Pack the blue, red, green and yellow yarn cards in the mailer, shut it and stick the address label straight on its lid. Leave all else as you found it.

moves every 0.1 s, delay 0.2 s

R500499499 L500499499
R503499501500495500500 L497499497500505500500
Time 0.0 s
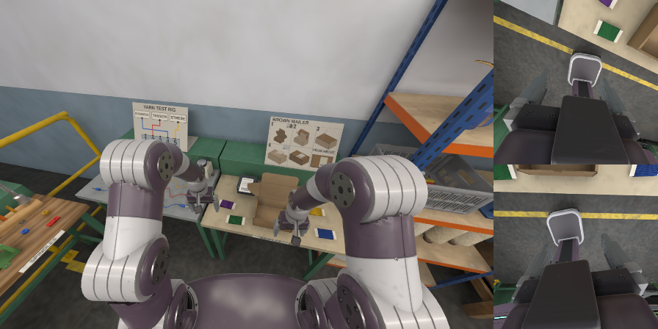C544 R542664322500600501600500501094e545546286 L455660345500600500600500501094e454550301

R509498505500486500500 L493500495500514500500
R513498508500480500500 L490500494500520500500
R514498509500477500500 L488500494500523500500
R515498510500476500500 L488500493500524500500
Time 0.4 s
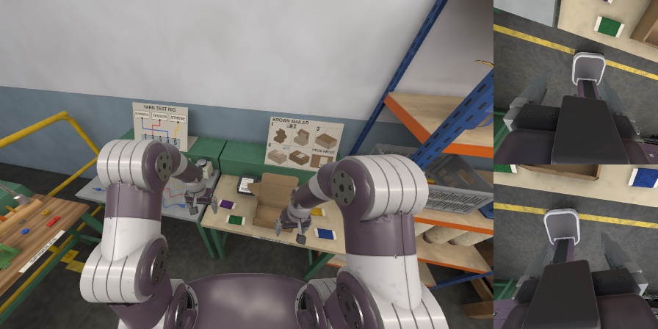C544 R545663324500600501599500515094e546546287 L453660344500600500599500487094e454550300

R516497510500476500500 L487500493500524500500
R516498509500476500500 L488500493500524500500
R515498509501476500500 L488500493500524500500
R515497510501476499500 L488499494500524501500
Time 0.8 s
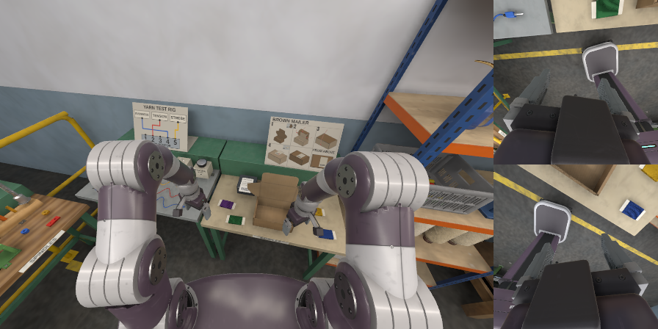C544 R552663329499600500587501550094e549547290 L447661342500600500587500451094e451549299

R516497510500476499500 L487500493500524501500
R515498510500477500500 L487500493500523500500
R515498509500476500500 L487500493500524500500
R514498508501478500500 L489500493500522500500
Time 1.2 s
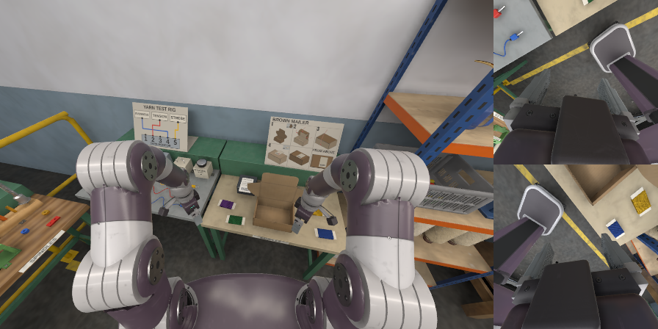C544 R558662334499600500562500578094e552548293 L442661339500600500564500423094e448549298

R512498507501482500500 L491500494500518500500
R508498505500487499500 L494499496500512500500
L497499498500505501500
hold
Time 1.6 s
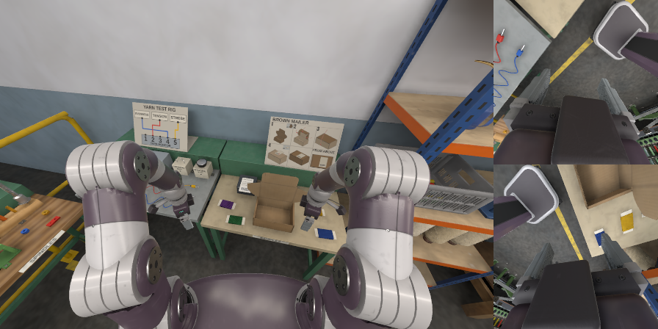C544 R564661338499600500536500593094e555549295 L437661337500600500537500407094e446548297

L500500499500500500500
hold
hold
hold
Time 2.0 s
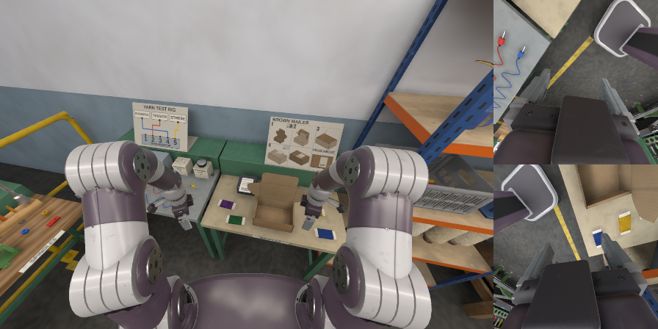C544 R564661338500600500533500594094e556550295 L437661337500600500535500406094e445548296

hold
R501499498 L500498498
hold
R500499498
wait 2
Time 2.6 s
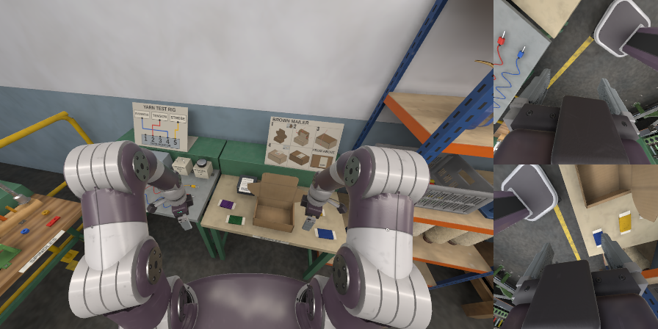C544 R565661338500600500533500594094e556549295 L437661337500600500535500406094e445548296

B501500499
B508497495
B520492489
L502500502 B533488482
B544484475
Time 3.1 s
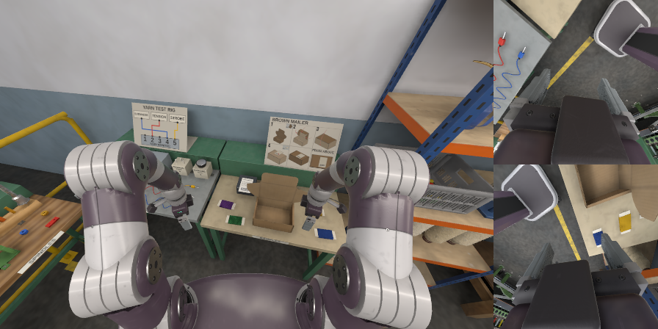C544 R565661338500600500533500594094e556549297 L437661337500600500535500406094e446548298

B551481471
B555479469
B555479468
B551481470
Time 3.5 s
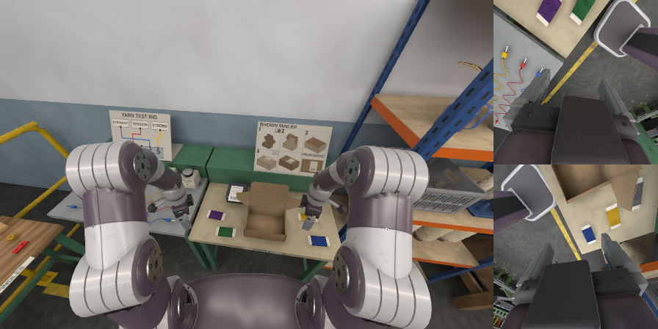C544 R565661338500600500533500594094e556550296 L437661337500600500535500406094e446548297

B543484475
B533488481
B522492488
B509497495
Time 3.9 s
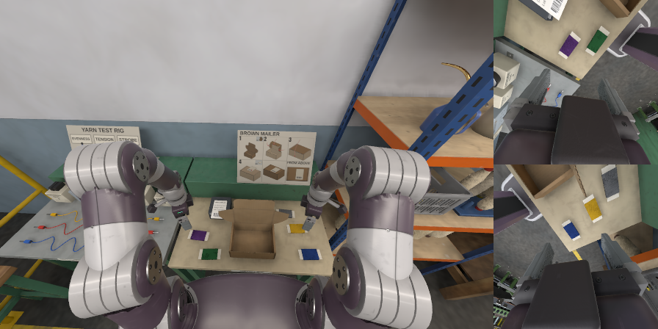C544 R564662337500600500533500594094e555549293 L437661336500600499535500406094e445548294

hold
hold
hold
hold
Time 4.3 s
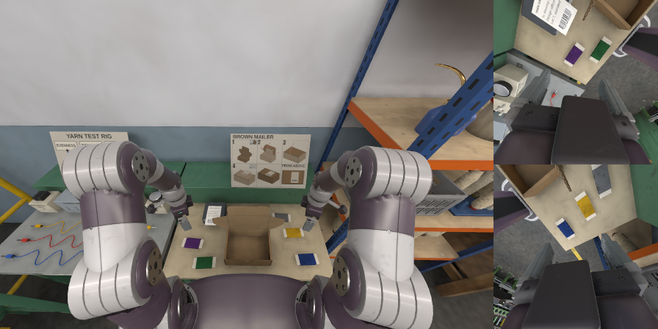C544 R564661336500600500534500594094e555549293 L437661335500600500535500406094e445548294

hold
hold
hold
hold
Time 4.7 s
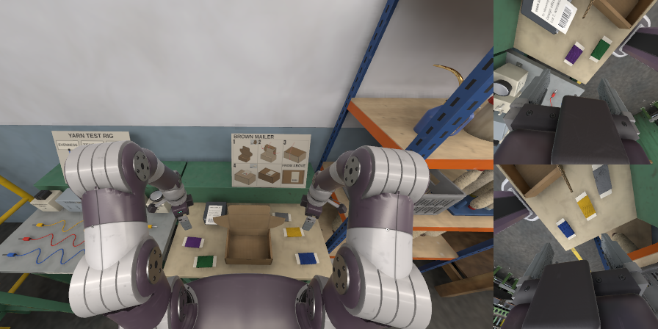C544 R565661338500600500533500594094e556549295 L437661337500600500535500406094e445548296

hold
R503510493500498500472 L503510492500503500472
R507521487500495500500 L507521484500506500500
R511531480500492500500 L511531477500509500500
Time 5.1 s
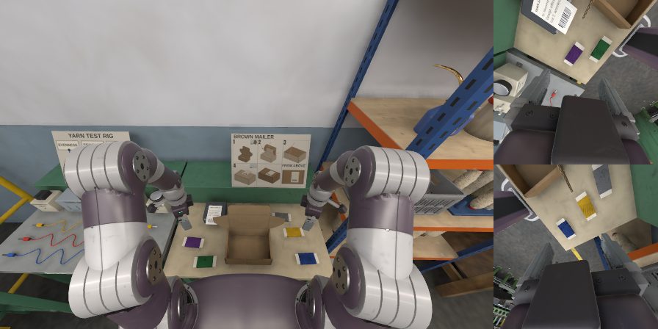C544 R565661338500600500533500594094e556549295 L437661337500600500535500406094e446548296

R514540474500490500500 L514539471500511500500
R515544471501489500500 L515543467501511500500
R515545471501489500500 L514544467501512500500
R513545473500490500500 L513544469500512500500
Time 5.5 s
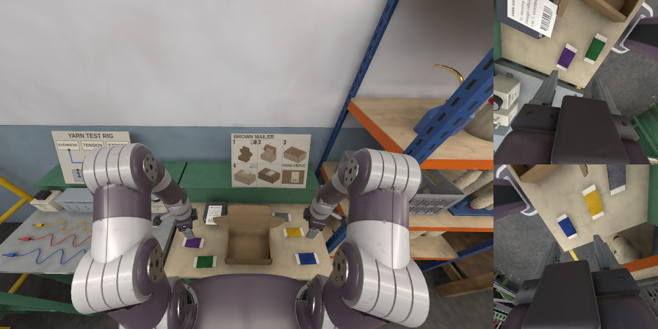C544 R568673331500600499525501597066e560555300 L441673329500600499525499403066e446554301

R511544477500492500500 L512544472500510500500
R508543485501495499500 L508543481500506500500
R504539492501497499500 L504539491501503500500
R501532496 L501533496
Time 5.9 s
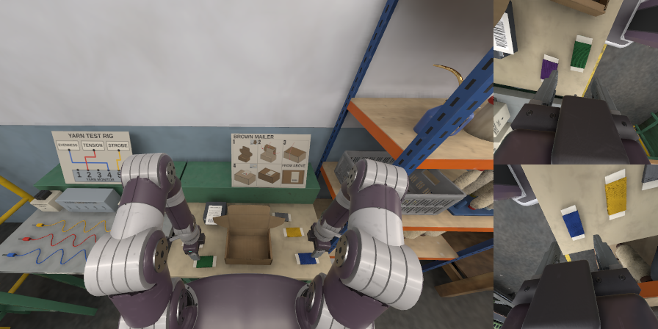C544 R575696318499600499508501600066e570570308 L448696314500600500506500400066e448569312

R500523499 L499523498
R499512499 L499512499
Re491505482 L500503499500500500500
Re490502480
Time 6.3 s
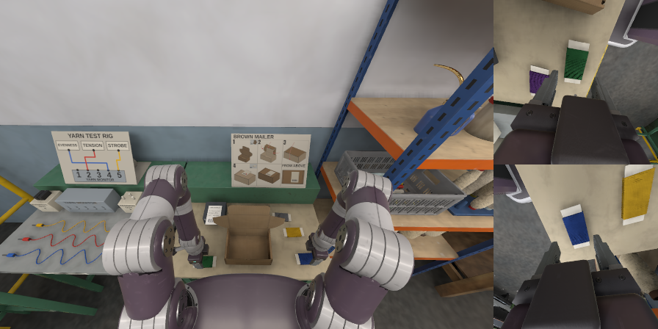C544 R576711316500600500505500600066e575584313 L449711312500600500503500400066e448584319

Re492501484
Re493502485 L499499499
Re493502485
Re493502485
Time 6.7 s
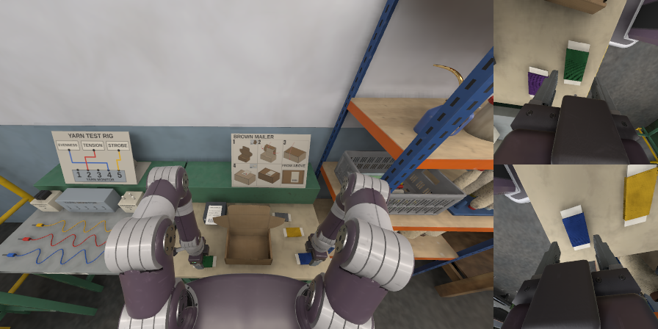C544 R576712316500600500505500600066e574584312 L449711312500600500503500400066e448585320

Re493502485
hold
hold
L500509499
L500518500
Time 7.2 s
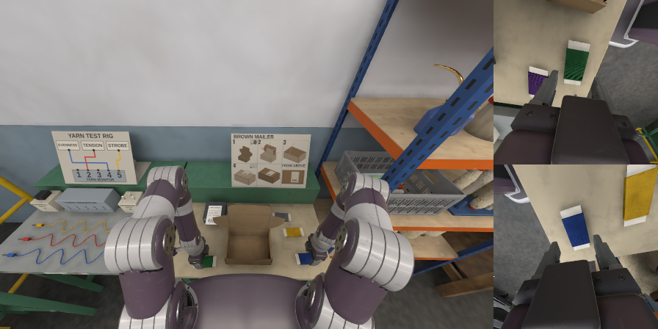C544 R576712316500600500505500600066e574584312 L449711312500600500503500400066e448585320

L500521500500499500500
L500521500
L500520500
L500517500
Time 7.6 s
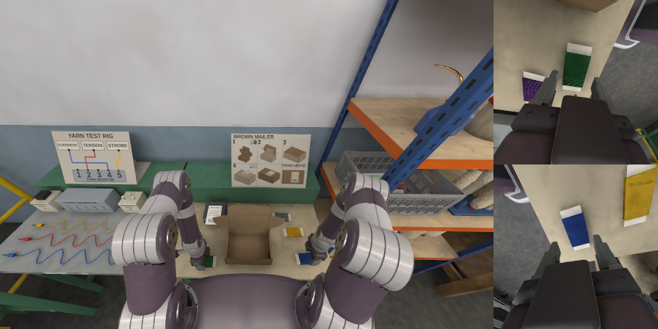C544 R576712316500600500505500600066e574584312 L449719312500600500504500400066e448592322

L500510499
hold
hold
L499499499500499499479
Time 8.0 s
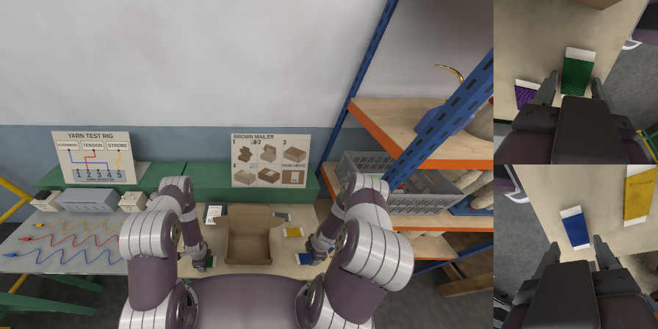C544 R576712316500600500505500600066e574584312 L449726312500600500504500400066e448600324

hold
hold
hold
hold
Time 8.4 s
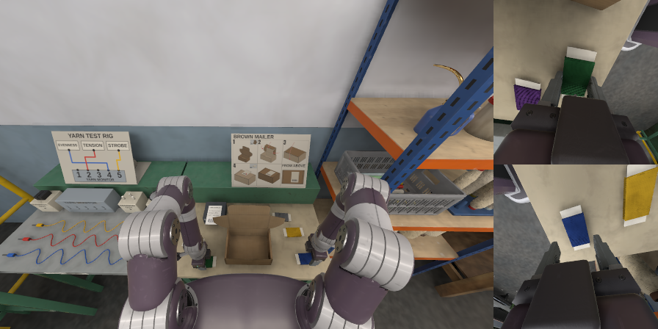C544 R576712316500600500505500600066e574584312 L449726312501600500505500400049e447600324

L500499500501501500495
L500497500
L500488499500500500500
L500478499
L500468499
L500461499
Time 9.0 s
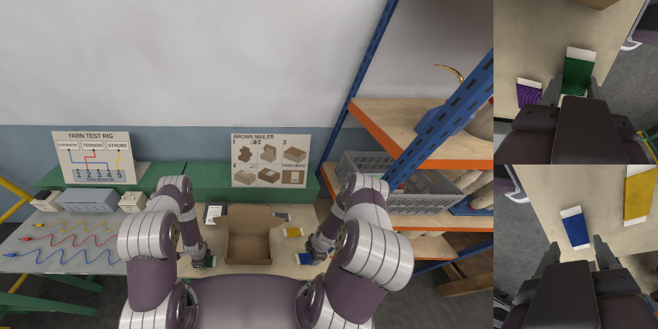C544 R576712316500600500505500600066e574584312 L449724312501600500504500400049e447597323

L503459501
L508461505
L520470512499501500500
L532480519499502500500
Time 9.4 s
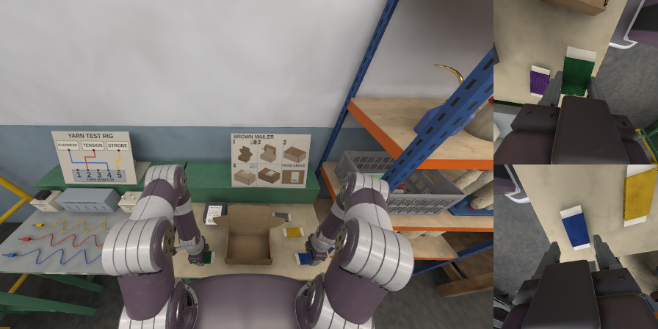C544 R576712316500600500505500600066e574585312 L449707312500600501504501400049e448581318

L537490522500502500500
L536497521500502499500
L527500516500502499500
L518500511
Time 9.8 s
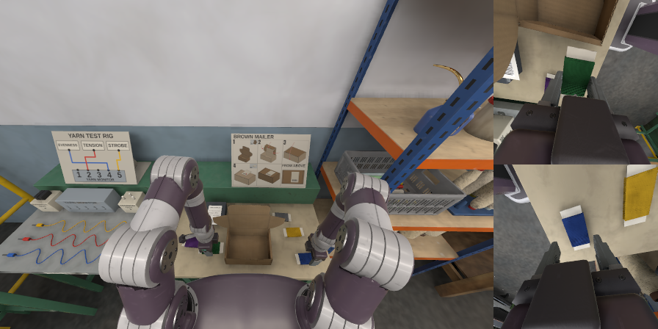C544 R576712317500600500505500600066e574584312 L462698320500600500502500400049e461571314

L509500505501501499500
L503500501
Le503499511
Le503498512
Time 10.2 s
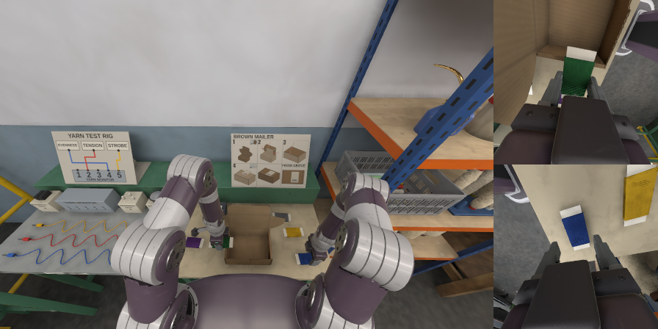C544 R576712316500600500505500600066e574584312 L470698325500600500500500400049e467572315

Le503498513
Le503498513
L499499499500500500500e503498513
Re500500499 Le503498512
hold
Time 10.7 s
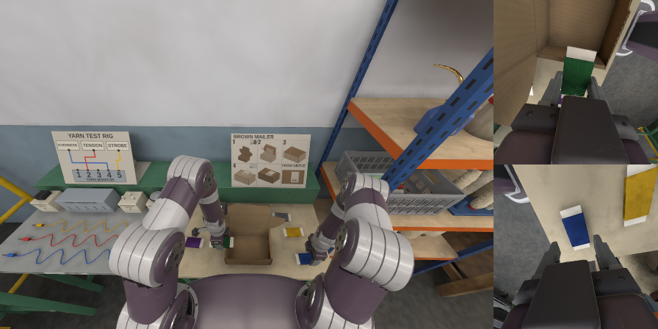C544 R576712316500600500505500600066e574584312 L471698325500600500500500400049e468572315

hold
R500508501500496500500 L513498499
R501519503500492500500 L529500499
R502522503500493501500 L545501500
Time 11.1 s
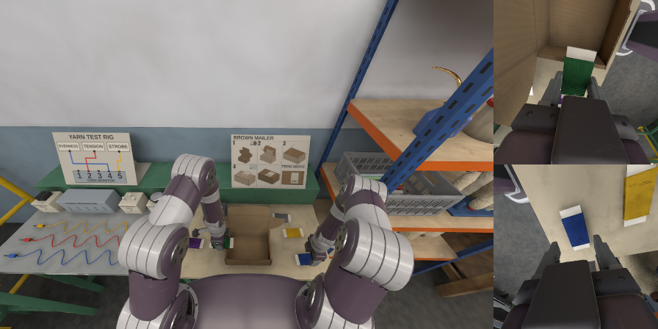C544 R576713316500600500505500600066e574586312 L471700325500600500500500400049e468573317

R501521502500496500500 L557502501
R500519500501498500500 L557512500
R499515499 L547524499
R499508499 L528536499
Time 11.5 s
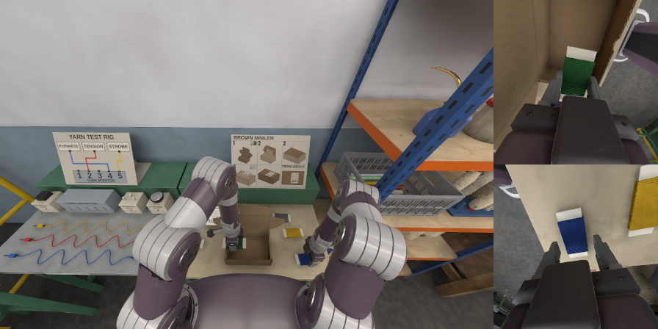C544 R577723318500600499496501600066e575596315 L489701325500600500500500400049e483575315

R499502499500500500479 L510543499
L501537499
L499526499
L499519499
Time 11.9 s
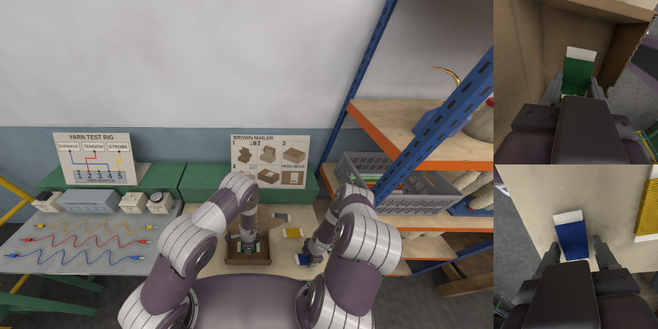C544 R576728318499600500495500600051e575600316 L502716325500600500500500400049e495590316

R499496499 L499514499
R499487499500500499495 L499508499
R499475499 L499502499500500500513
R499464499500500500500
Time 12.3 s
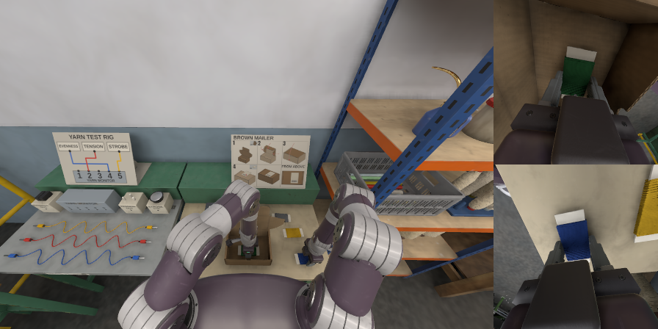C544 R577727318499600500495500600049e576600316 L502726325500600500500500400049e496600317

R499458500
R493456501
R485459502 L499497499
R470472506500501500500 L499485499
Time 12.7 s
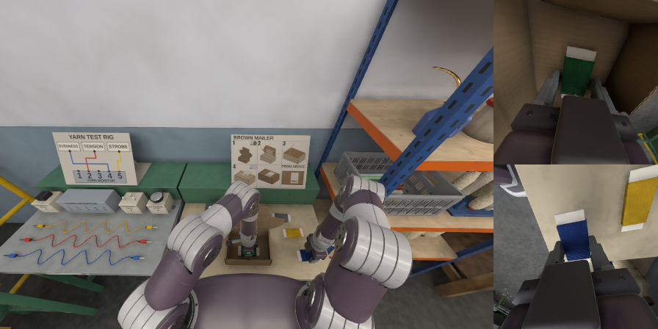C544 R576713318500600500495500600049e573586312 L502726325500600500500500400062e496600317

R455484509500502500500 L499471500
R448493511499502500500 L499457500
R447497512499502500500 L497448499500500500504
R449498512500502500500 L486451500
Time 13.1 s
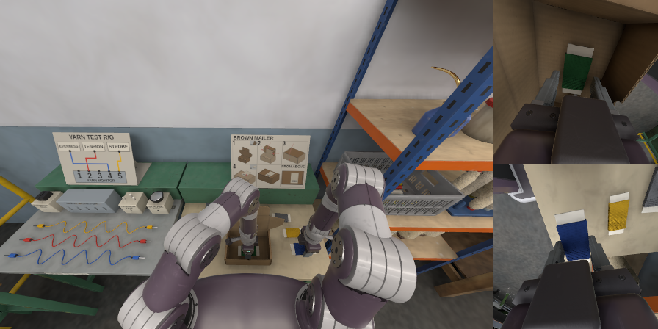C544 R564700321500600501497499600049e561573311 L502720325500600500499500400062e495594316

R454498511500502500500 L470463500
R464498509 L450480502499499500500
R474498508 L434493503499498500500
R486498505e489499506 L427499503500498500500e442498510
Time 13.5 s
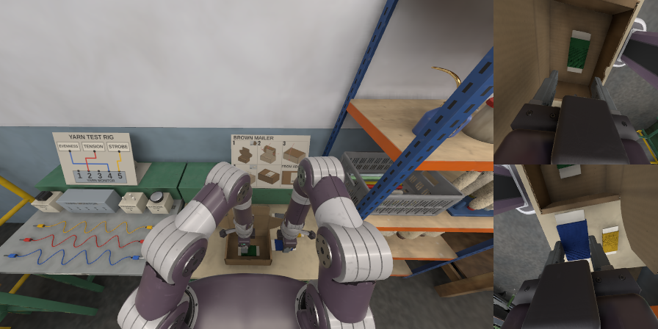C544 R542700325500600500500500600049e542573317 L496700326500600501499501400066e487575312

Re496499506 L426500503500498500500e438501504
Re500500502 L427500506500498500500e438502504
R500499499e500500502 L432500514500497500500
Re499500502 L447501536500496500500
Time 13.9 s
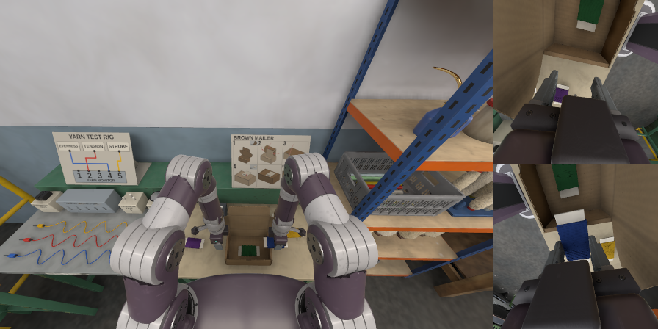C544 R535700327500600499500501600049e537573318 L466698327501600500502500400066e464572315

L468501556500496501500
Re500500501 L490500567500496502500
Re500500502 L510499568500496502500
Re500500503 L535499555501495501500
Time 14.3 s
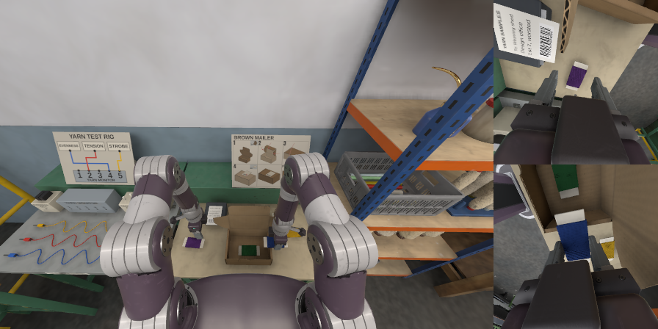C544 R535699327500600500500500600049e537573319 L444698343502600500507500400066e446576320

Re500500503 L556499539501495500500
Re500500503 L568499524501496500500
Re500500503 L573499516501496500500
Re500500503 L575499513501496500500
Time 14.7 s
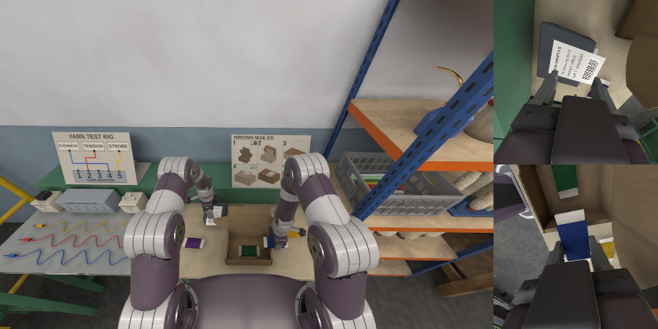C544 R535699327500600500500500600049e537573318 L456698367500600499514499401066e455584327

Re500500503 L575499512501496499500
Re500500503 L574500511500496499500
Re500500503 L569503511500496499500
Re500500503 L554517508
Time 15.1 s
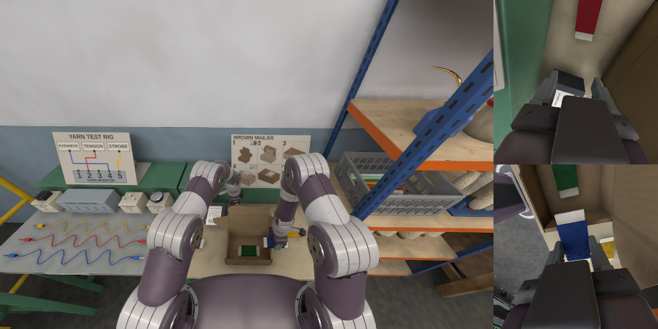C544 R535699327500600500500500600049e536573318 L488698374500600500520500402066e475590328

Re500500503 L535531504501498499500
Re500500503 L518533501
Re500500503 L505527499
Re500500503 L500516499
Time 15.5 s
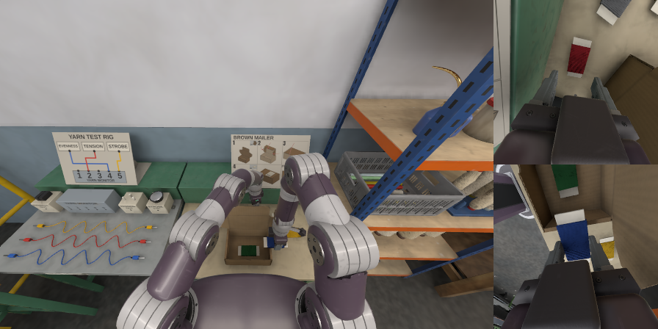C544 R535699327500600500500500600049e536573318 L511705378499600500524500403066e487606328

Re500500503
Re500500503
Re500500503
Re500500503
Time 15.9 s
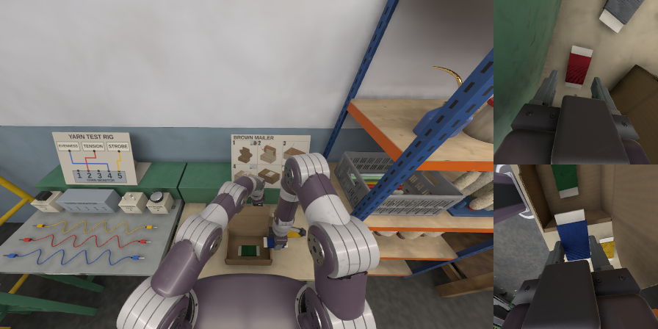C544 R535699327500600500500500600049e536573318 L513713378500600500525500403066e488613328

Re500500503
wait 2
L497509496500502500500
L494519494500503500500
L495522495500502500500
L497521497500501500500
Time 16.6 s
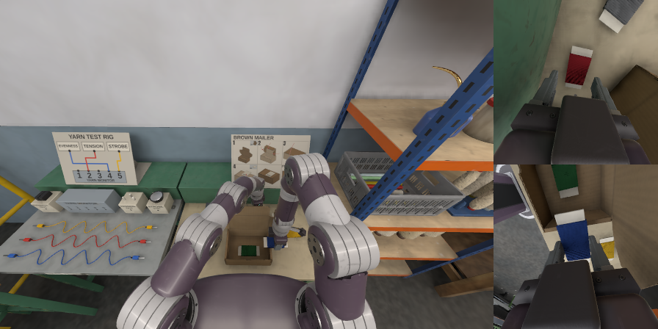C544 R535699327500600500500500600049e536573318 L513715378500600500523500403066e488614328

L498519497
L499516498
L500509499
hold
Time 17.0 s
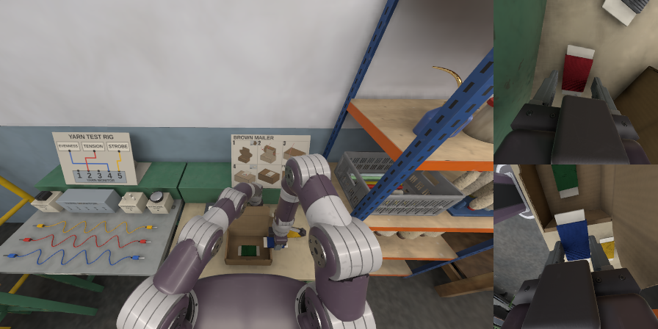C544 R535699327500600500500500600049e537573317 L511724376500600499521500402066e488623328

hold
L499499499500500500479
hold
hold
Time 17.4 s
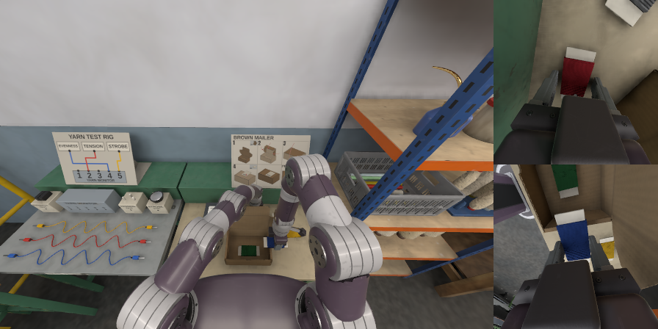C544 R535699327500600500500500600049e537573317 L511727376500600500521500402066e488626328

hold
hold
L499499499500500500495
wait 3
L500486499
L500472499
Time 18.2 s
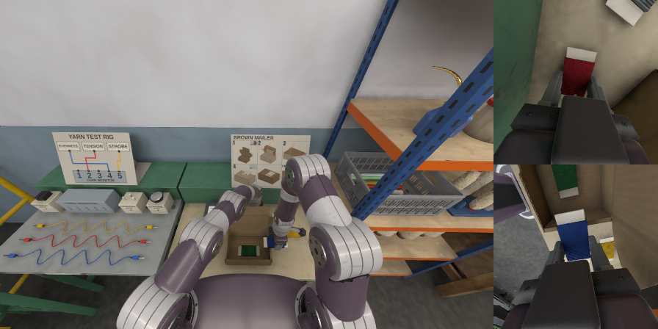C544 R535699327500600500500500600049e537573317 L511727376500600500521500402049e487626328

L500460499
R498499499 L498454499500501500500
R489499499501501500500 L489454498
R477500499 L478460496
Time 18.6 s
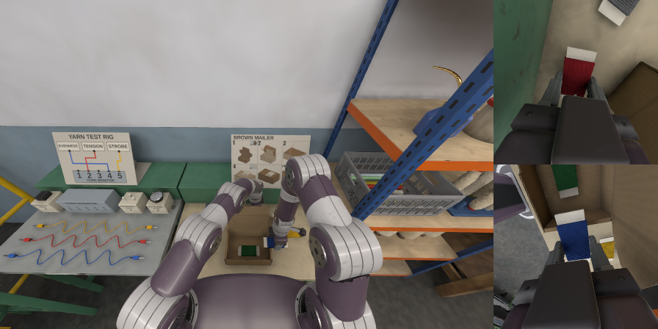C544 R535699327500600500500500600049e537573317 L511714376500600500521500402049e488614328

R465500500 L461473494499501500500
R458500501 L448487492499503500500
R462500502 L453495492
R470499502 L464498494500501501500
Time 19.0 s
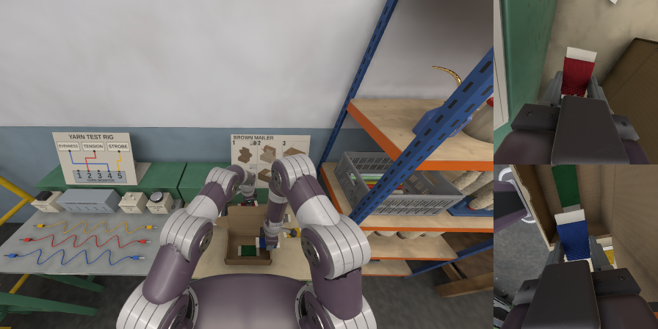C544 R523700327500600500501500600049e528573317 L499700375501600500519500402049e482596328

R476499502500501500500 L471499495500502501500
R477501502 L471499494
R477511501 L460498494500502501500
R477523500 L447499492500502501500
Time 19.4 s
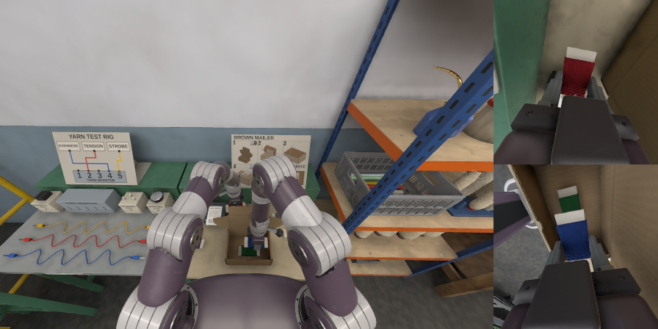C544 R511701327500600500502500600049e517574317 L483699372501600500516500401049e472590328

R485530500501500500500 L443499490500502500500
R494533500 L442499488500503500500
R500528500 L446499480500503501500
R502521499 L453499468500503501500
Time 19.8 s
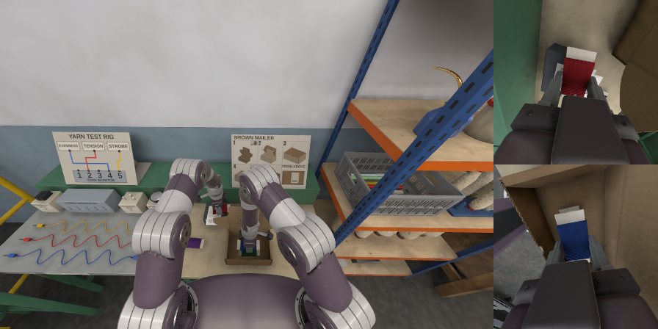C544 R503712327500600500502500600049e509583318 L461699368501600500513500401049e460586328

R502516499 L469498456500504501500
R501513499 L483498445500504501500
R501507499 L497499441499503501500
R501502499500500500513 L508499443499503500500
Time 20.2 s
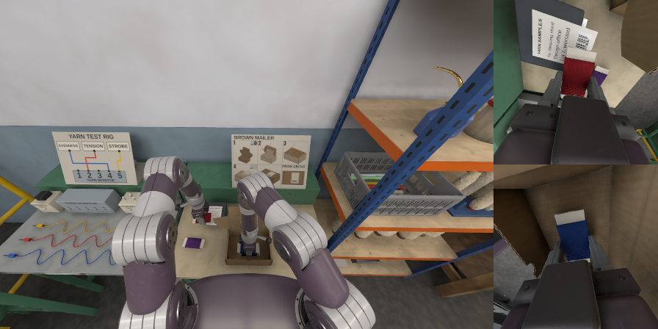C544 R503722327500600500502500600049e507594320 L443699353501600501508501400049e447580323

L525500452499503500500
L541500463499503500500
L550500477499503500500
R501498500 L551499488500503500500
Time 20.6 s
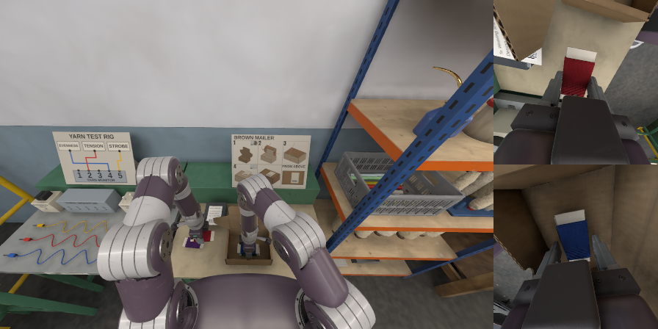C544 R503723328500600500502500600062e507596321 L450700331500600500503500400049e449574317

R501488500 L542499496500502500500
R501476499 L530499499
R500465498 L517498500500501500500
R500457498500500500504e504459494 Le504500499
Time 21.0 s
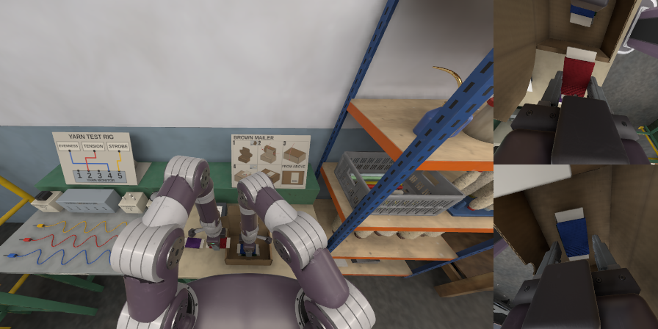C544 R503719327500600500502500600062e507594321 L468700325500600500499500400049e465574316

R505458499e509460493
R513463499 L501499500
R526478499
R538492499
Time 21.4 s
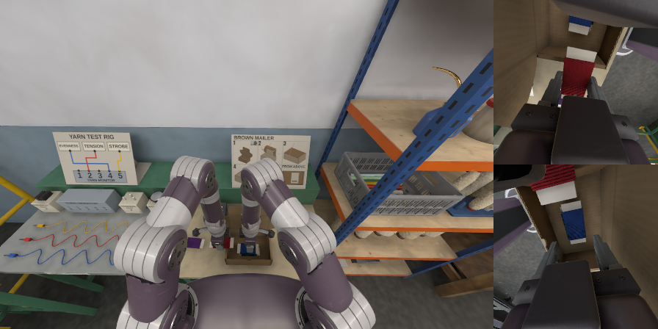C544 R505702328500600501502499600066e510578317 L471700326500600500499500400049e469574316

R546499498500499500500
R552500498
R555499499
R556498499500499499500
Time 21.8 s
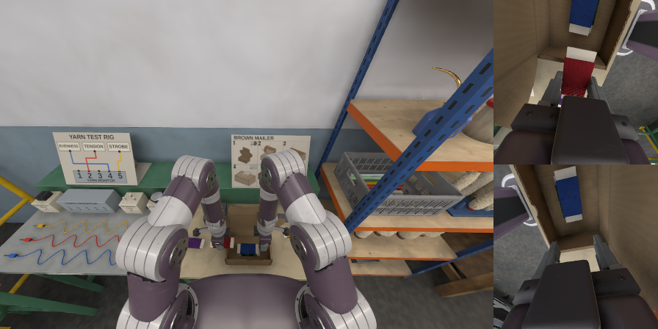C544 R522699327499600501501499600066e522572320 L471700326500600500499500400049e469574317

R556499499
R556500500500499499500
R553500507
R545500522500499499500
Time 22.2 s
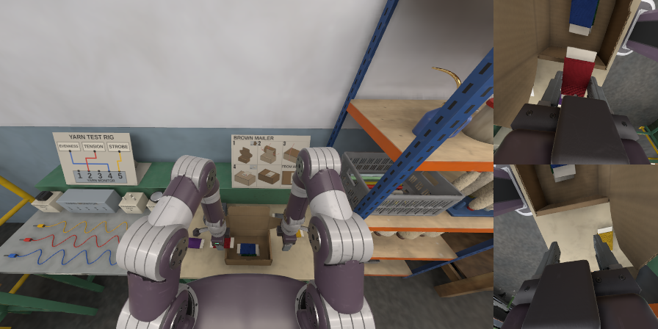C544 R547698328499600500500500600066e544571323 L471700326500600500499500400049e469574317

R534501536
R520503546500499500500
R510509545
R504523530501499499500
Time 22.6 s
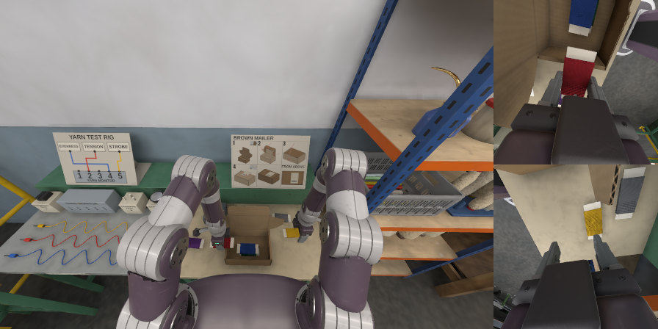C544 R565699340500600500498500600066e561573324 L471700326500600500499500400049e468574317

R502531514
R501528504
R500520500
R499509499
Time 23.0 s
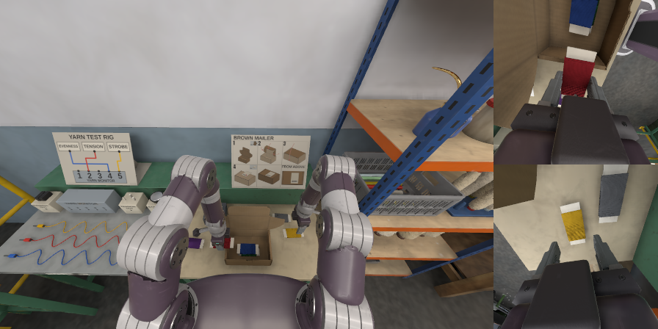C544 R567709351500600500497500600066e562584329 L471700325500600500499500400049e469574317

R499502498500500500500
hold
hold
R499508499 L512499499
R498518499500499500500 L527500499
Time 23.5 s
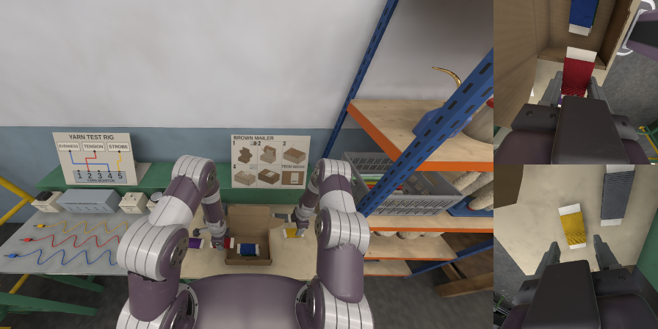C544 R567713351500600500497500600066e563589331 L471700325500600500499500400049e469574317

R499522499 L540500500
R500522499 L548500501500499500500
R499520499501499500500 L551502500
R498517499 L549507500
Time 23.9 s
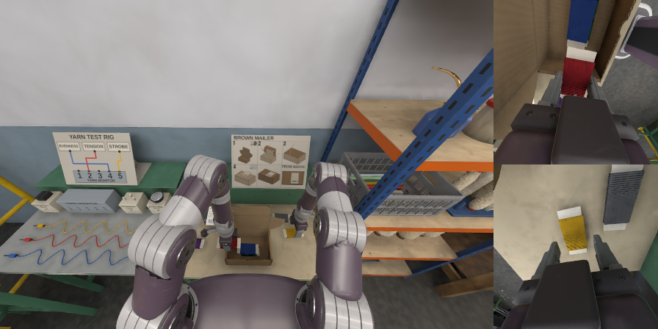C544 R567720351500600500496500600066e563595333 L482701325500600500499500400049e478574317

R499509499 L534520500
R499502499500500500479 L516531499
L505531499
L500525500
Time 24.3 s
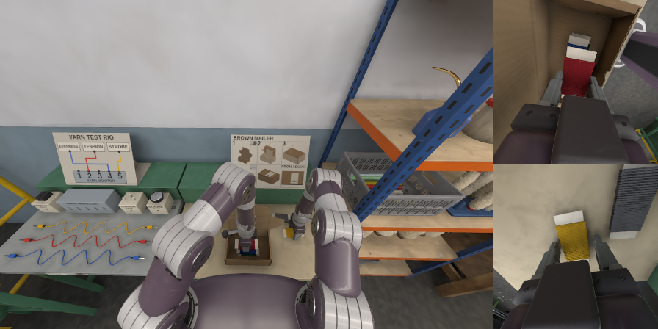C544 R566728351500600500495500600066e562602335 L501706325499600500500500400049e493580314

L499520500
R500497499501500500495 L499515499
R500485499 L500508499
R499472499 L499502499500500500513
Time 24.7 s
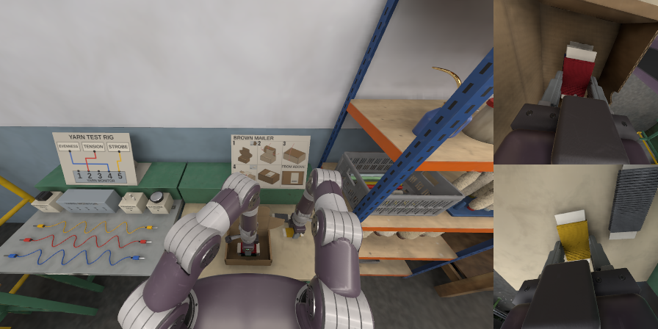C544 R566728351500600500495500600049e563602334 L502718325500600500500500400049e496592317

R498461498
R498453497499500500500
R498454488
R497459477499501500500 L500497499
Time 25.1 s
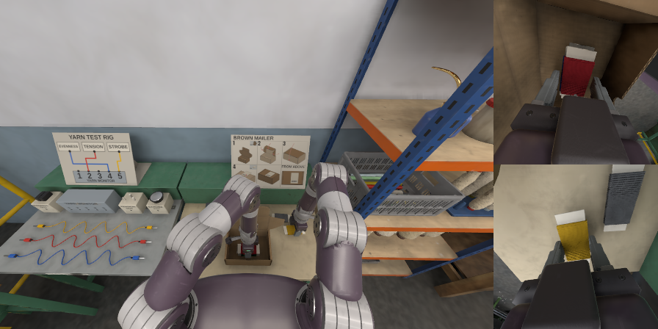C544 R566717351500600501495499600049e562592332 L502720325500600500500500400062e496594317

R493474460 L500487499
R486489449499502500500 L499475499
R470496456 L496465499
R454499470499502500500 L491461499500500500504
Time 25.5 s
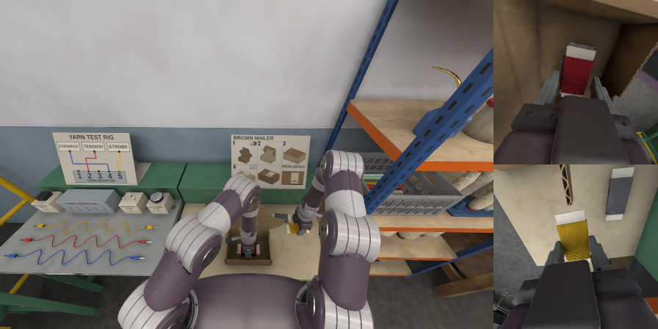C544 R565701341500600501496499600049e561575324 L502718325500600500500500400062e496592317

R446501484499502500500 L477465500
R448501495500502500500 L462473500
R459500498 L452483500
R472500499 L447490500
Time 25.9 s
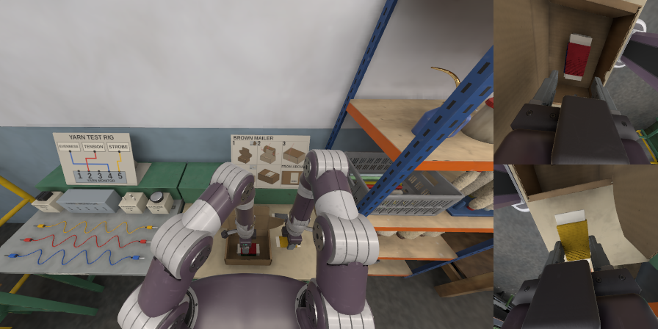C544 R547700328501600500500500600049e546573323 L497702326500600500500500400066e490577314

R485500500e490501499 L446492500e454492504
Re495500506 L445492500e451493497
L445492500e450494495
L447491502e453494494
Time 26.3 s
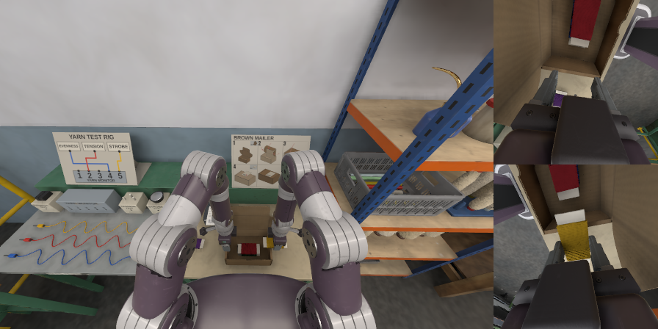C544 R534700327500600500501500600049e535573322 L476696326500600500500500400066e473570317

L449491502e456493491
L453492502e460494490
L464494502e470496491
L475495502500500500500e480497492
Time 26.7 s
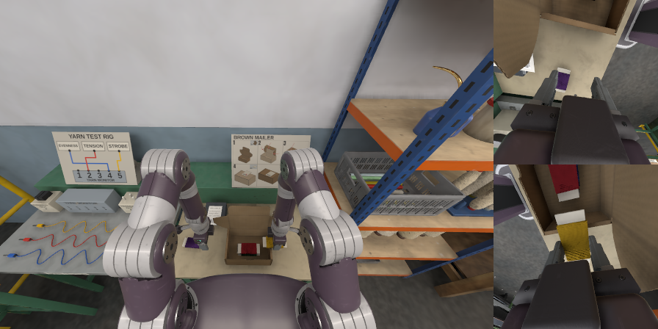C544 R534700327500600500501500600049e535573323 L452693325500600500500500400066e452567316

L487497501e490498495
Le497499499
L500499499
hold
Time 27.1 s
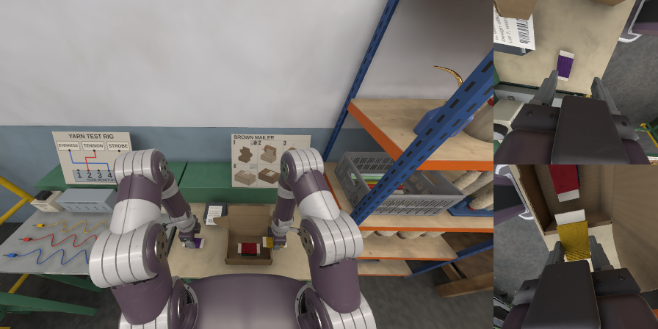C544 R534700327500600500501500600049e535572323 L441691326500600500500500400066e443566313

hold
hold
R489499499500501500500 L498496513506500501464
R476499500 L495493529514500503500e500497500
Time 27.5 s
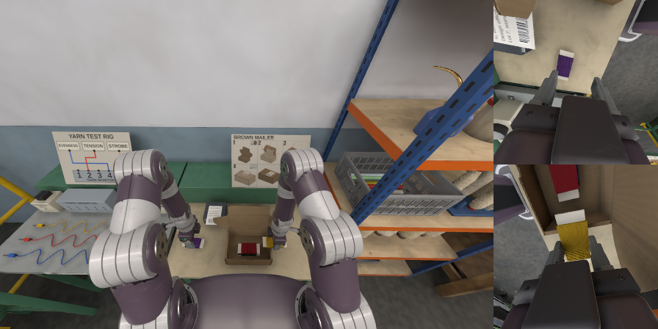C544 R534700327500600500501500600049e535573323 L440691326500600500500500400066e443566313

R463500500 L491490542520500504500e500497501
R456501501 L489487550523500505500e499498500
R460500501 L488485546521500504500e498499500
R467499501 L488485538518500503500
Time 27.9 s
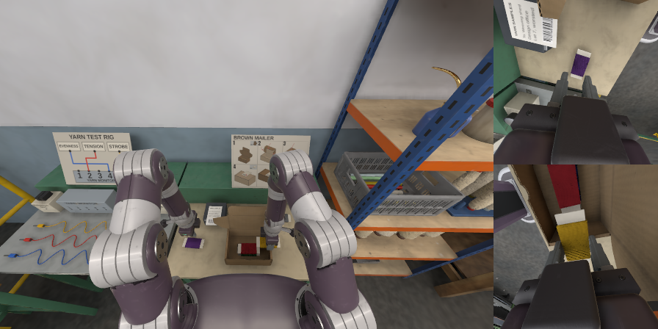C544 R527700327500600500502500600049e525574321 L438690335497599514499514401030e443565313

R471500502 L488485534517500503500
R476509501 L490484536515500501500
R482523500 L493482542512501496500
R490526501 L501485535505503490500
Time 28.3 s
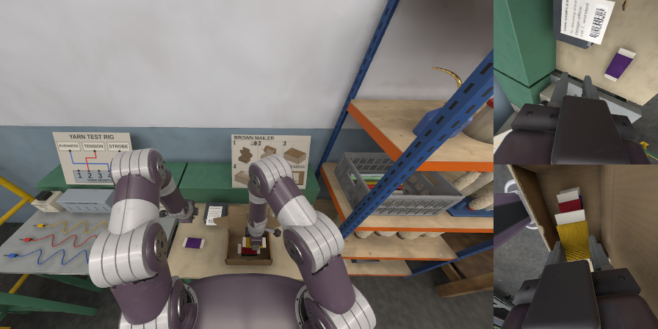C544 R509701327500600500501500600049e514575317 L433684356491589544498544410030e442565313

R497519501 L510491520498504487500
R501513499 L514496509493504486500
R502511499 L515497505491504486500
R501510499e493510511 L515498502490504487500e495501505
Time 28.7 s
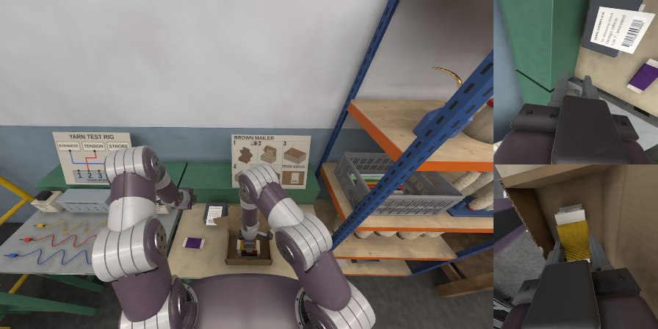C544 R503711327500600500501500600049e509584319 L433678370504586552501552414030e438565314

R501509499500501500500e493509511 L516499501490504487500e497503502
R501507499 L518499501488505485500
L521499500485506481500
R501499500500500500513 L522498500484506480500
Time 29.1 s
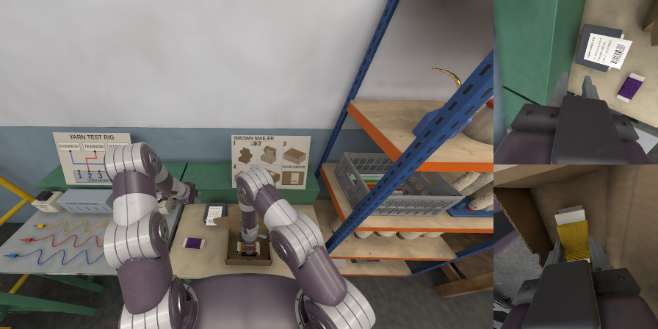C544 R503717327500600500502500600049e507590322 L439678373525589538505538408030e435566318

L523497501484506480500
R500499499 L521496501485506481500
L518496501487505483500
R501493499 L514497500491503488500
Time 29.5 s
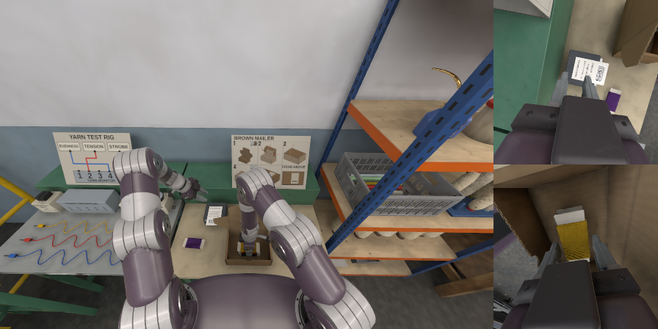C544 R503717327500600500502500600062e507590322 L448677374552584514504514401030e432575324

R501481499 L508498499497501494500
R505469498500500500488
R511461498
R521467498
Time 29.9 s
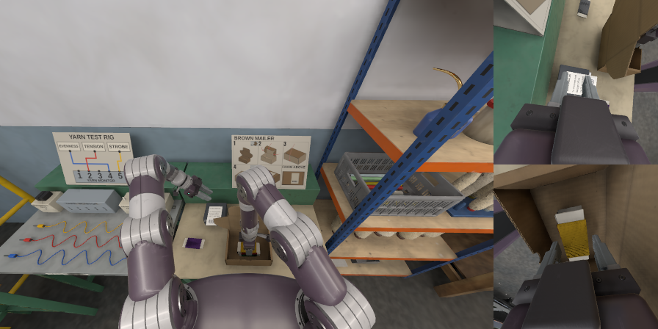C544 R503714327500600500502500600062e507587321 L454677374567575500500500400030e430584328

R530480498500499500500
R536491497 L501499500
R542494497
R552493497
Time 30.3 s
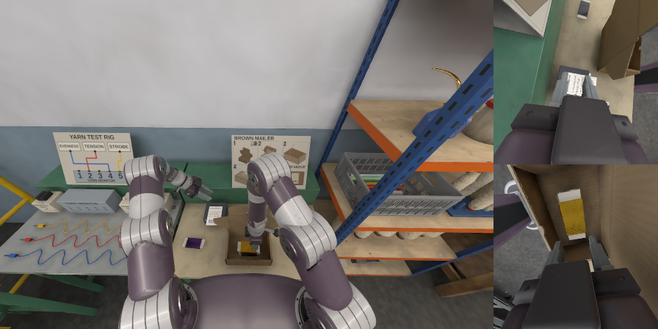C544 R512700327500600500502500600050e516574319 L454677374567574500500500400030e430584329

R559492498501500500480
R561490505504500500500
R558488515509500499500
R554486528514500498500
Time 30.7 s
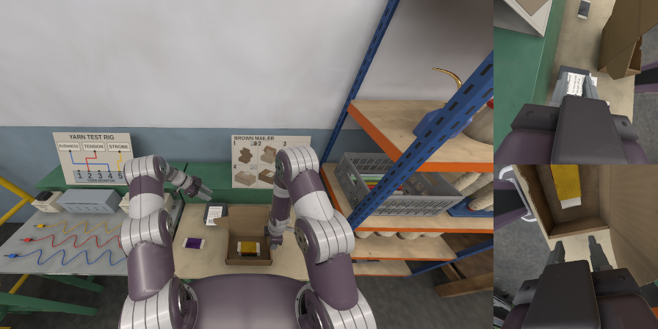C544 R534697327499600501501499600033e535570323 L454677374567574500500500400030e430584328

R549483538519500497500
R542480546522500497500
R536477552524500498500
R529474554526500498500
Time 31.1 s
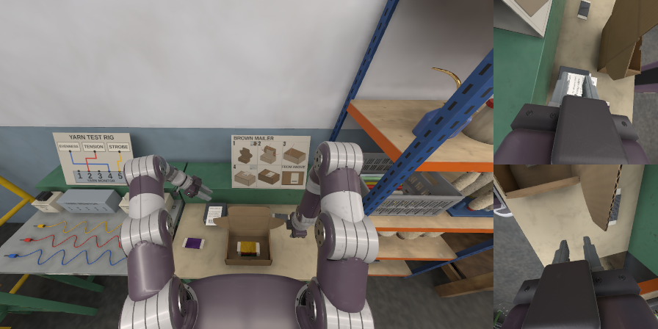C544 R557691338500598520501480598030e556565321 L453677374567574500500500400030e429584328

R521473553525500500500
R511475550519499504500
R501480542510497510500
R492488526499496514500
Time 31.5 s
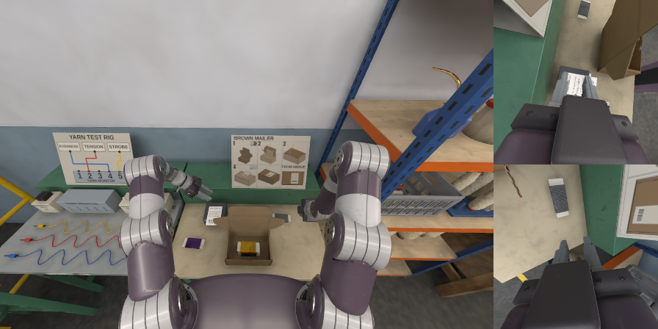C544 R570681361501584553501446584030e565564317 L453677374567574500500500400030e429584328

R488495513492495516500
R487499506488494516500
R486501502485494516500
R485501499484493516500
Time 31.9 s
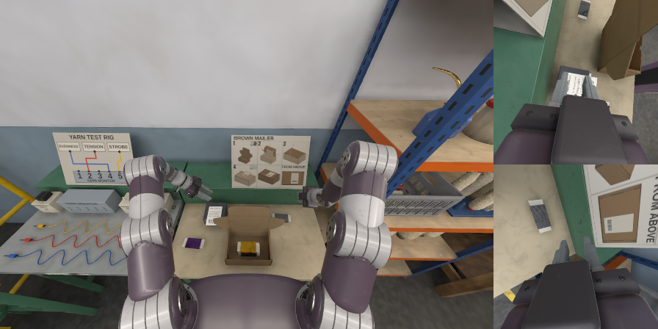C544 R567675374482582555507446584030e569563317 L453677374567574500500500400030e429584328

R484502498483493517500
R483502497482493517500
R483501497481493518500
R485500497483494516500
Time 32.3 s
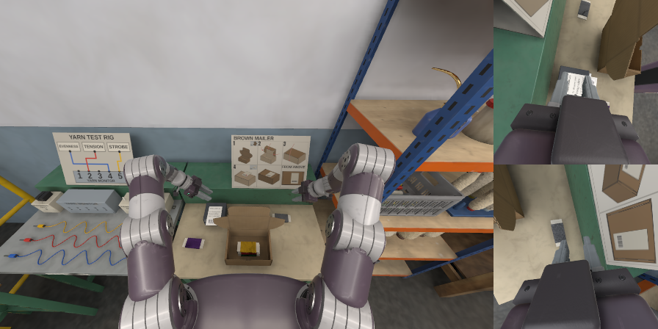C544 R560676375457585531508469595030e572569321 L453677374567574500500500400030e429584328

R488499497486494514500
R491499498490496510500
hold
hold
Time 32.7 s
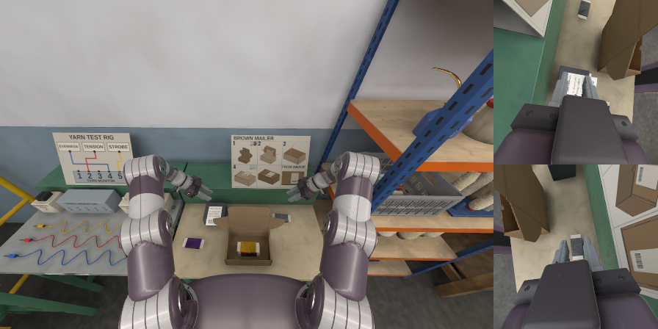C544 R555676374438578507503494600030e574581327 L453677374567574500500500400030e429584328

hold
B499500500
B491500500
B478499499
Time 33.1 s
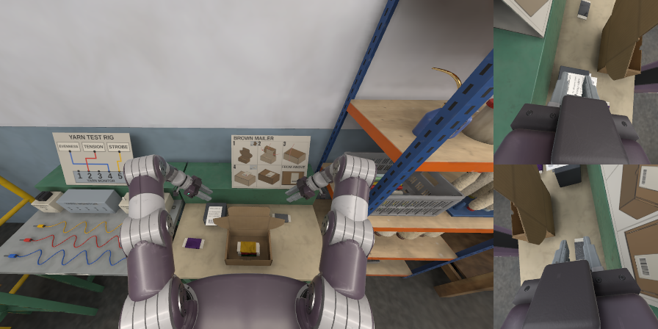C544 R553676373433575501501500600030e575583328 L453676374567574500500500400030e429584328

B464499498
B453498498
B445498497
B442498497
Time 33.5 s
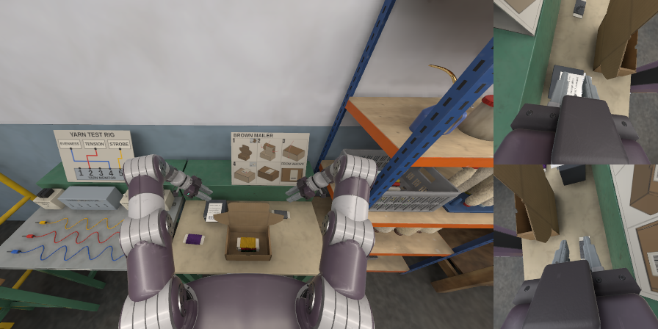C544 R553677372433575500501501600030e575582325 L453677372567574500500500400030e429583325

B443498497
B448498498
B457499498
B470499499
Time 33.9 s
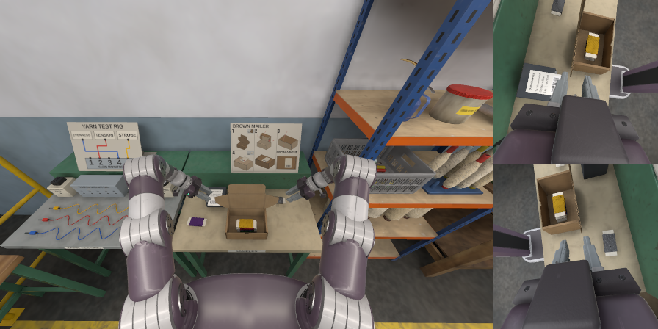C544 R553676374433575501501500600030e575583329 L453676374567574500500500400030e429584329

B483499499
hold
hold
hold
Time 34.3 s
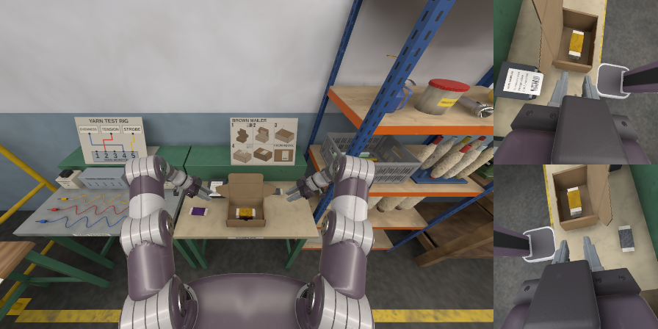C544 R553676375433575501501500600030e575584331 L453676375567574500500501400030e429585331

hold
hold
hold
hold
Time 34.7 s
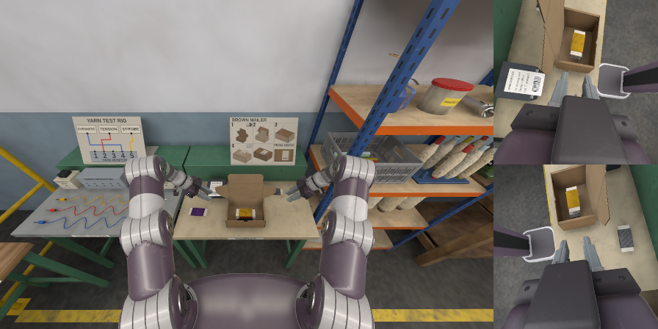C544 R553677373433575501501500600030e575583327 L453677374567574500500500400030e429584327

hold
R497502511500500499497 L498502510500500501497
R494504522500499499500 L496504520
R493506530500499499500 L495505527500500501500
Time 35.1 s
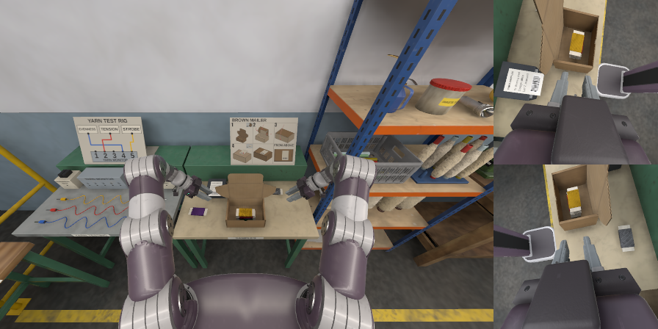C544 R553676374433575501501500600030e575583328 L453677374567574500500500400030e429584328

R492506533 L495507529500499502500
R491507531501500499500 L497509527
R490510527501499498500 L501511521
R488512518 L507513513501500501500
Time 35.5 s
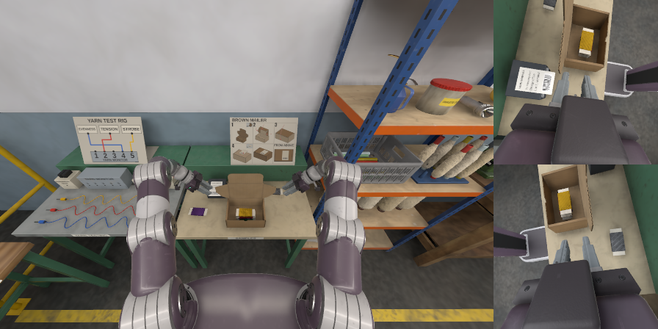C544 R550679386434576499500501600027e572594333 L451679385565576500500499400027e430595332

R485515508 L512515505
R485517502 L513515500
R486516499 L513515499
R487515499 L513514499
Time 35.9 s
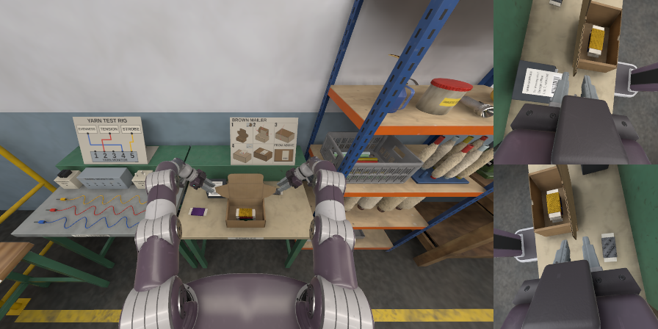C544 R545685394436577499499501600027e568607336 L454685392564577500500500400027e432606334

R488513499 L511512499
R493507498 L506507498
R498502498 L502501498
hold
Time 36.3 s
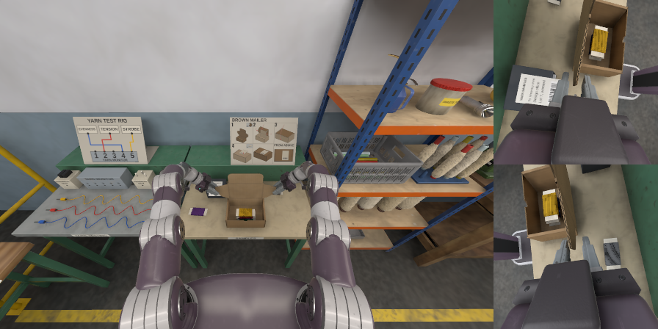C544 R539692394436577499499500600027e564611337 L459692392564577500500500400027e435610335

hold
R500498499500500500473 L500499499500500500473
hold
hold
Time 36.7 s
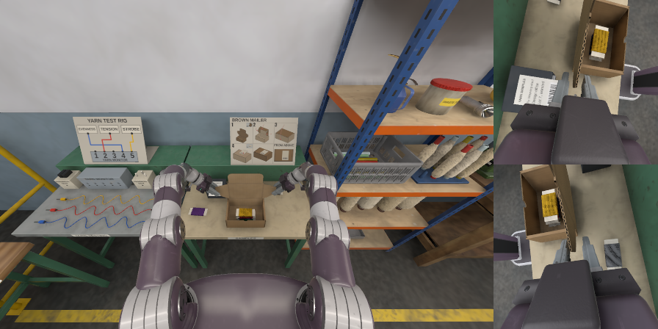C544 R538693394436577499499500600027e564611337 L460692392564577500500500400027e435610335

hold
hold
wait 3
L500498497
hold
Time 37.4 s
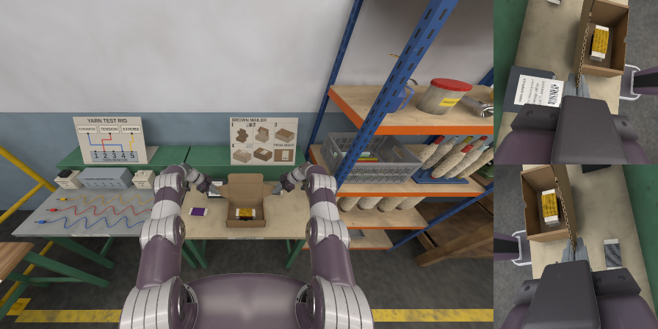C544 R538693394436577499499500600006e564612337 L460692392564577500500500400006e435610335

hold
hold
R500498494501508500500 L502498494500492499500
R499498489501516500500 L502498490500484499500
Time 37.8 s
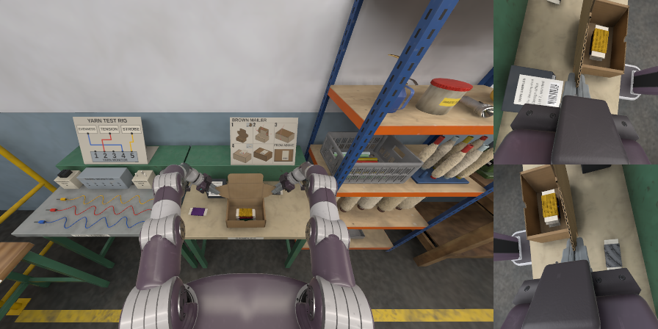C544 R538693394436576499499500600006e564612337 L460692392564577500500500400006e435610335

R498498487500518499500 L503498488499482500500
R497498488500518499500 L503498489499483500500
R496499489500518500500 L504499489500483501500
R495500490499518500500 L504499490500482501500
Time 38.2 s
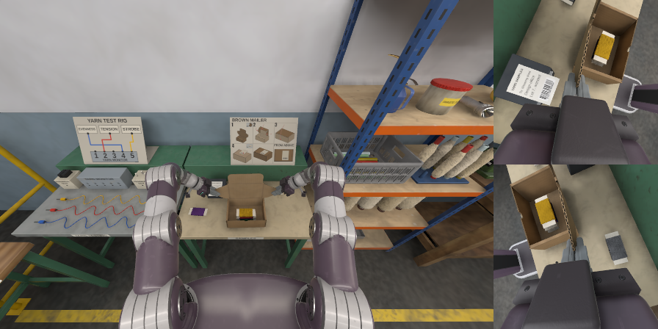C544 R538692391437576515522499598006e565599336 L460692389563576515523500403006e434599334

R494499490499517500500 L505499490499482500500
R494499490500517500500 L506499490499482500500
R493499491500518500500 L507499490500483500500
R493500491500518500500 L507500491500483500500
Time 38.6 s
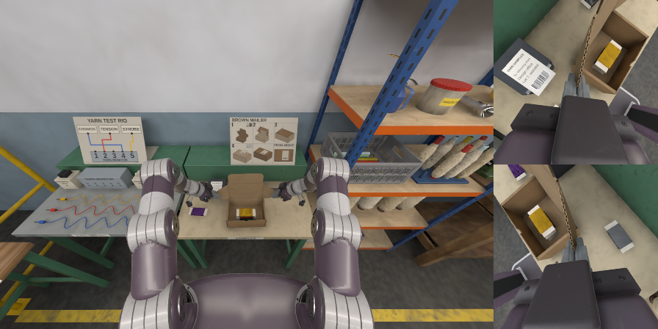C544 R537692387443576531548500588006e563589333 L462692385557576531549500413006e436590331

R492500491500517500500 L507500492499482500500
R492500492500517500500 L508499492499482500500
R492499493500518500500 L508499492500482500500
R492499493500518500500 L508499493500483500500
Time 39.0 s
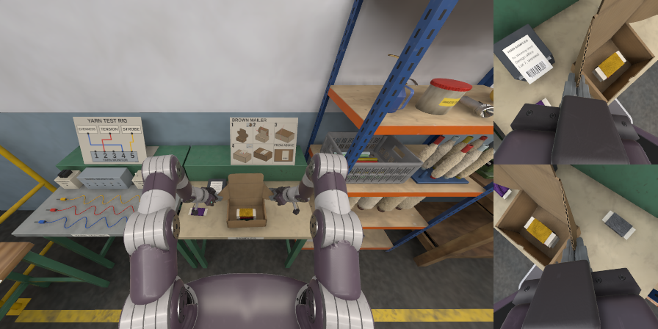C544 R534692384454576546570500571006e558584332 L464692382546577545571499430006e441584329

R491499494500517500500 L508499493500483501500
R491500495500517500500 L509499494500482500500
R491500495502517500500 L509500494502483500500
R491501494505517500500 L509501494504483500500
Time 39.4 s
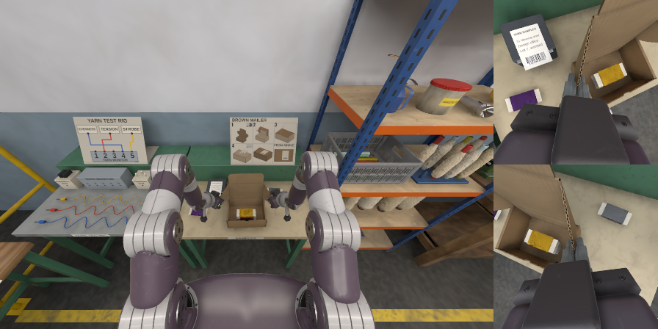C544 R531692381469577556587500549006e550581331 L468692379531577556587500452006e449581327

R491503493507516501500 L508503493507484499500
R492504493509515501500 L508504493509485499500
R493505494510513501500 L507504493510486499500
R493506494512512501500 L507505492511487499500
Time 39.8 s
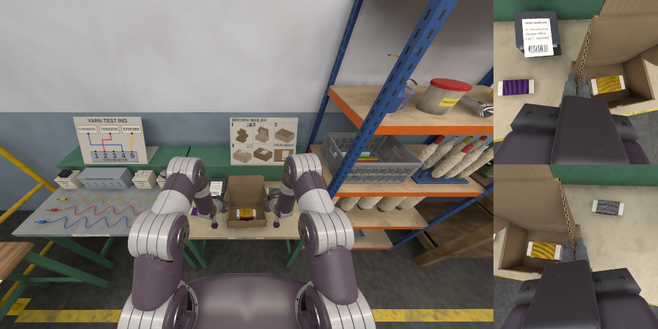C544 R527694379483572568597499525006e539583330 L471693377517572567597501475006e459583326

R494507493513512502500 L506506493512489498500
R494507494513511502500 L506507494513490498500
R494508494513509502500 L505507494513491498500
R495508495514507502500 L504508494514493498500
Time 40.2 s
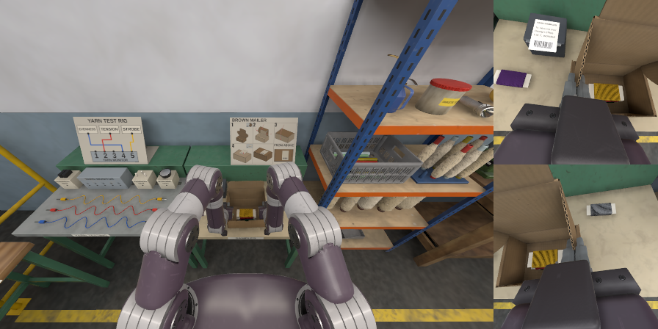C544 R525696377494560580600498509006e528592330 L474696374506561579600501492006e470592326

R497509495514504501500 L503509494514496498500
R499509495514502501500 L501509494513498499500
R500508496512499500500e495536502 L500508495512501501500
R501507497510497498500 L499507496510503502500
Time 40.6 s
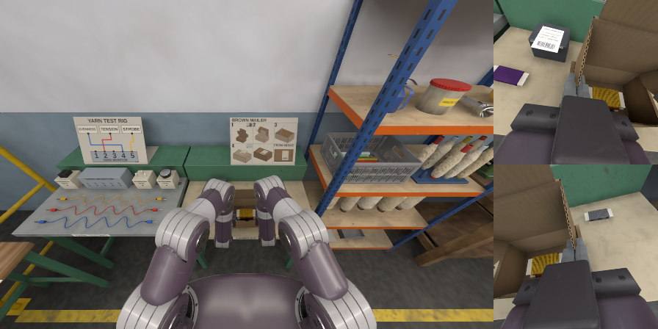C544 R523700374502541591600501498006e519606329 L475700372498541591600498503006e478606325

R501504498506498499500 L499504498506502501500
R500500499503499500500 L499500499
hold
hold
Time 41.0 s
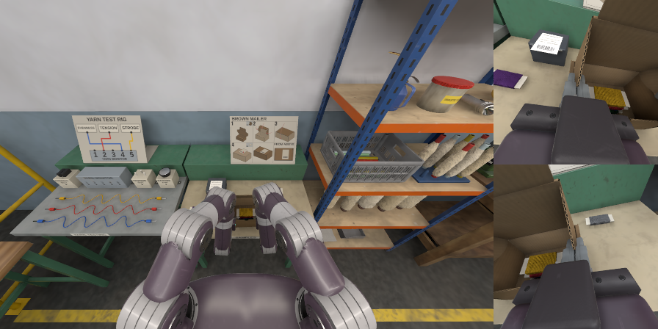C544 R524701373500529596600500500006e518616330 L475700371500529596600500500006e479616324

R500499499500500500516
hold
hold
hold
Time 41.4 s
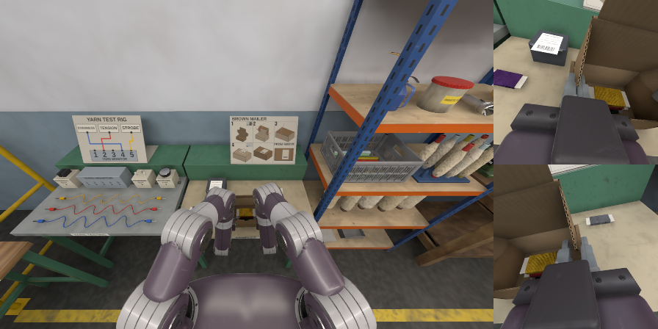C544 R524701373499530596600500501022e518617330 L475700371500530596600499500006e479616325

R500499498
R500496489
R501492479500499500538
R505486477499495498500
R512481482496489496500
R520477495493481494500
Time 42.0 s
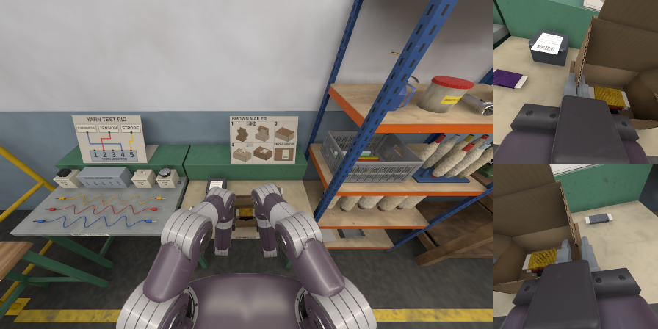C544 R524699368499530596600500501037e517616329 L475700371500530595600499500006e479616325

R525474505491475493530
R522471511491472492500
R516471514491470491500
R508474517491469491500
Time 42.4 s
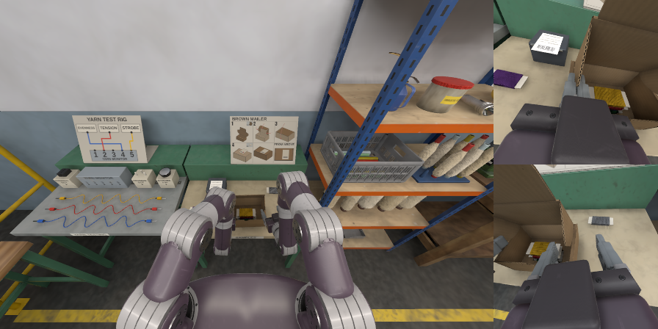C544 R530691365482538591597493522075e543602334 L475700371500530596600499500006e479616325

R503476519491469490500
R501477522490470490500
R499478523490471489500
R498478524491472489500
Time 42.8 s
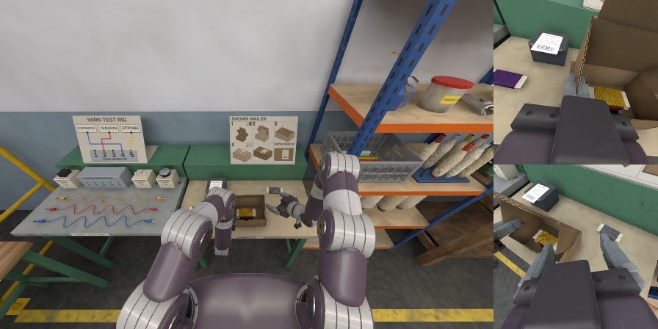C544 R535679373449555566573487567090e563578327 L475700371500530596600500500006e478616325

R496478523491472490500
R485479519491473490500
R472481513492476490500
R458485505494483493500
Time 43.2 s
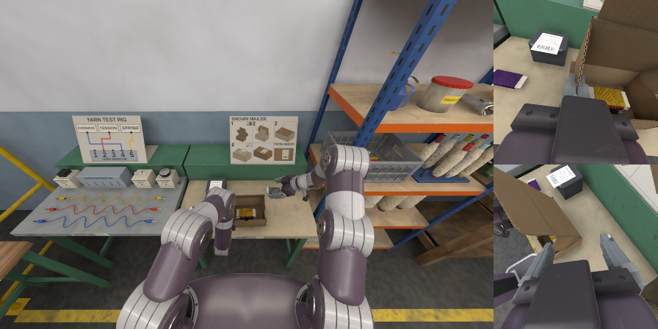C544 R534669384437572531535490593090e562572326 L475700371500530596600500500006e478616325

R448490498496489496500
R447493495497493497500
R451494494498494498500
R463495495499496499500
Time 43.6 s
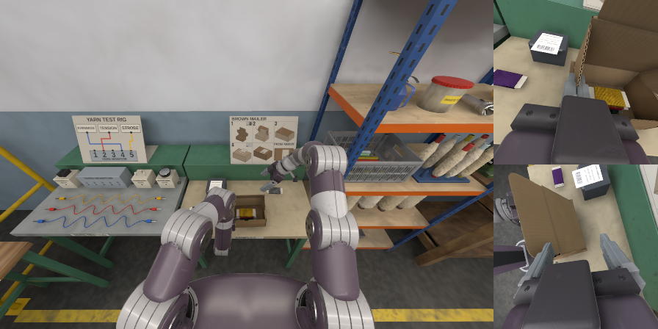C544 R517663387441580506507497600090e550574328 L475700371500530596600500500006e479616324

R475496496499497500500
R487497498
R497499499
hold
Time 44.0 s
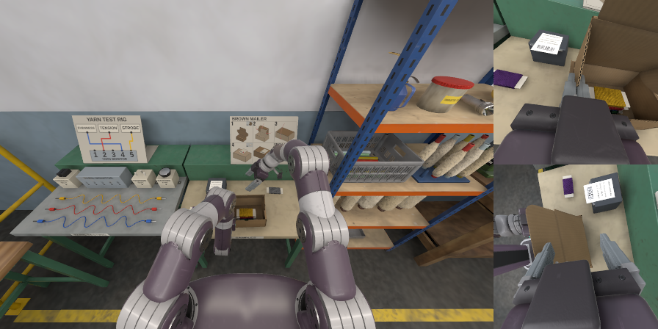C544 R500661386443582500500500600090e540575328 L475700371500530596600500500006e479616325

hold
hold
R500504490500499499500
R501510481
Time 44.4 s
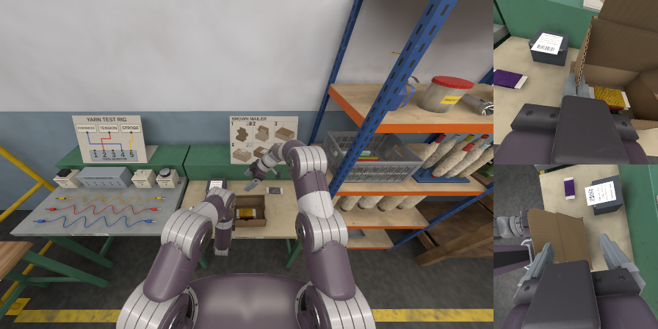C544 R499661386442582500499500600090e540575329 L475700371500530596600500500006e479616324

R501514479500499500500
R500517481
R501520482500499500500
R501522484
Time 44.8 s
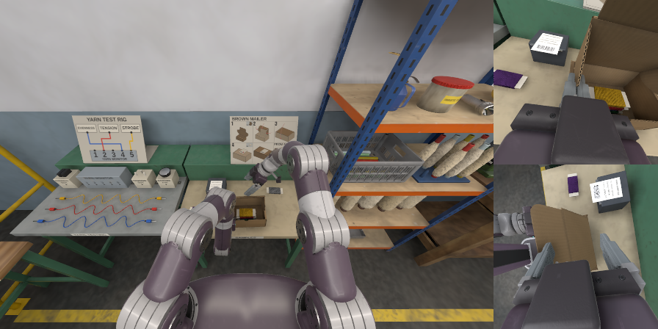C544 R500665380443582499499500600090e539573327 L475700371500529596600500500006e479616325

R500525489
R500526493499499499488
R500523496496499499500
R500521498492500500481
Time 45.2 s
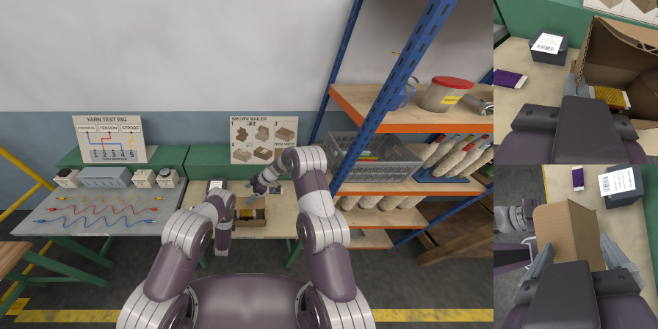C544 R500674374442582499498500600090e539575329 L475701371500529596600500500006e479616324

R500518500491500500500
R500515503495500499500
R500511503503500499500
R500509502509500500500
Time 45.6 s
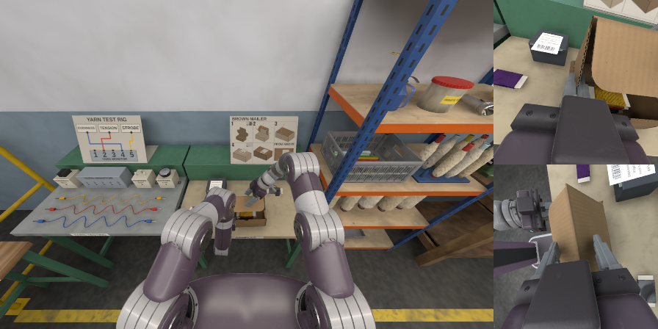C544 R500683374443581489498511599066e539585333 L475700371500530595600499500006e479616325

R500506501507500500497
R500502500503500500496
hold
R500501498500500499503
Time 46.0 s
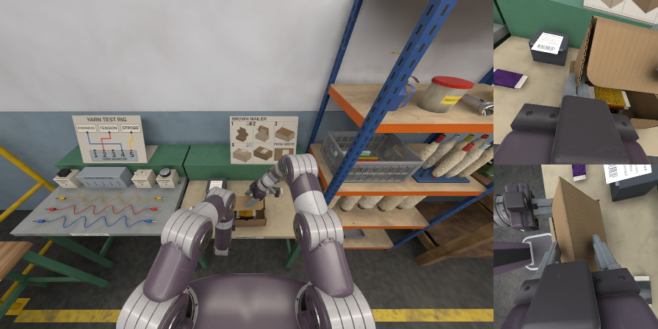C544 R500686375443582495498504600063e539586333 L475700371500530595600500501006e479616325

hold
R500501499500500500500
L500499498500500500516
hold
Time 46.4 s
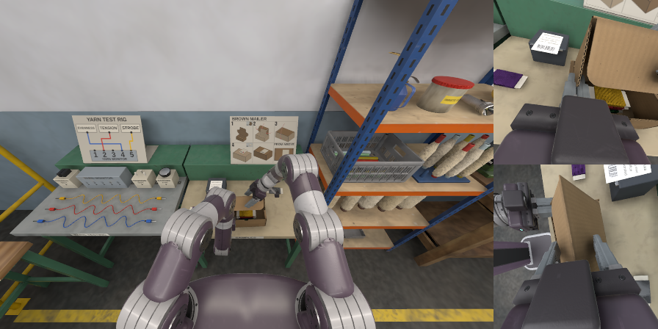C544 R500686375443582496498503600066e539585333 L475700371500530595600499500006e479616324

R500502499 L500499497
R500502499499500501500 L500496488e505500501
R499501499499500501497 L499492477500500501512
R500501499500500500509 L495491470501501504500
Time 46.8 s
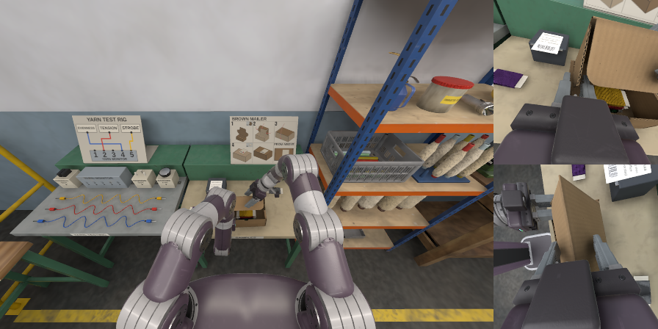C544 R500687375443582496497503600066e539586333 L475700370500530595600500501022e479616325

L490492470501502508500
L480496479501504515500
R499500499501500500497 L473501491502506521500
R498502498503500500500 L472504499502507524500
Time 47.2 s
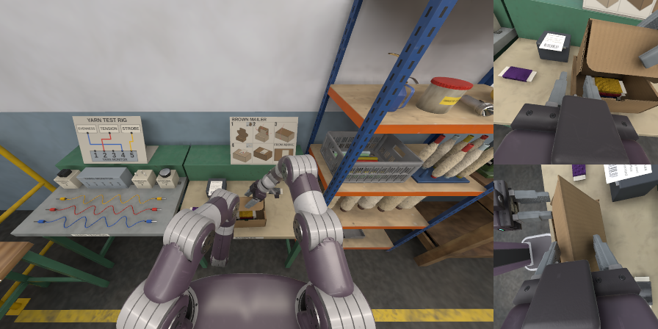C544 R500688375442581495497504600066e539587334 L473698359499530595600506499034e482616323

R499505495507500500497 L474504503502507525500
R499508492512500500500 L479504510502506524500
R499511491516500500497 L485504517501506524500
R500513490518500500500 L489503523501506525500
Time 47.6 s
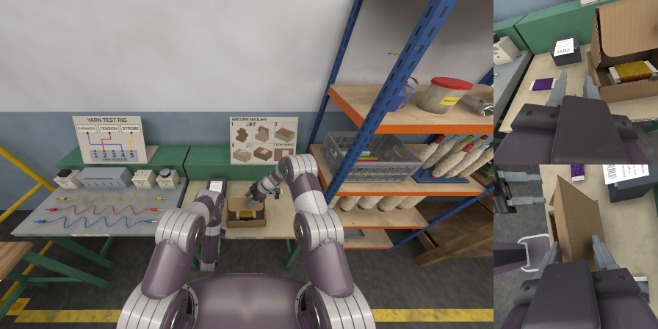C544 R500688375442581499497500600061e539586333 L462699357499528596593536491034e467621326

R501514490519500500497 L491503527501507525500
R501514491518500500500 L493504528501507524500
R500514492518500500500 L494504529501506524500
R500514494517500500500 L494504528501506524500
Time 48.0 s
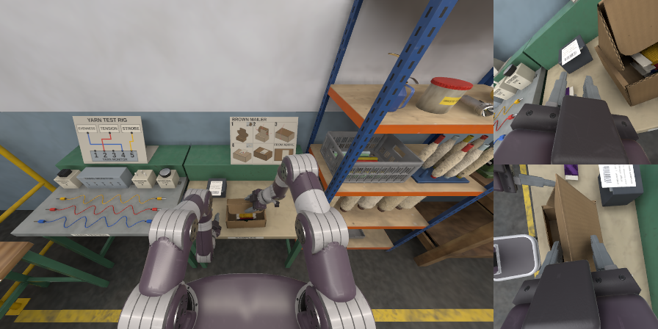C544 R500694371441578522498471596056e538585332 L456701368498525597568571483034e457621329

R501513495513500500504 L494503529501507525500
R501508494499500499500 L494504528501507524500
R500504493486500499510 L493504528501506524500
R500502493479500500500 L495503524501505521500
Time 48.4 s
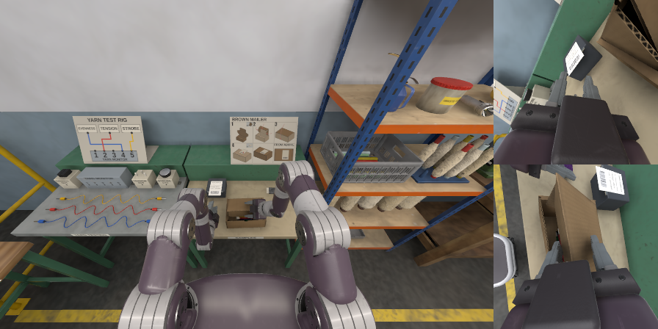C544 R500699369441569541498448585058e537591331 L453703381499522598535591480034e453623331

R500503492477500500508 L496502520500504517500
R501504492480500499500 L498501511500502510500
R501506491483500499507 L500500502500501503500
R501507491487500499500
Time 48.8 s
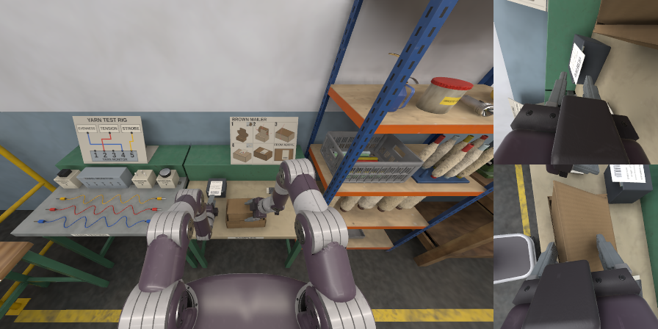C544 R500701366441578521498472596077e537589333 L450705392500520598502598480034e450625331

R501508492491500500500
R500508495494500500500
R500508497 L500499499
R500507498498500500500
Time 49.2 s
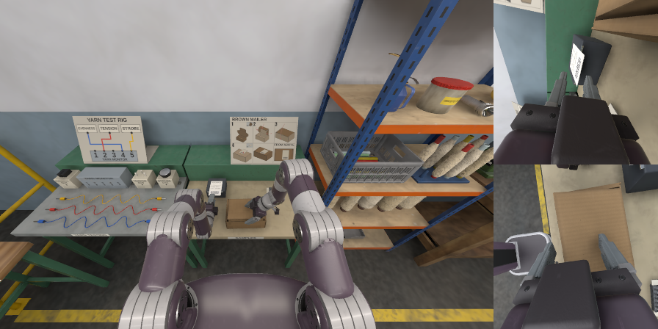C544 R500704363442581505497492600084e538592334 L450705393501521598499598479034e450625331

R500506498
hold
hold
hold
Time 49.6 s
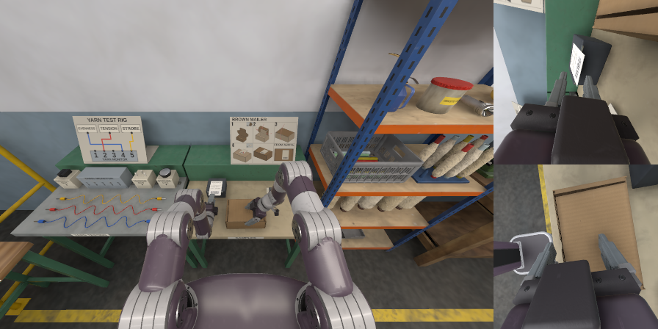C544 R500706363442582503497494600084e538594335 L450705393501521598500598479034e449625331

hold
hold
L501500501
hold
hold
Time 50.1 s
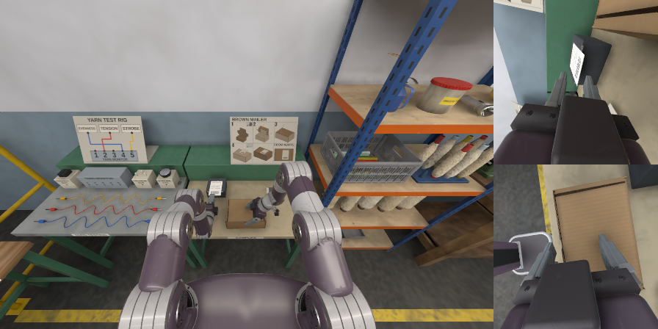C544 R500706363442581504497493600084e538595336 L450705393501521598500598479034e450625332

hold
R500492498 L503501508500499500500
R500480499498500500460 L505504516
R500472506499500501460 L504504518
R500472511498500503460 L501503516
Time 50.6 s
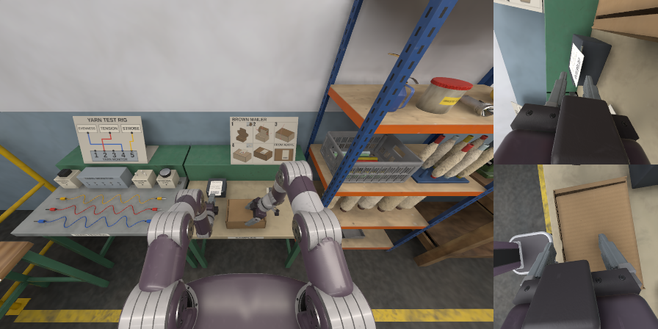C544 R500706363442582504497494600084e538593335 L450706394500521598500598479034e451626332

R501476519498500505460 L500502515
R502482526497500506460 L500502514
R503485530497500506487 L501502508
R502486530498500506500 L501500502499499500466
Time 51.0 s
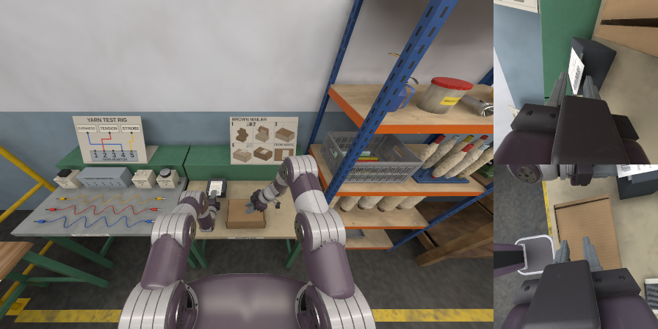C544 R500693368439579502498496600013e540587334 L451708403500520598500598480034e452629332

R502488525498501506500
R501490518498501505500 L500498498500500500500
R501494510
L500495500
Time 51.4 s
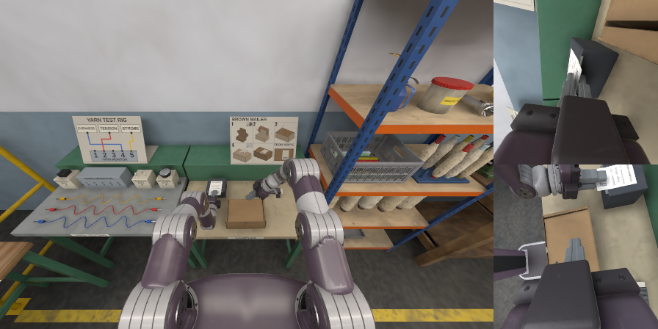C544 R501688381432574498498501600000e544593336 L451709405499522598500598478005e452630332

R500499499 L500486501
L500476502
L500470501
L501468499
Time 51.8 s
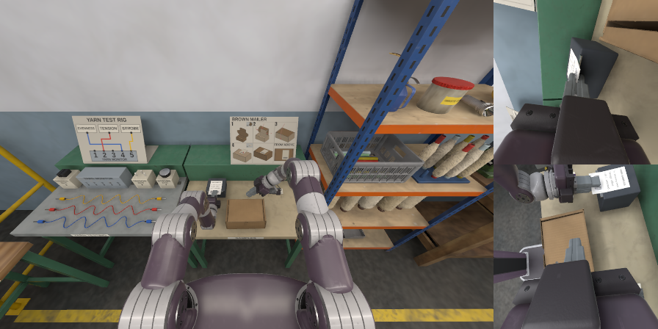C544 R502686383431572497498502600000e545595336 L451707405499522598500598478004e452628331

L503466499
R501498497 L508468496
L518481486
L527493479
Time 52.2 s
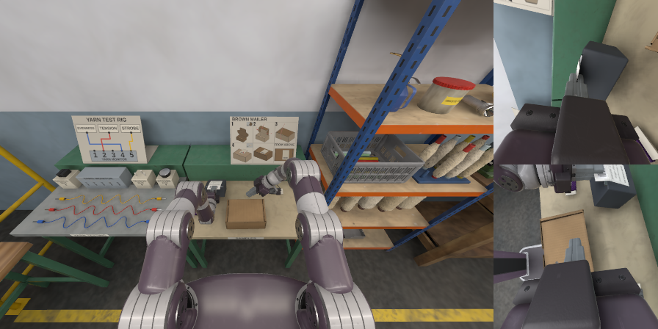C544 R502686383431572498498502600000e545595335 L452695406499523597500597477000e452615332

L533498475
L536501471
L537501469
L537502469
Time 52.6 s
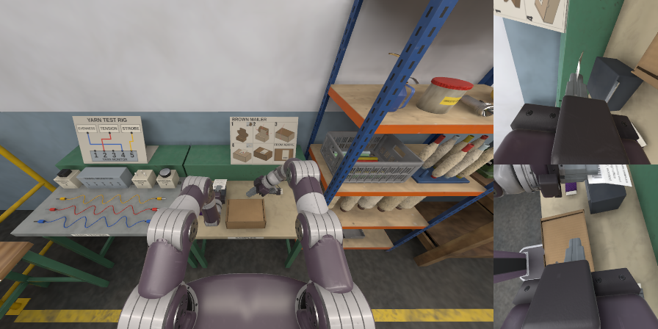C544 R502686384431572498498502600000e544595337 L460689400499521598500598479000e462609332

L536502469
L536501469
L536501471
L535501471
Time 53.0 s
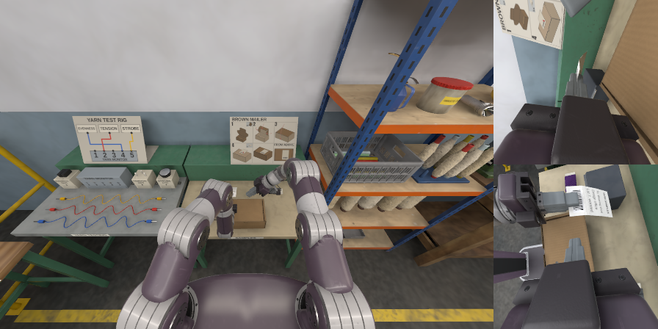C544 R501686384431572498498502600000e544595337 L479690386499521598500598479000e479609326

L535500471
L534500472
L527500478
L519500484
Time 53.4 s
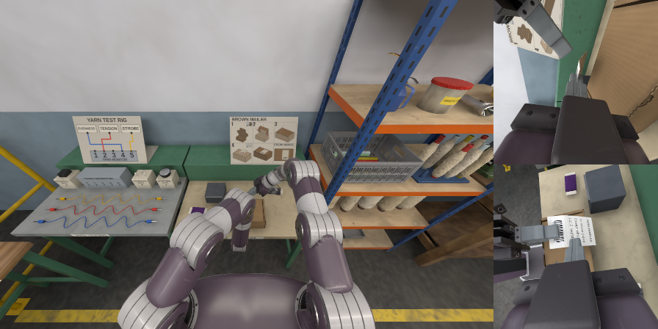C544 R501686384431572498498502600000e544595336 L495690373499521598500598479000e496610316

L510500491
hold
hold
hold
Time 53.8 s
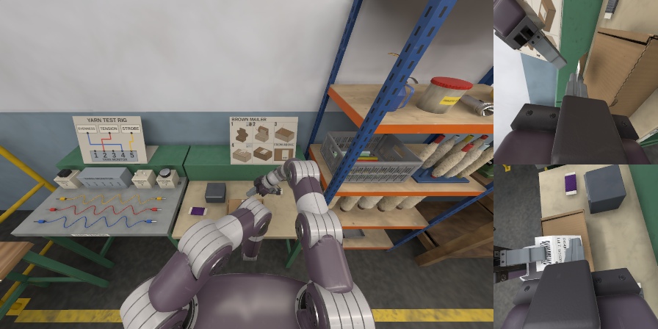C544 R501686384431572498498502600000e544595337 L504691366499521598500598479000e505610309

hold
L499499499501499500500
hold
R500502499501500500500 L500502501
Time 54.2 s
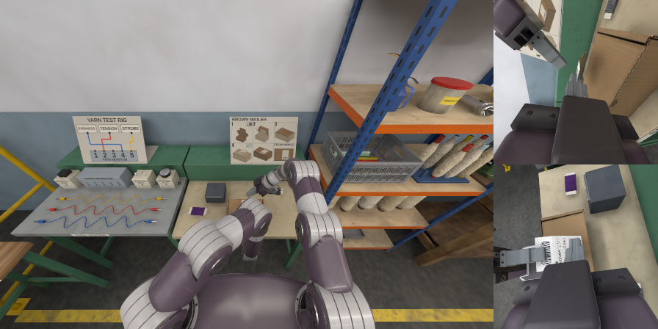C544 R501686384431572498498502600000e544595337 L504691366499521598500598479000e505610309

R500507499 L500508504500499500500
R500514499501499500500 L500513504
R500520499 L499516500
R500524499501500500500 L499516497
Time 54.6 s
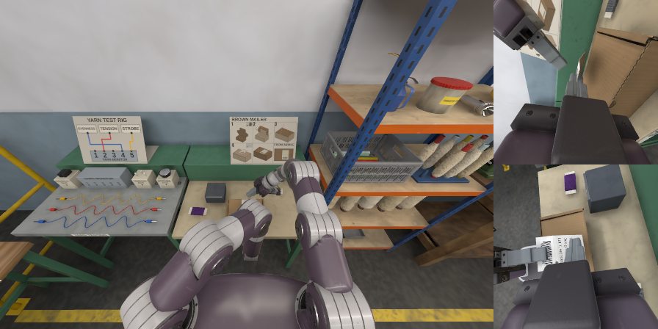C544 R502688384431572498498501600000e544596337 L504693367497520598501598480000e505612309

R499523499 L500515495500500500500
R499520498 L500513495
R500516498 L499510495e503511500
R500512499 L499506496
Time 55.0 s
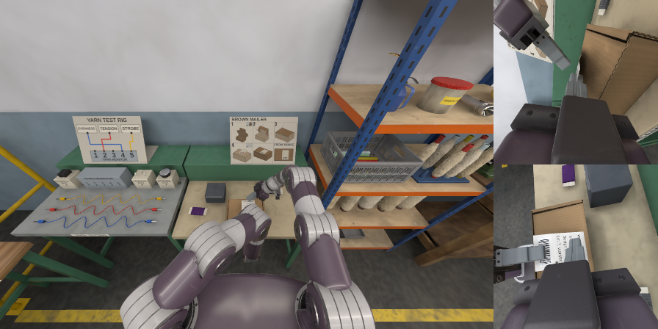C544 R502698384431572498498500600000e544605338 L504700366497520598501598480000e506620309

R499509499
R499505499 L500499500500500500514
hold
hold
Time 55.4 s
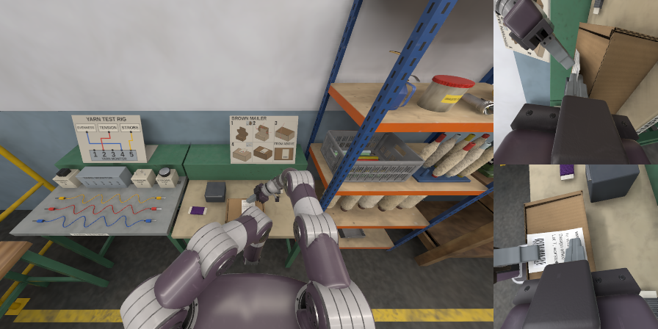C544 R502702384430572498498500600000e544609339 L504701365497521598501598479000e507621308

hold
L499499496
L498498490
L495497485
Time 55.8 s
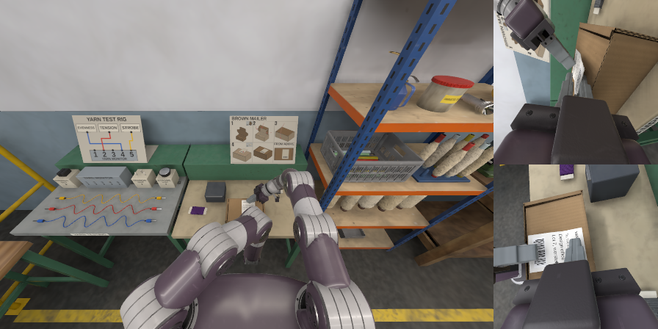C544 R502703384430572499498499600000e544610339 L504702366497520598500598480014e507622309

L490495483
R499500499 L485492485
R499495499 L480489490
R499491494 L474485493
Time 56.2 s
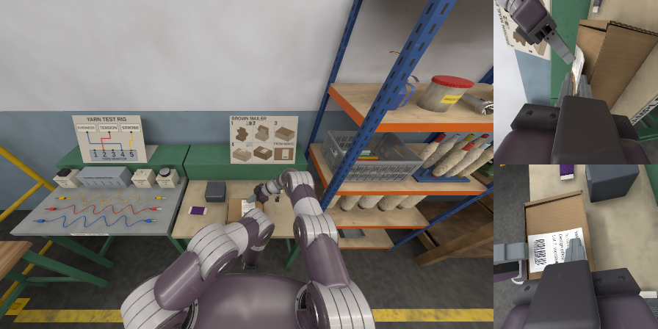C544 R502703384430572499498499600000e544610339 L502700360497521598500598479014e508620307

R499489485 L468481493
R500494478 L464479494
R500501477 L461480496500500500500
R500507483 L459483498499502500540
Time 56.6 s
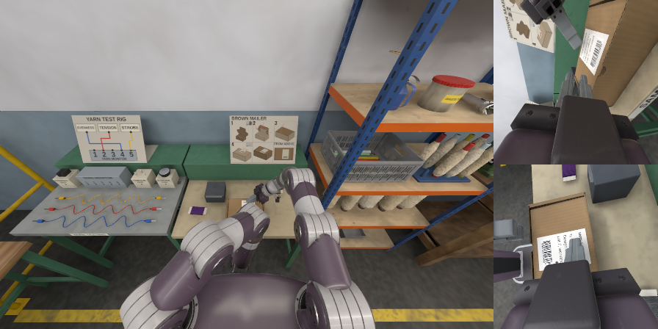C544 R502700381431572499498500600000e544604338 L491694356497521598500598479014e503615309

R499510492 L459487499496504500540
R499508498 L458490499494506501540
R499504499 L457491500492507501526
R499500499e499504501 L458492499492508500500e407478517
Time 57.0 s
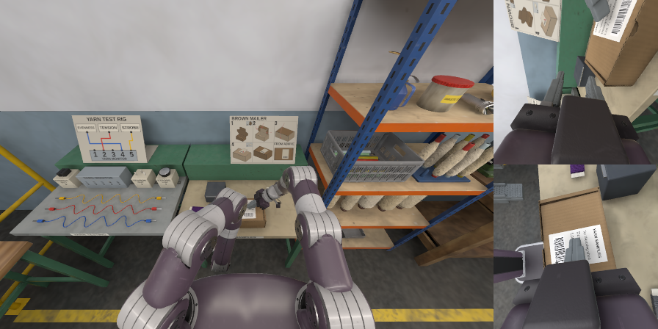C544 R502703375430572499498500600000e544603338 L473687355500525597500597475054e484609320

R499495499e499502501 L460493500492508500500e408476504
R500491494 L465494500493508500500
R501489485 L473494498494506501500
R501494478 L483495498496504501500
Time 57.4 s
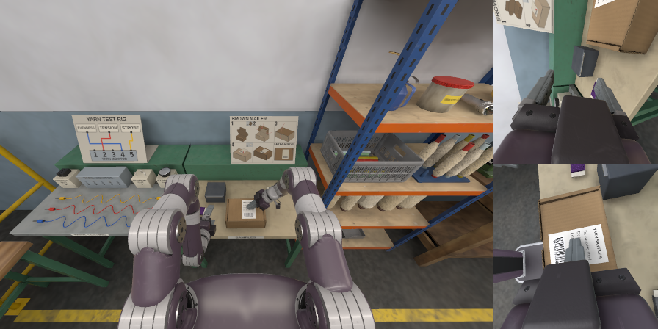C544 R502703374430572498498500600000e545603337 L455684355510537592496593464080e446600327

R501501477e499492502 Le486493495
R501507483
R501511492 L501500500
R501508498
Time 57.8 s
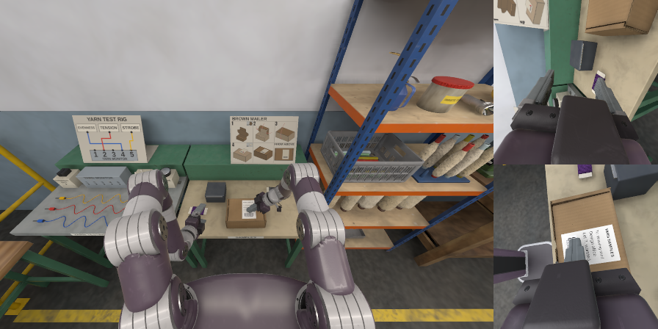C544 R502701367431572499498499600000e545597337 L447682355516542589492591459080e430593323

hold
R500499499
R500493499
R500486499
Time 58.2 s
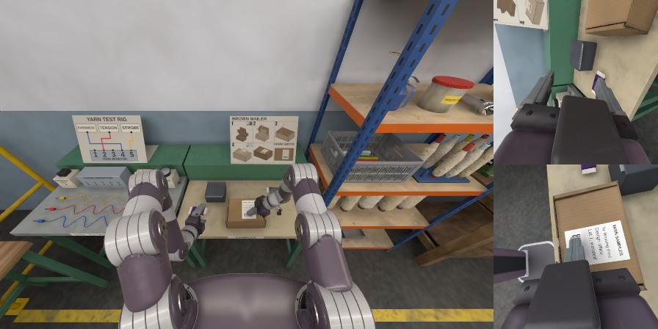C544 R502704365430572499498499600000e545599338 L447683355516542589492591459080e430593323

R501480499
R504474499500500499540
R509469500500500498540
R518468502500500497540
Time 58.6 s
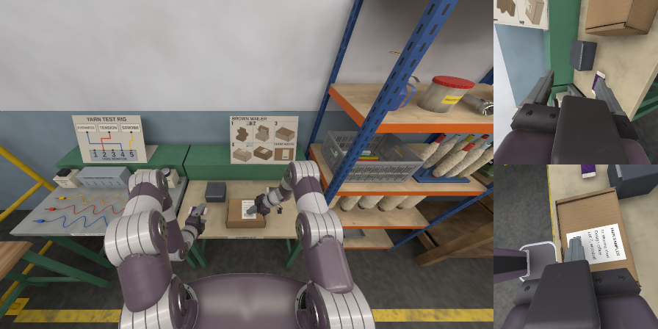C544 R502699365431572499498500600000e544594336 L447683354516542589492591458080e430593323

R528471504500500494540
R532474505499499493537
R532475505499499493500
R527479504500500494500
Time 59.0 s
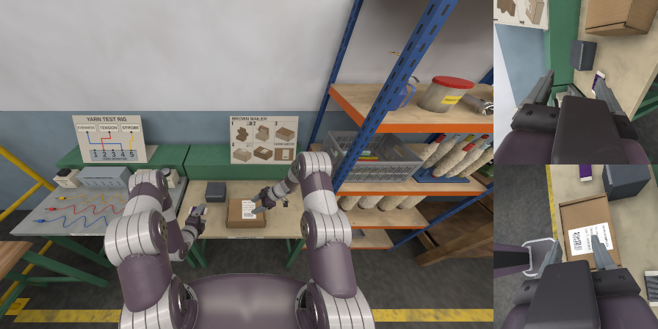C544 R510685366435576500498499600073e548581332 L447683355516542589492591459080e430593323

R521484502500500495500
R512491501
R505496500
hold
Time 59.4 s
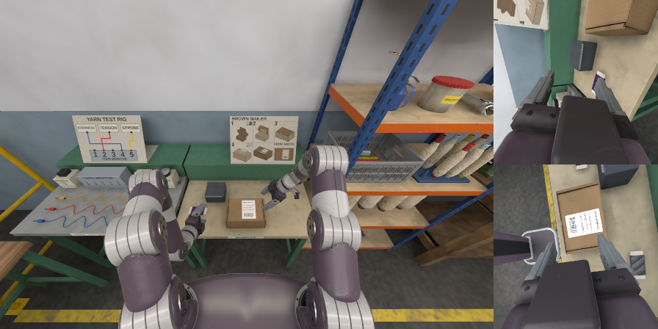C544 R522676368442581499498500600080e553573328 L447683355516542589492591459080e430593323

hold
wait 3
L500499498
hold
hold
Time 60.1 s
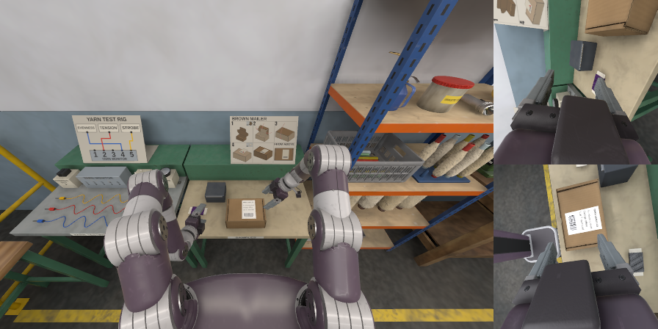C544 R523676369443582499498500600080e553573328 L447683355516542589492591458080e430593323

hold
hold
hold
hold
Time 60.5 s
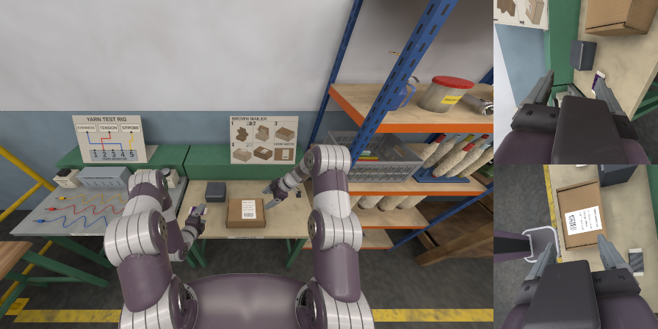C544 R523676369443582499498500600080e553573328 L447683354516542589492591458080e430593323

hold
hold
hold
hold
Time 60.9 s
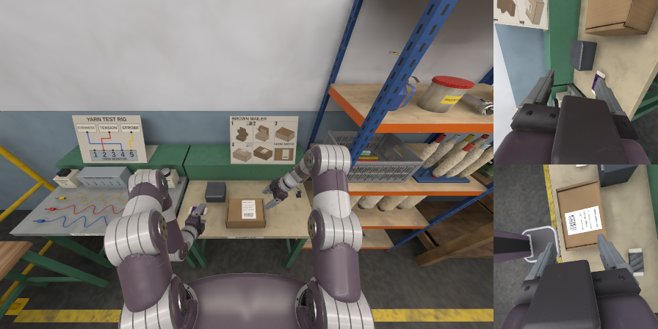C544 R523676369443582499498500600080e553573328 L447683354516542589492591458080e430593323

done
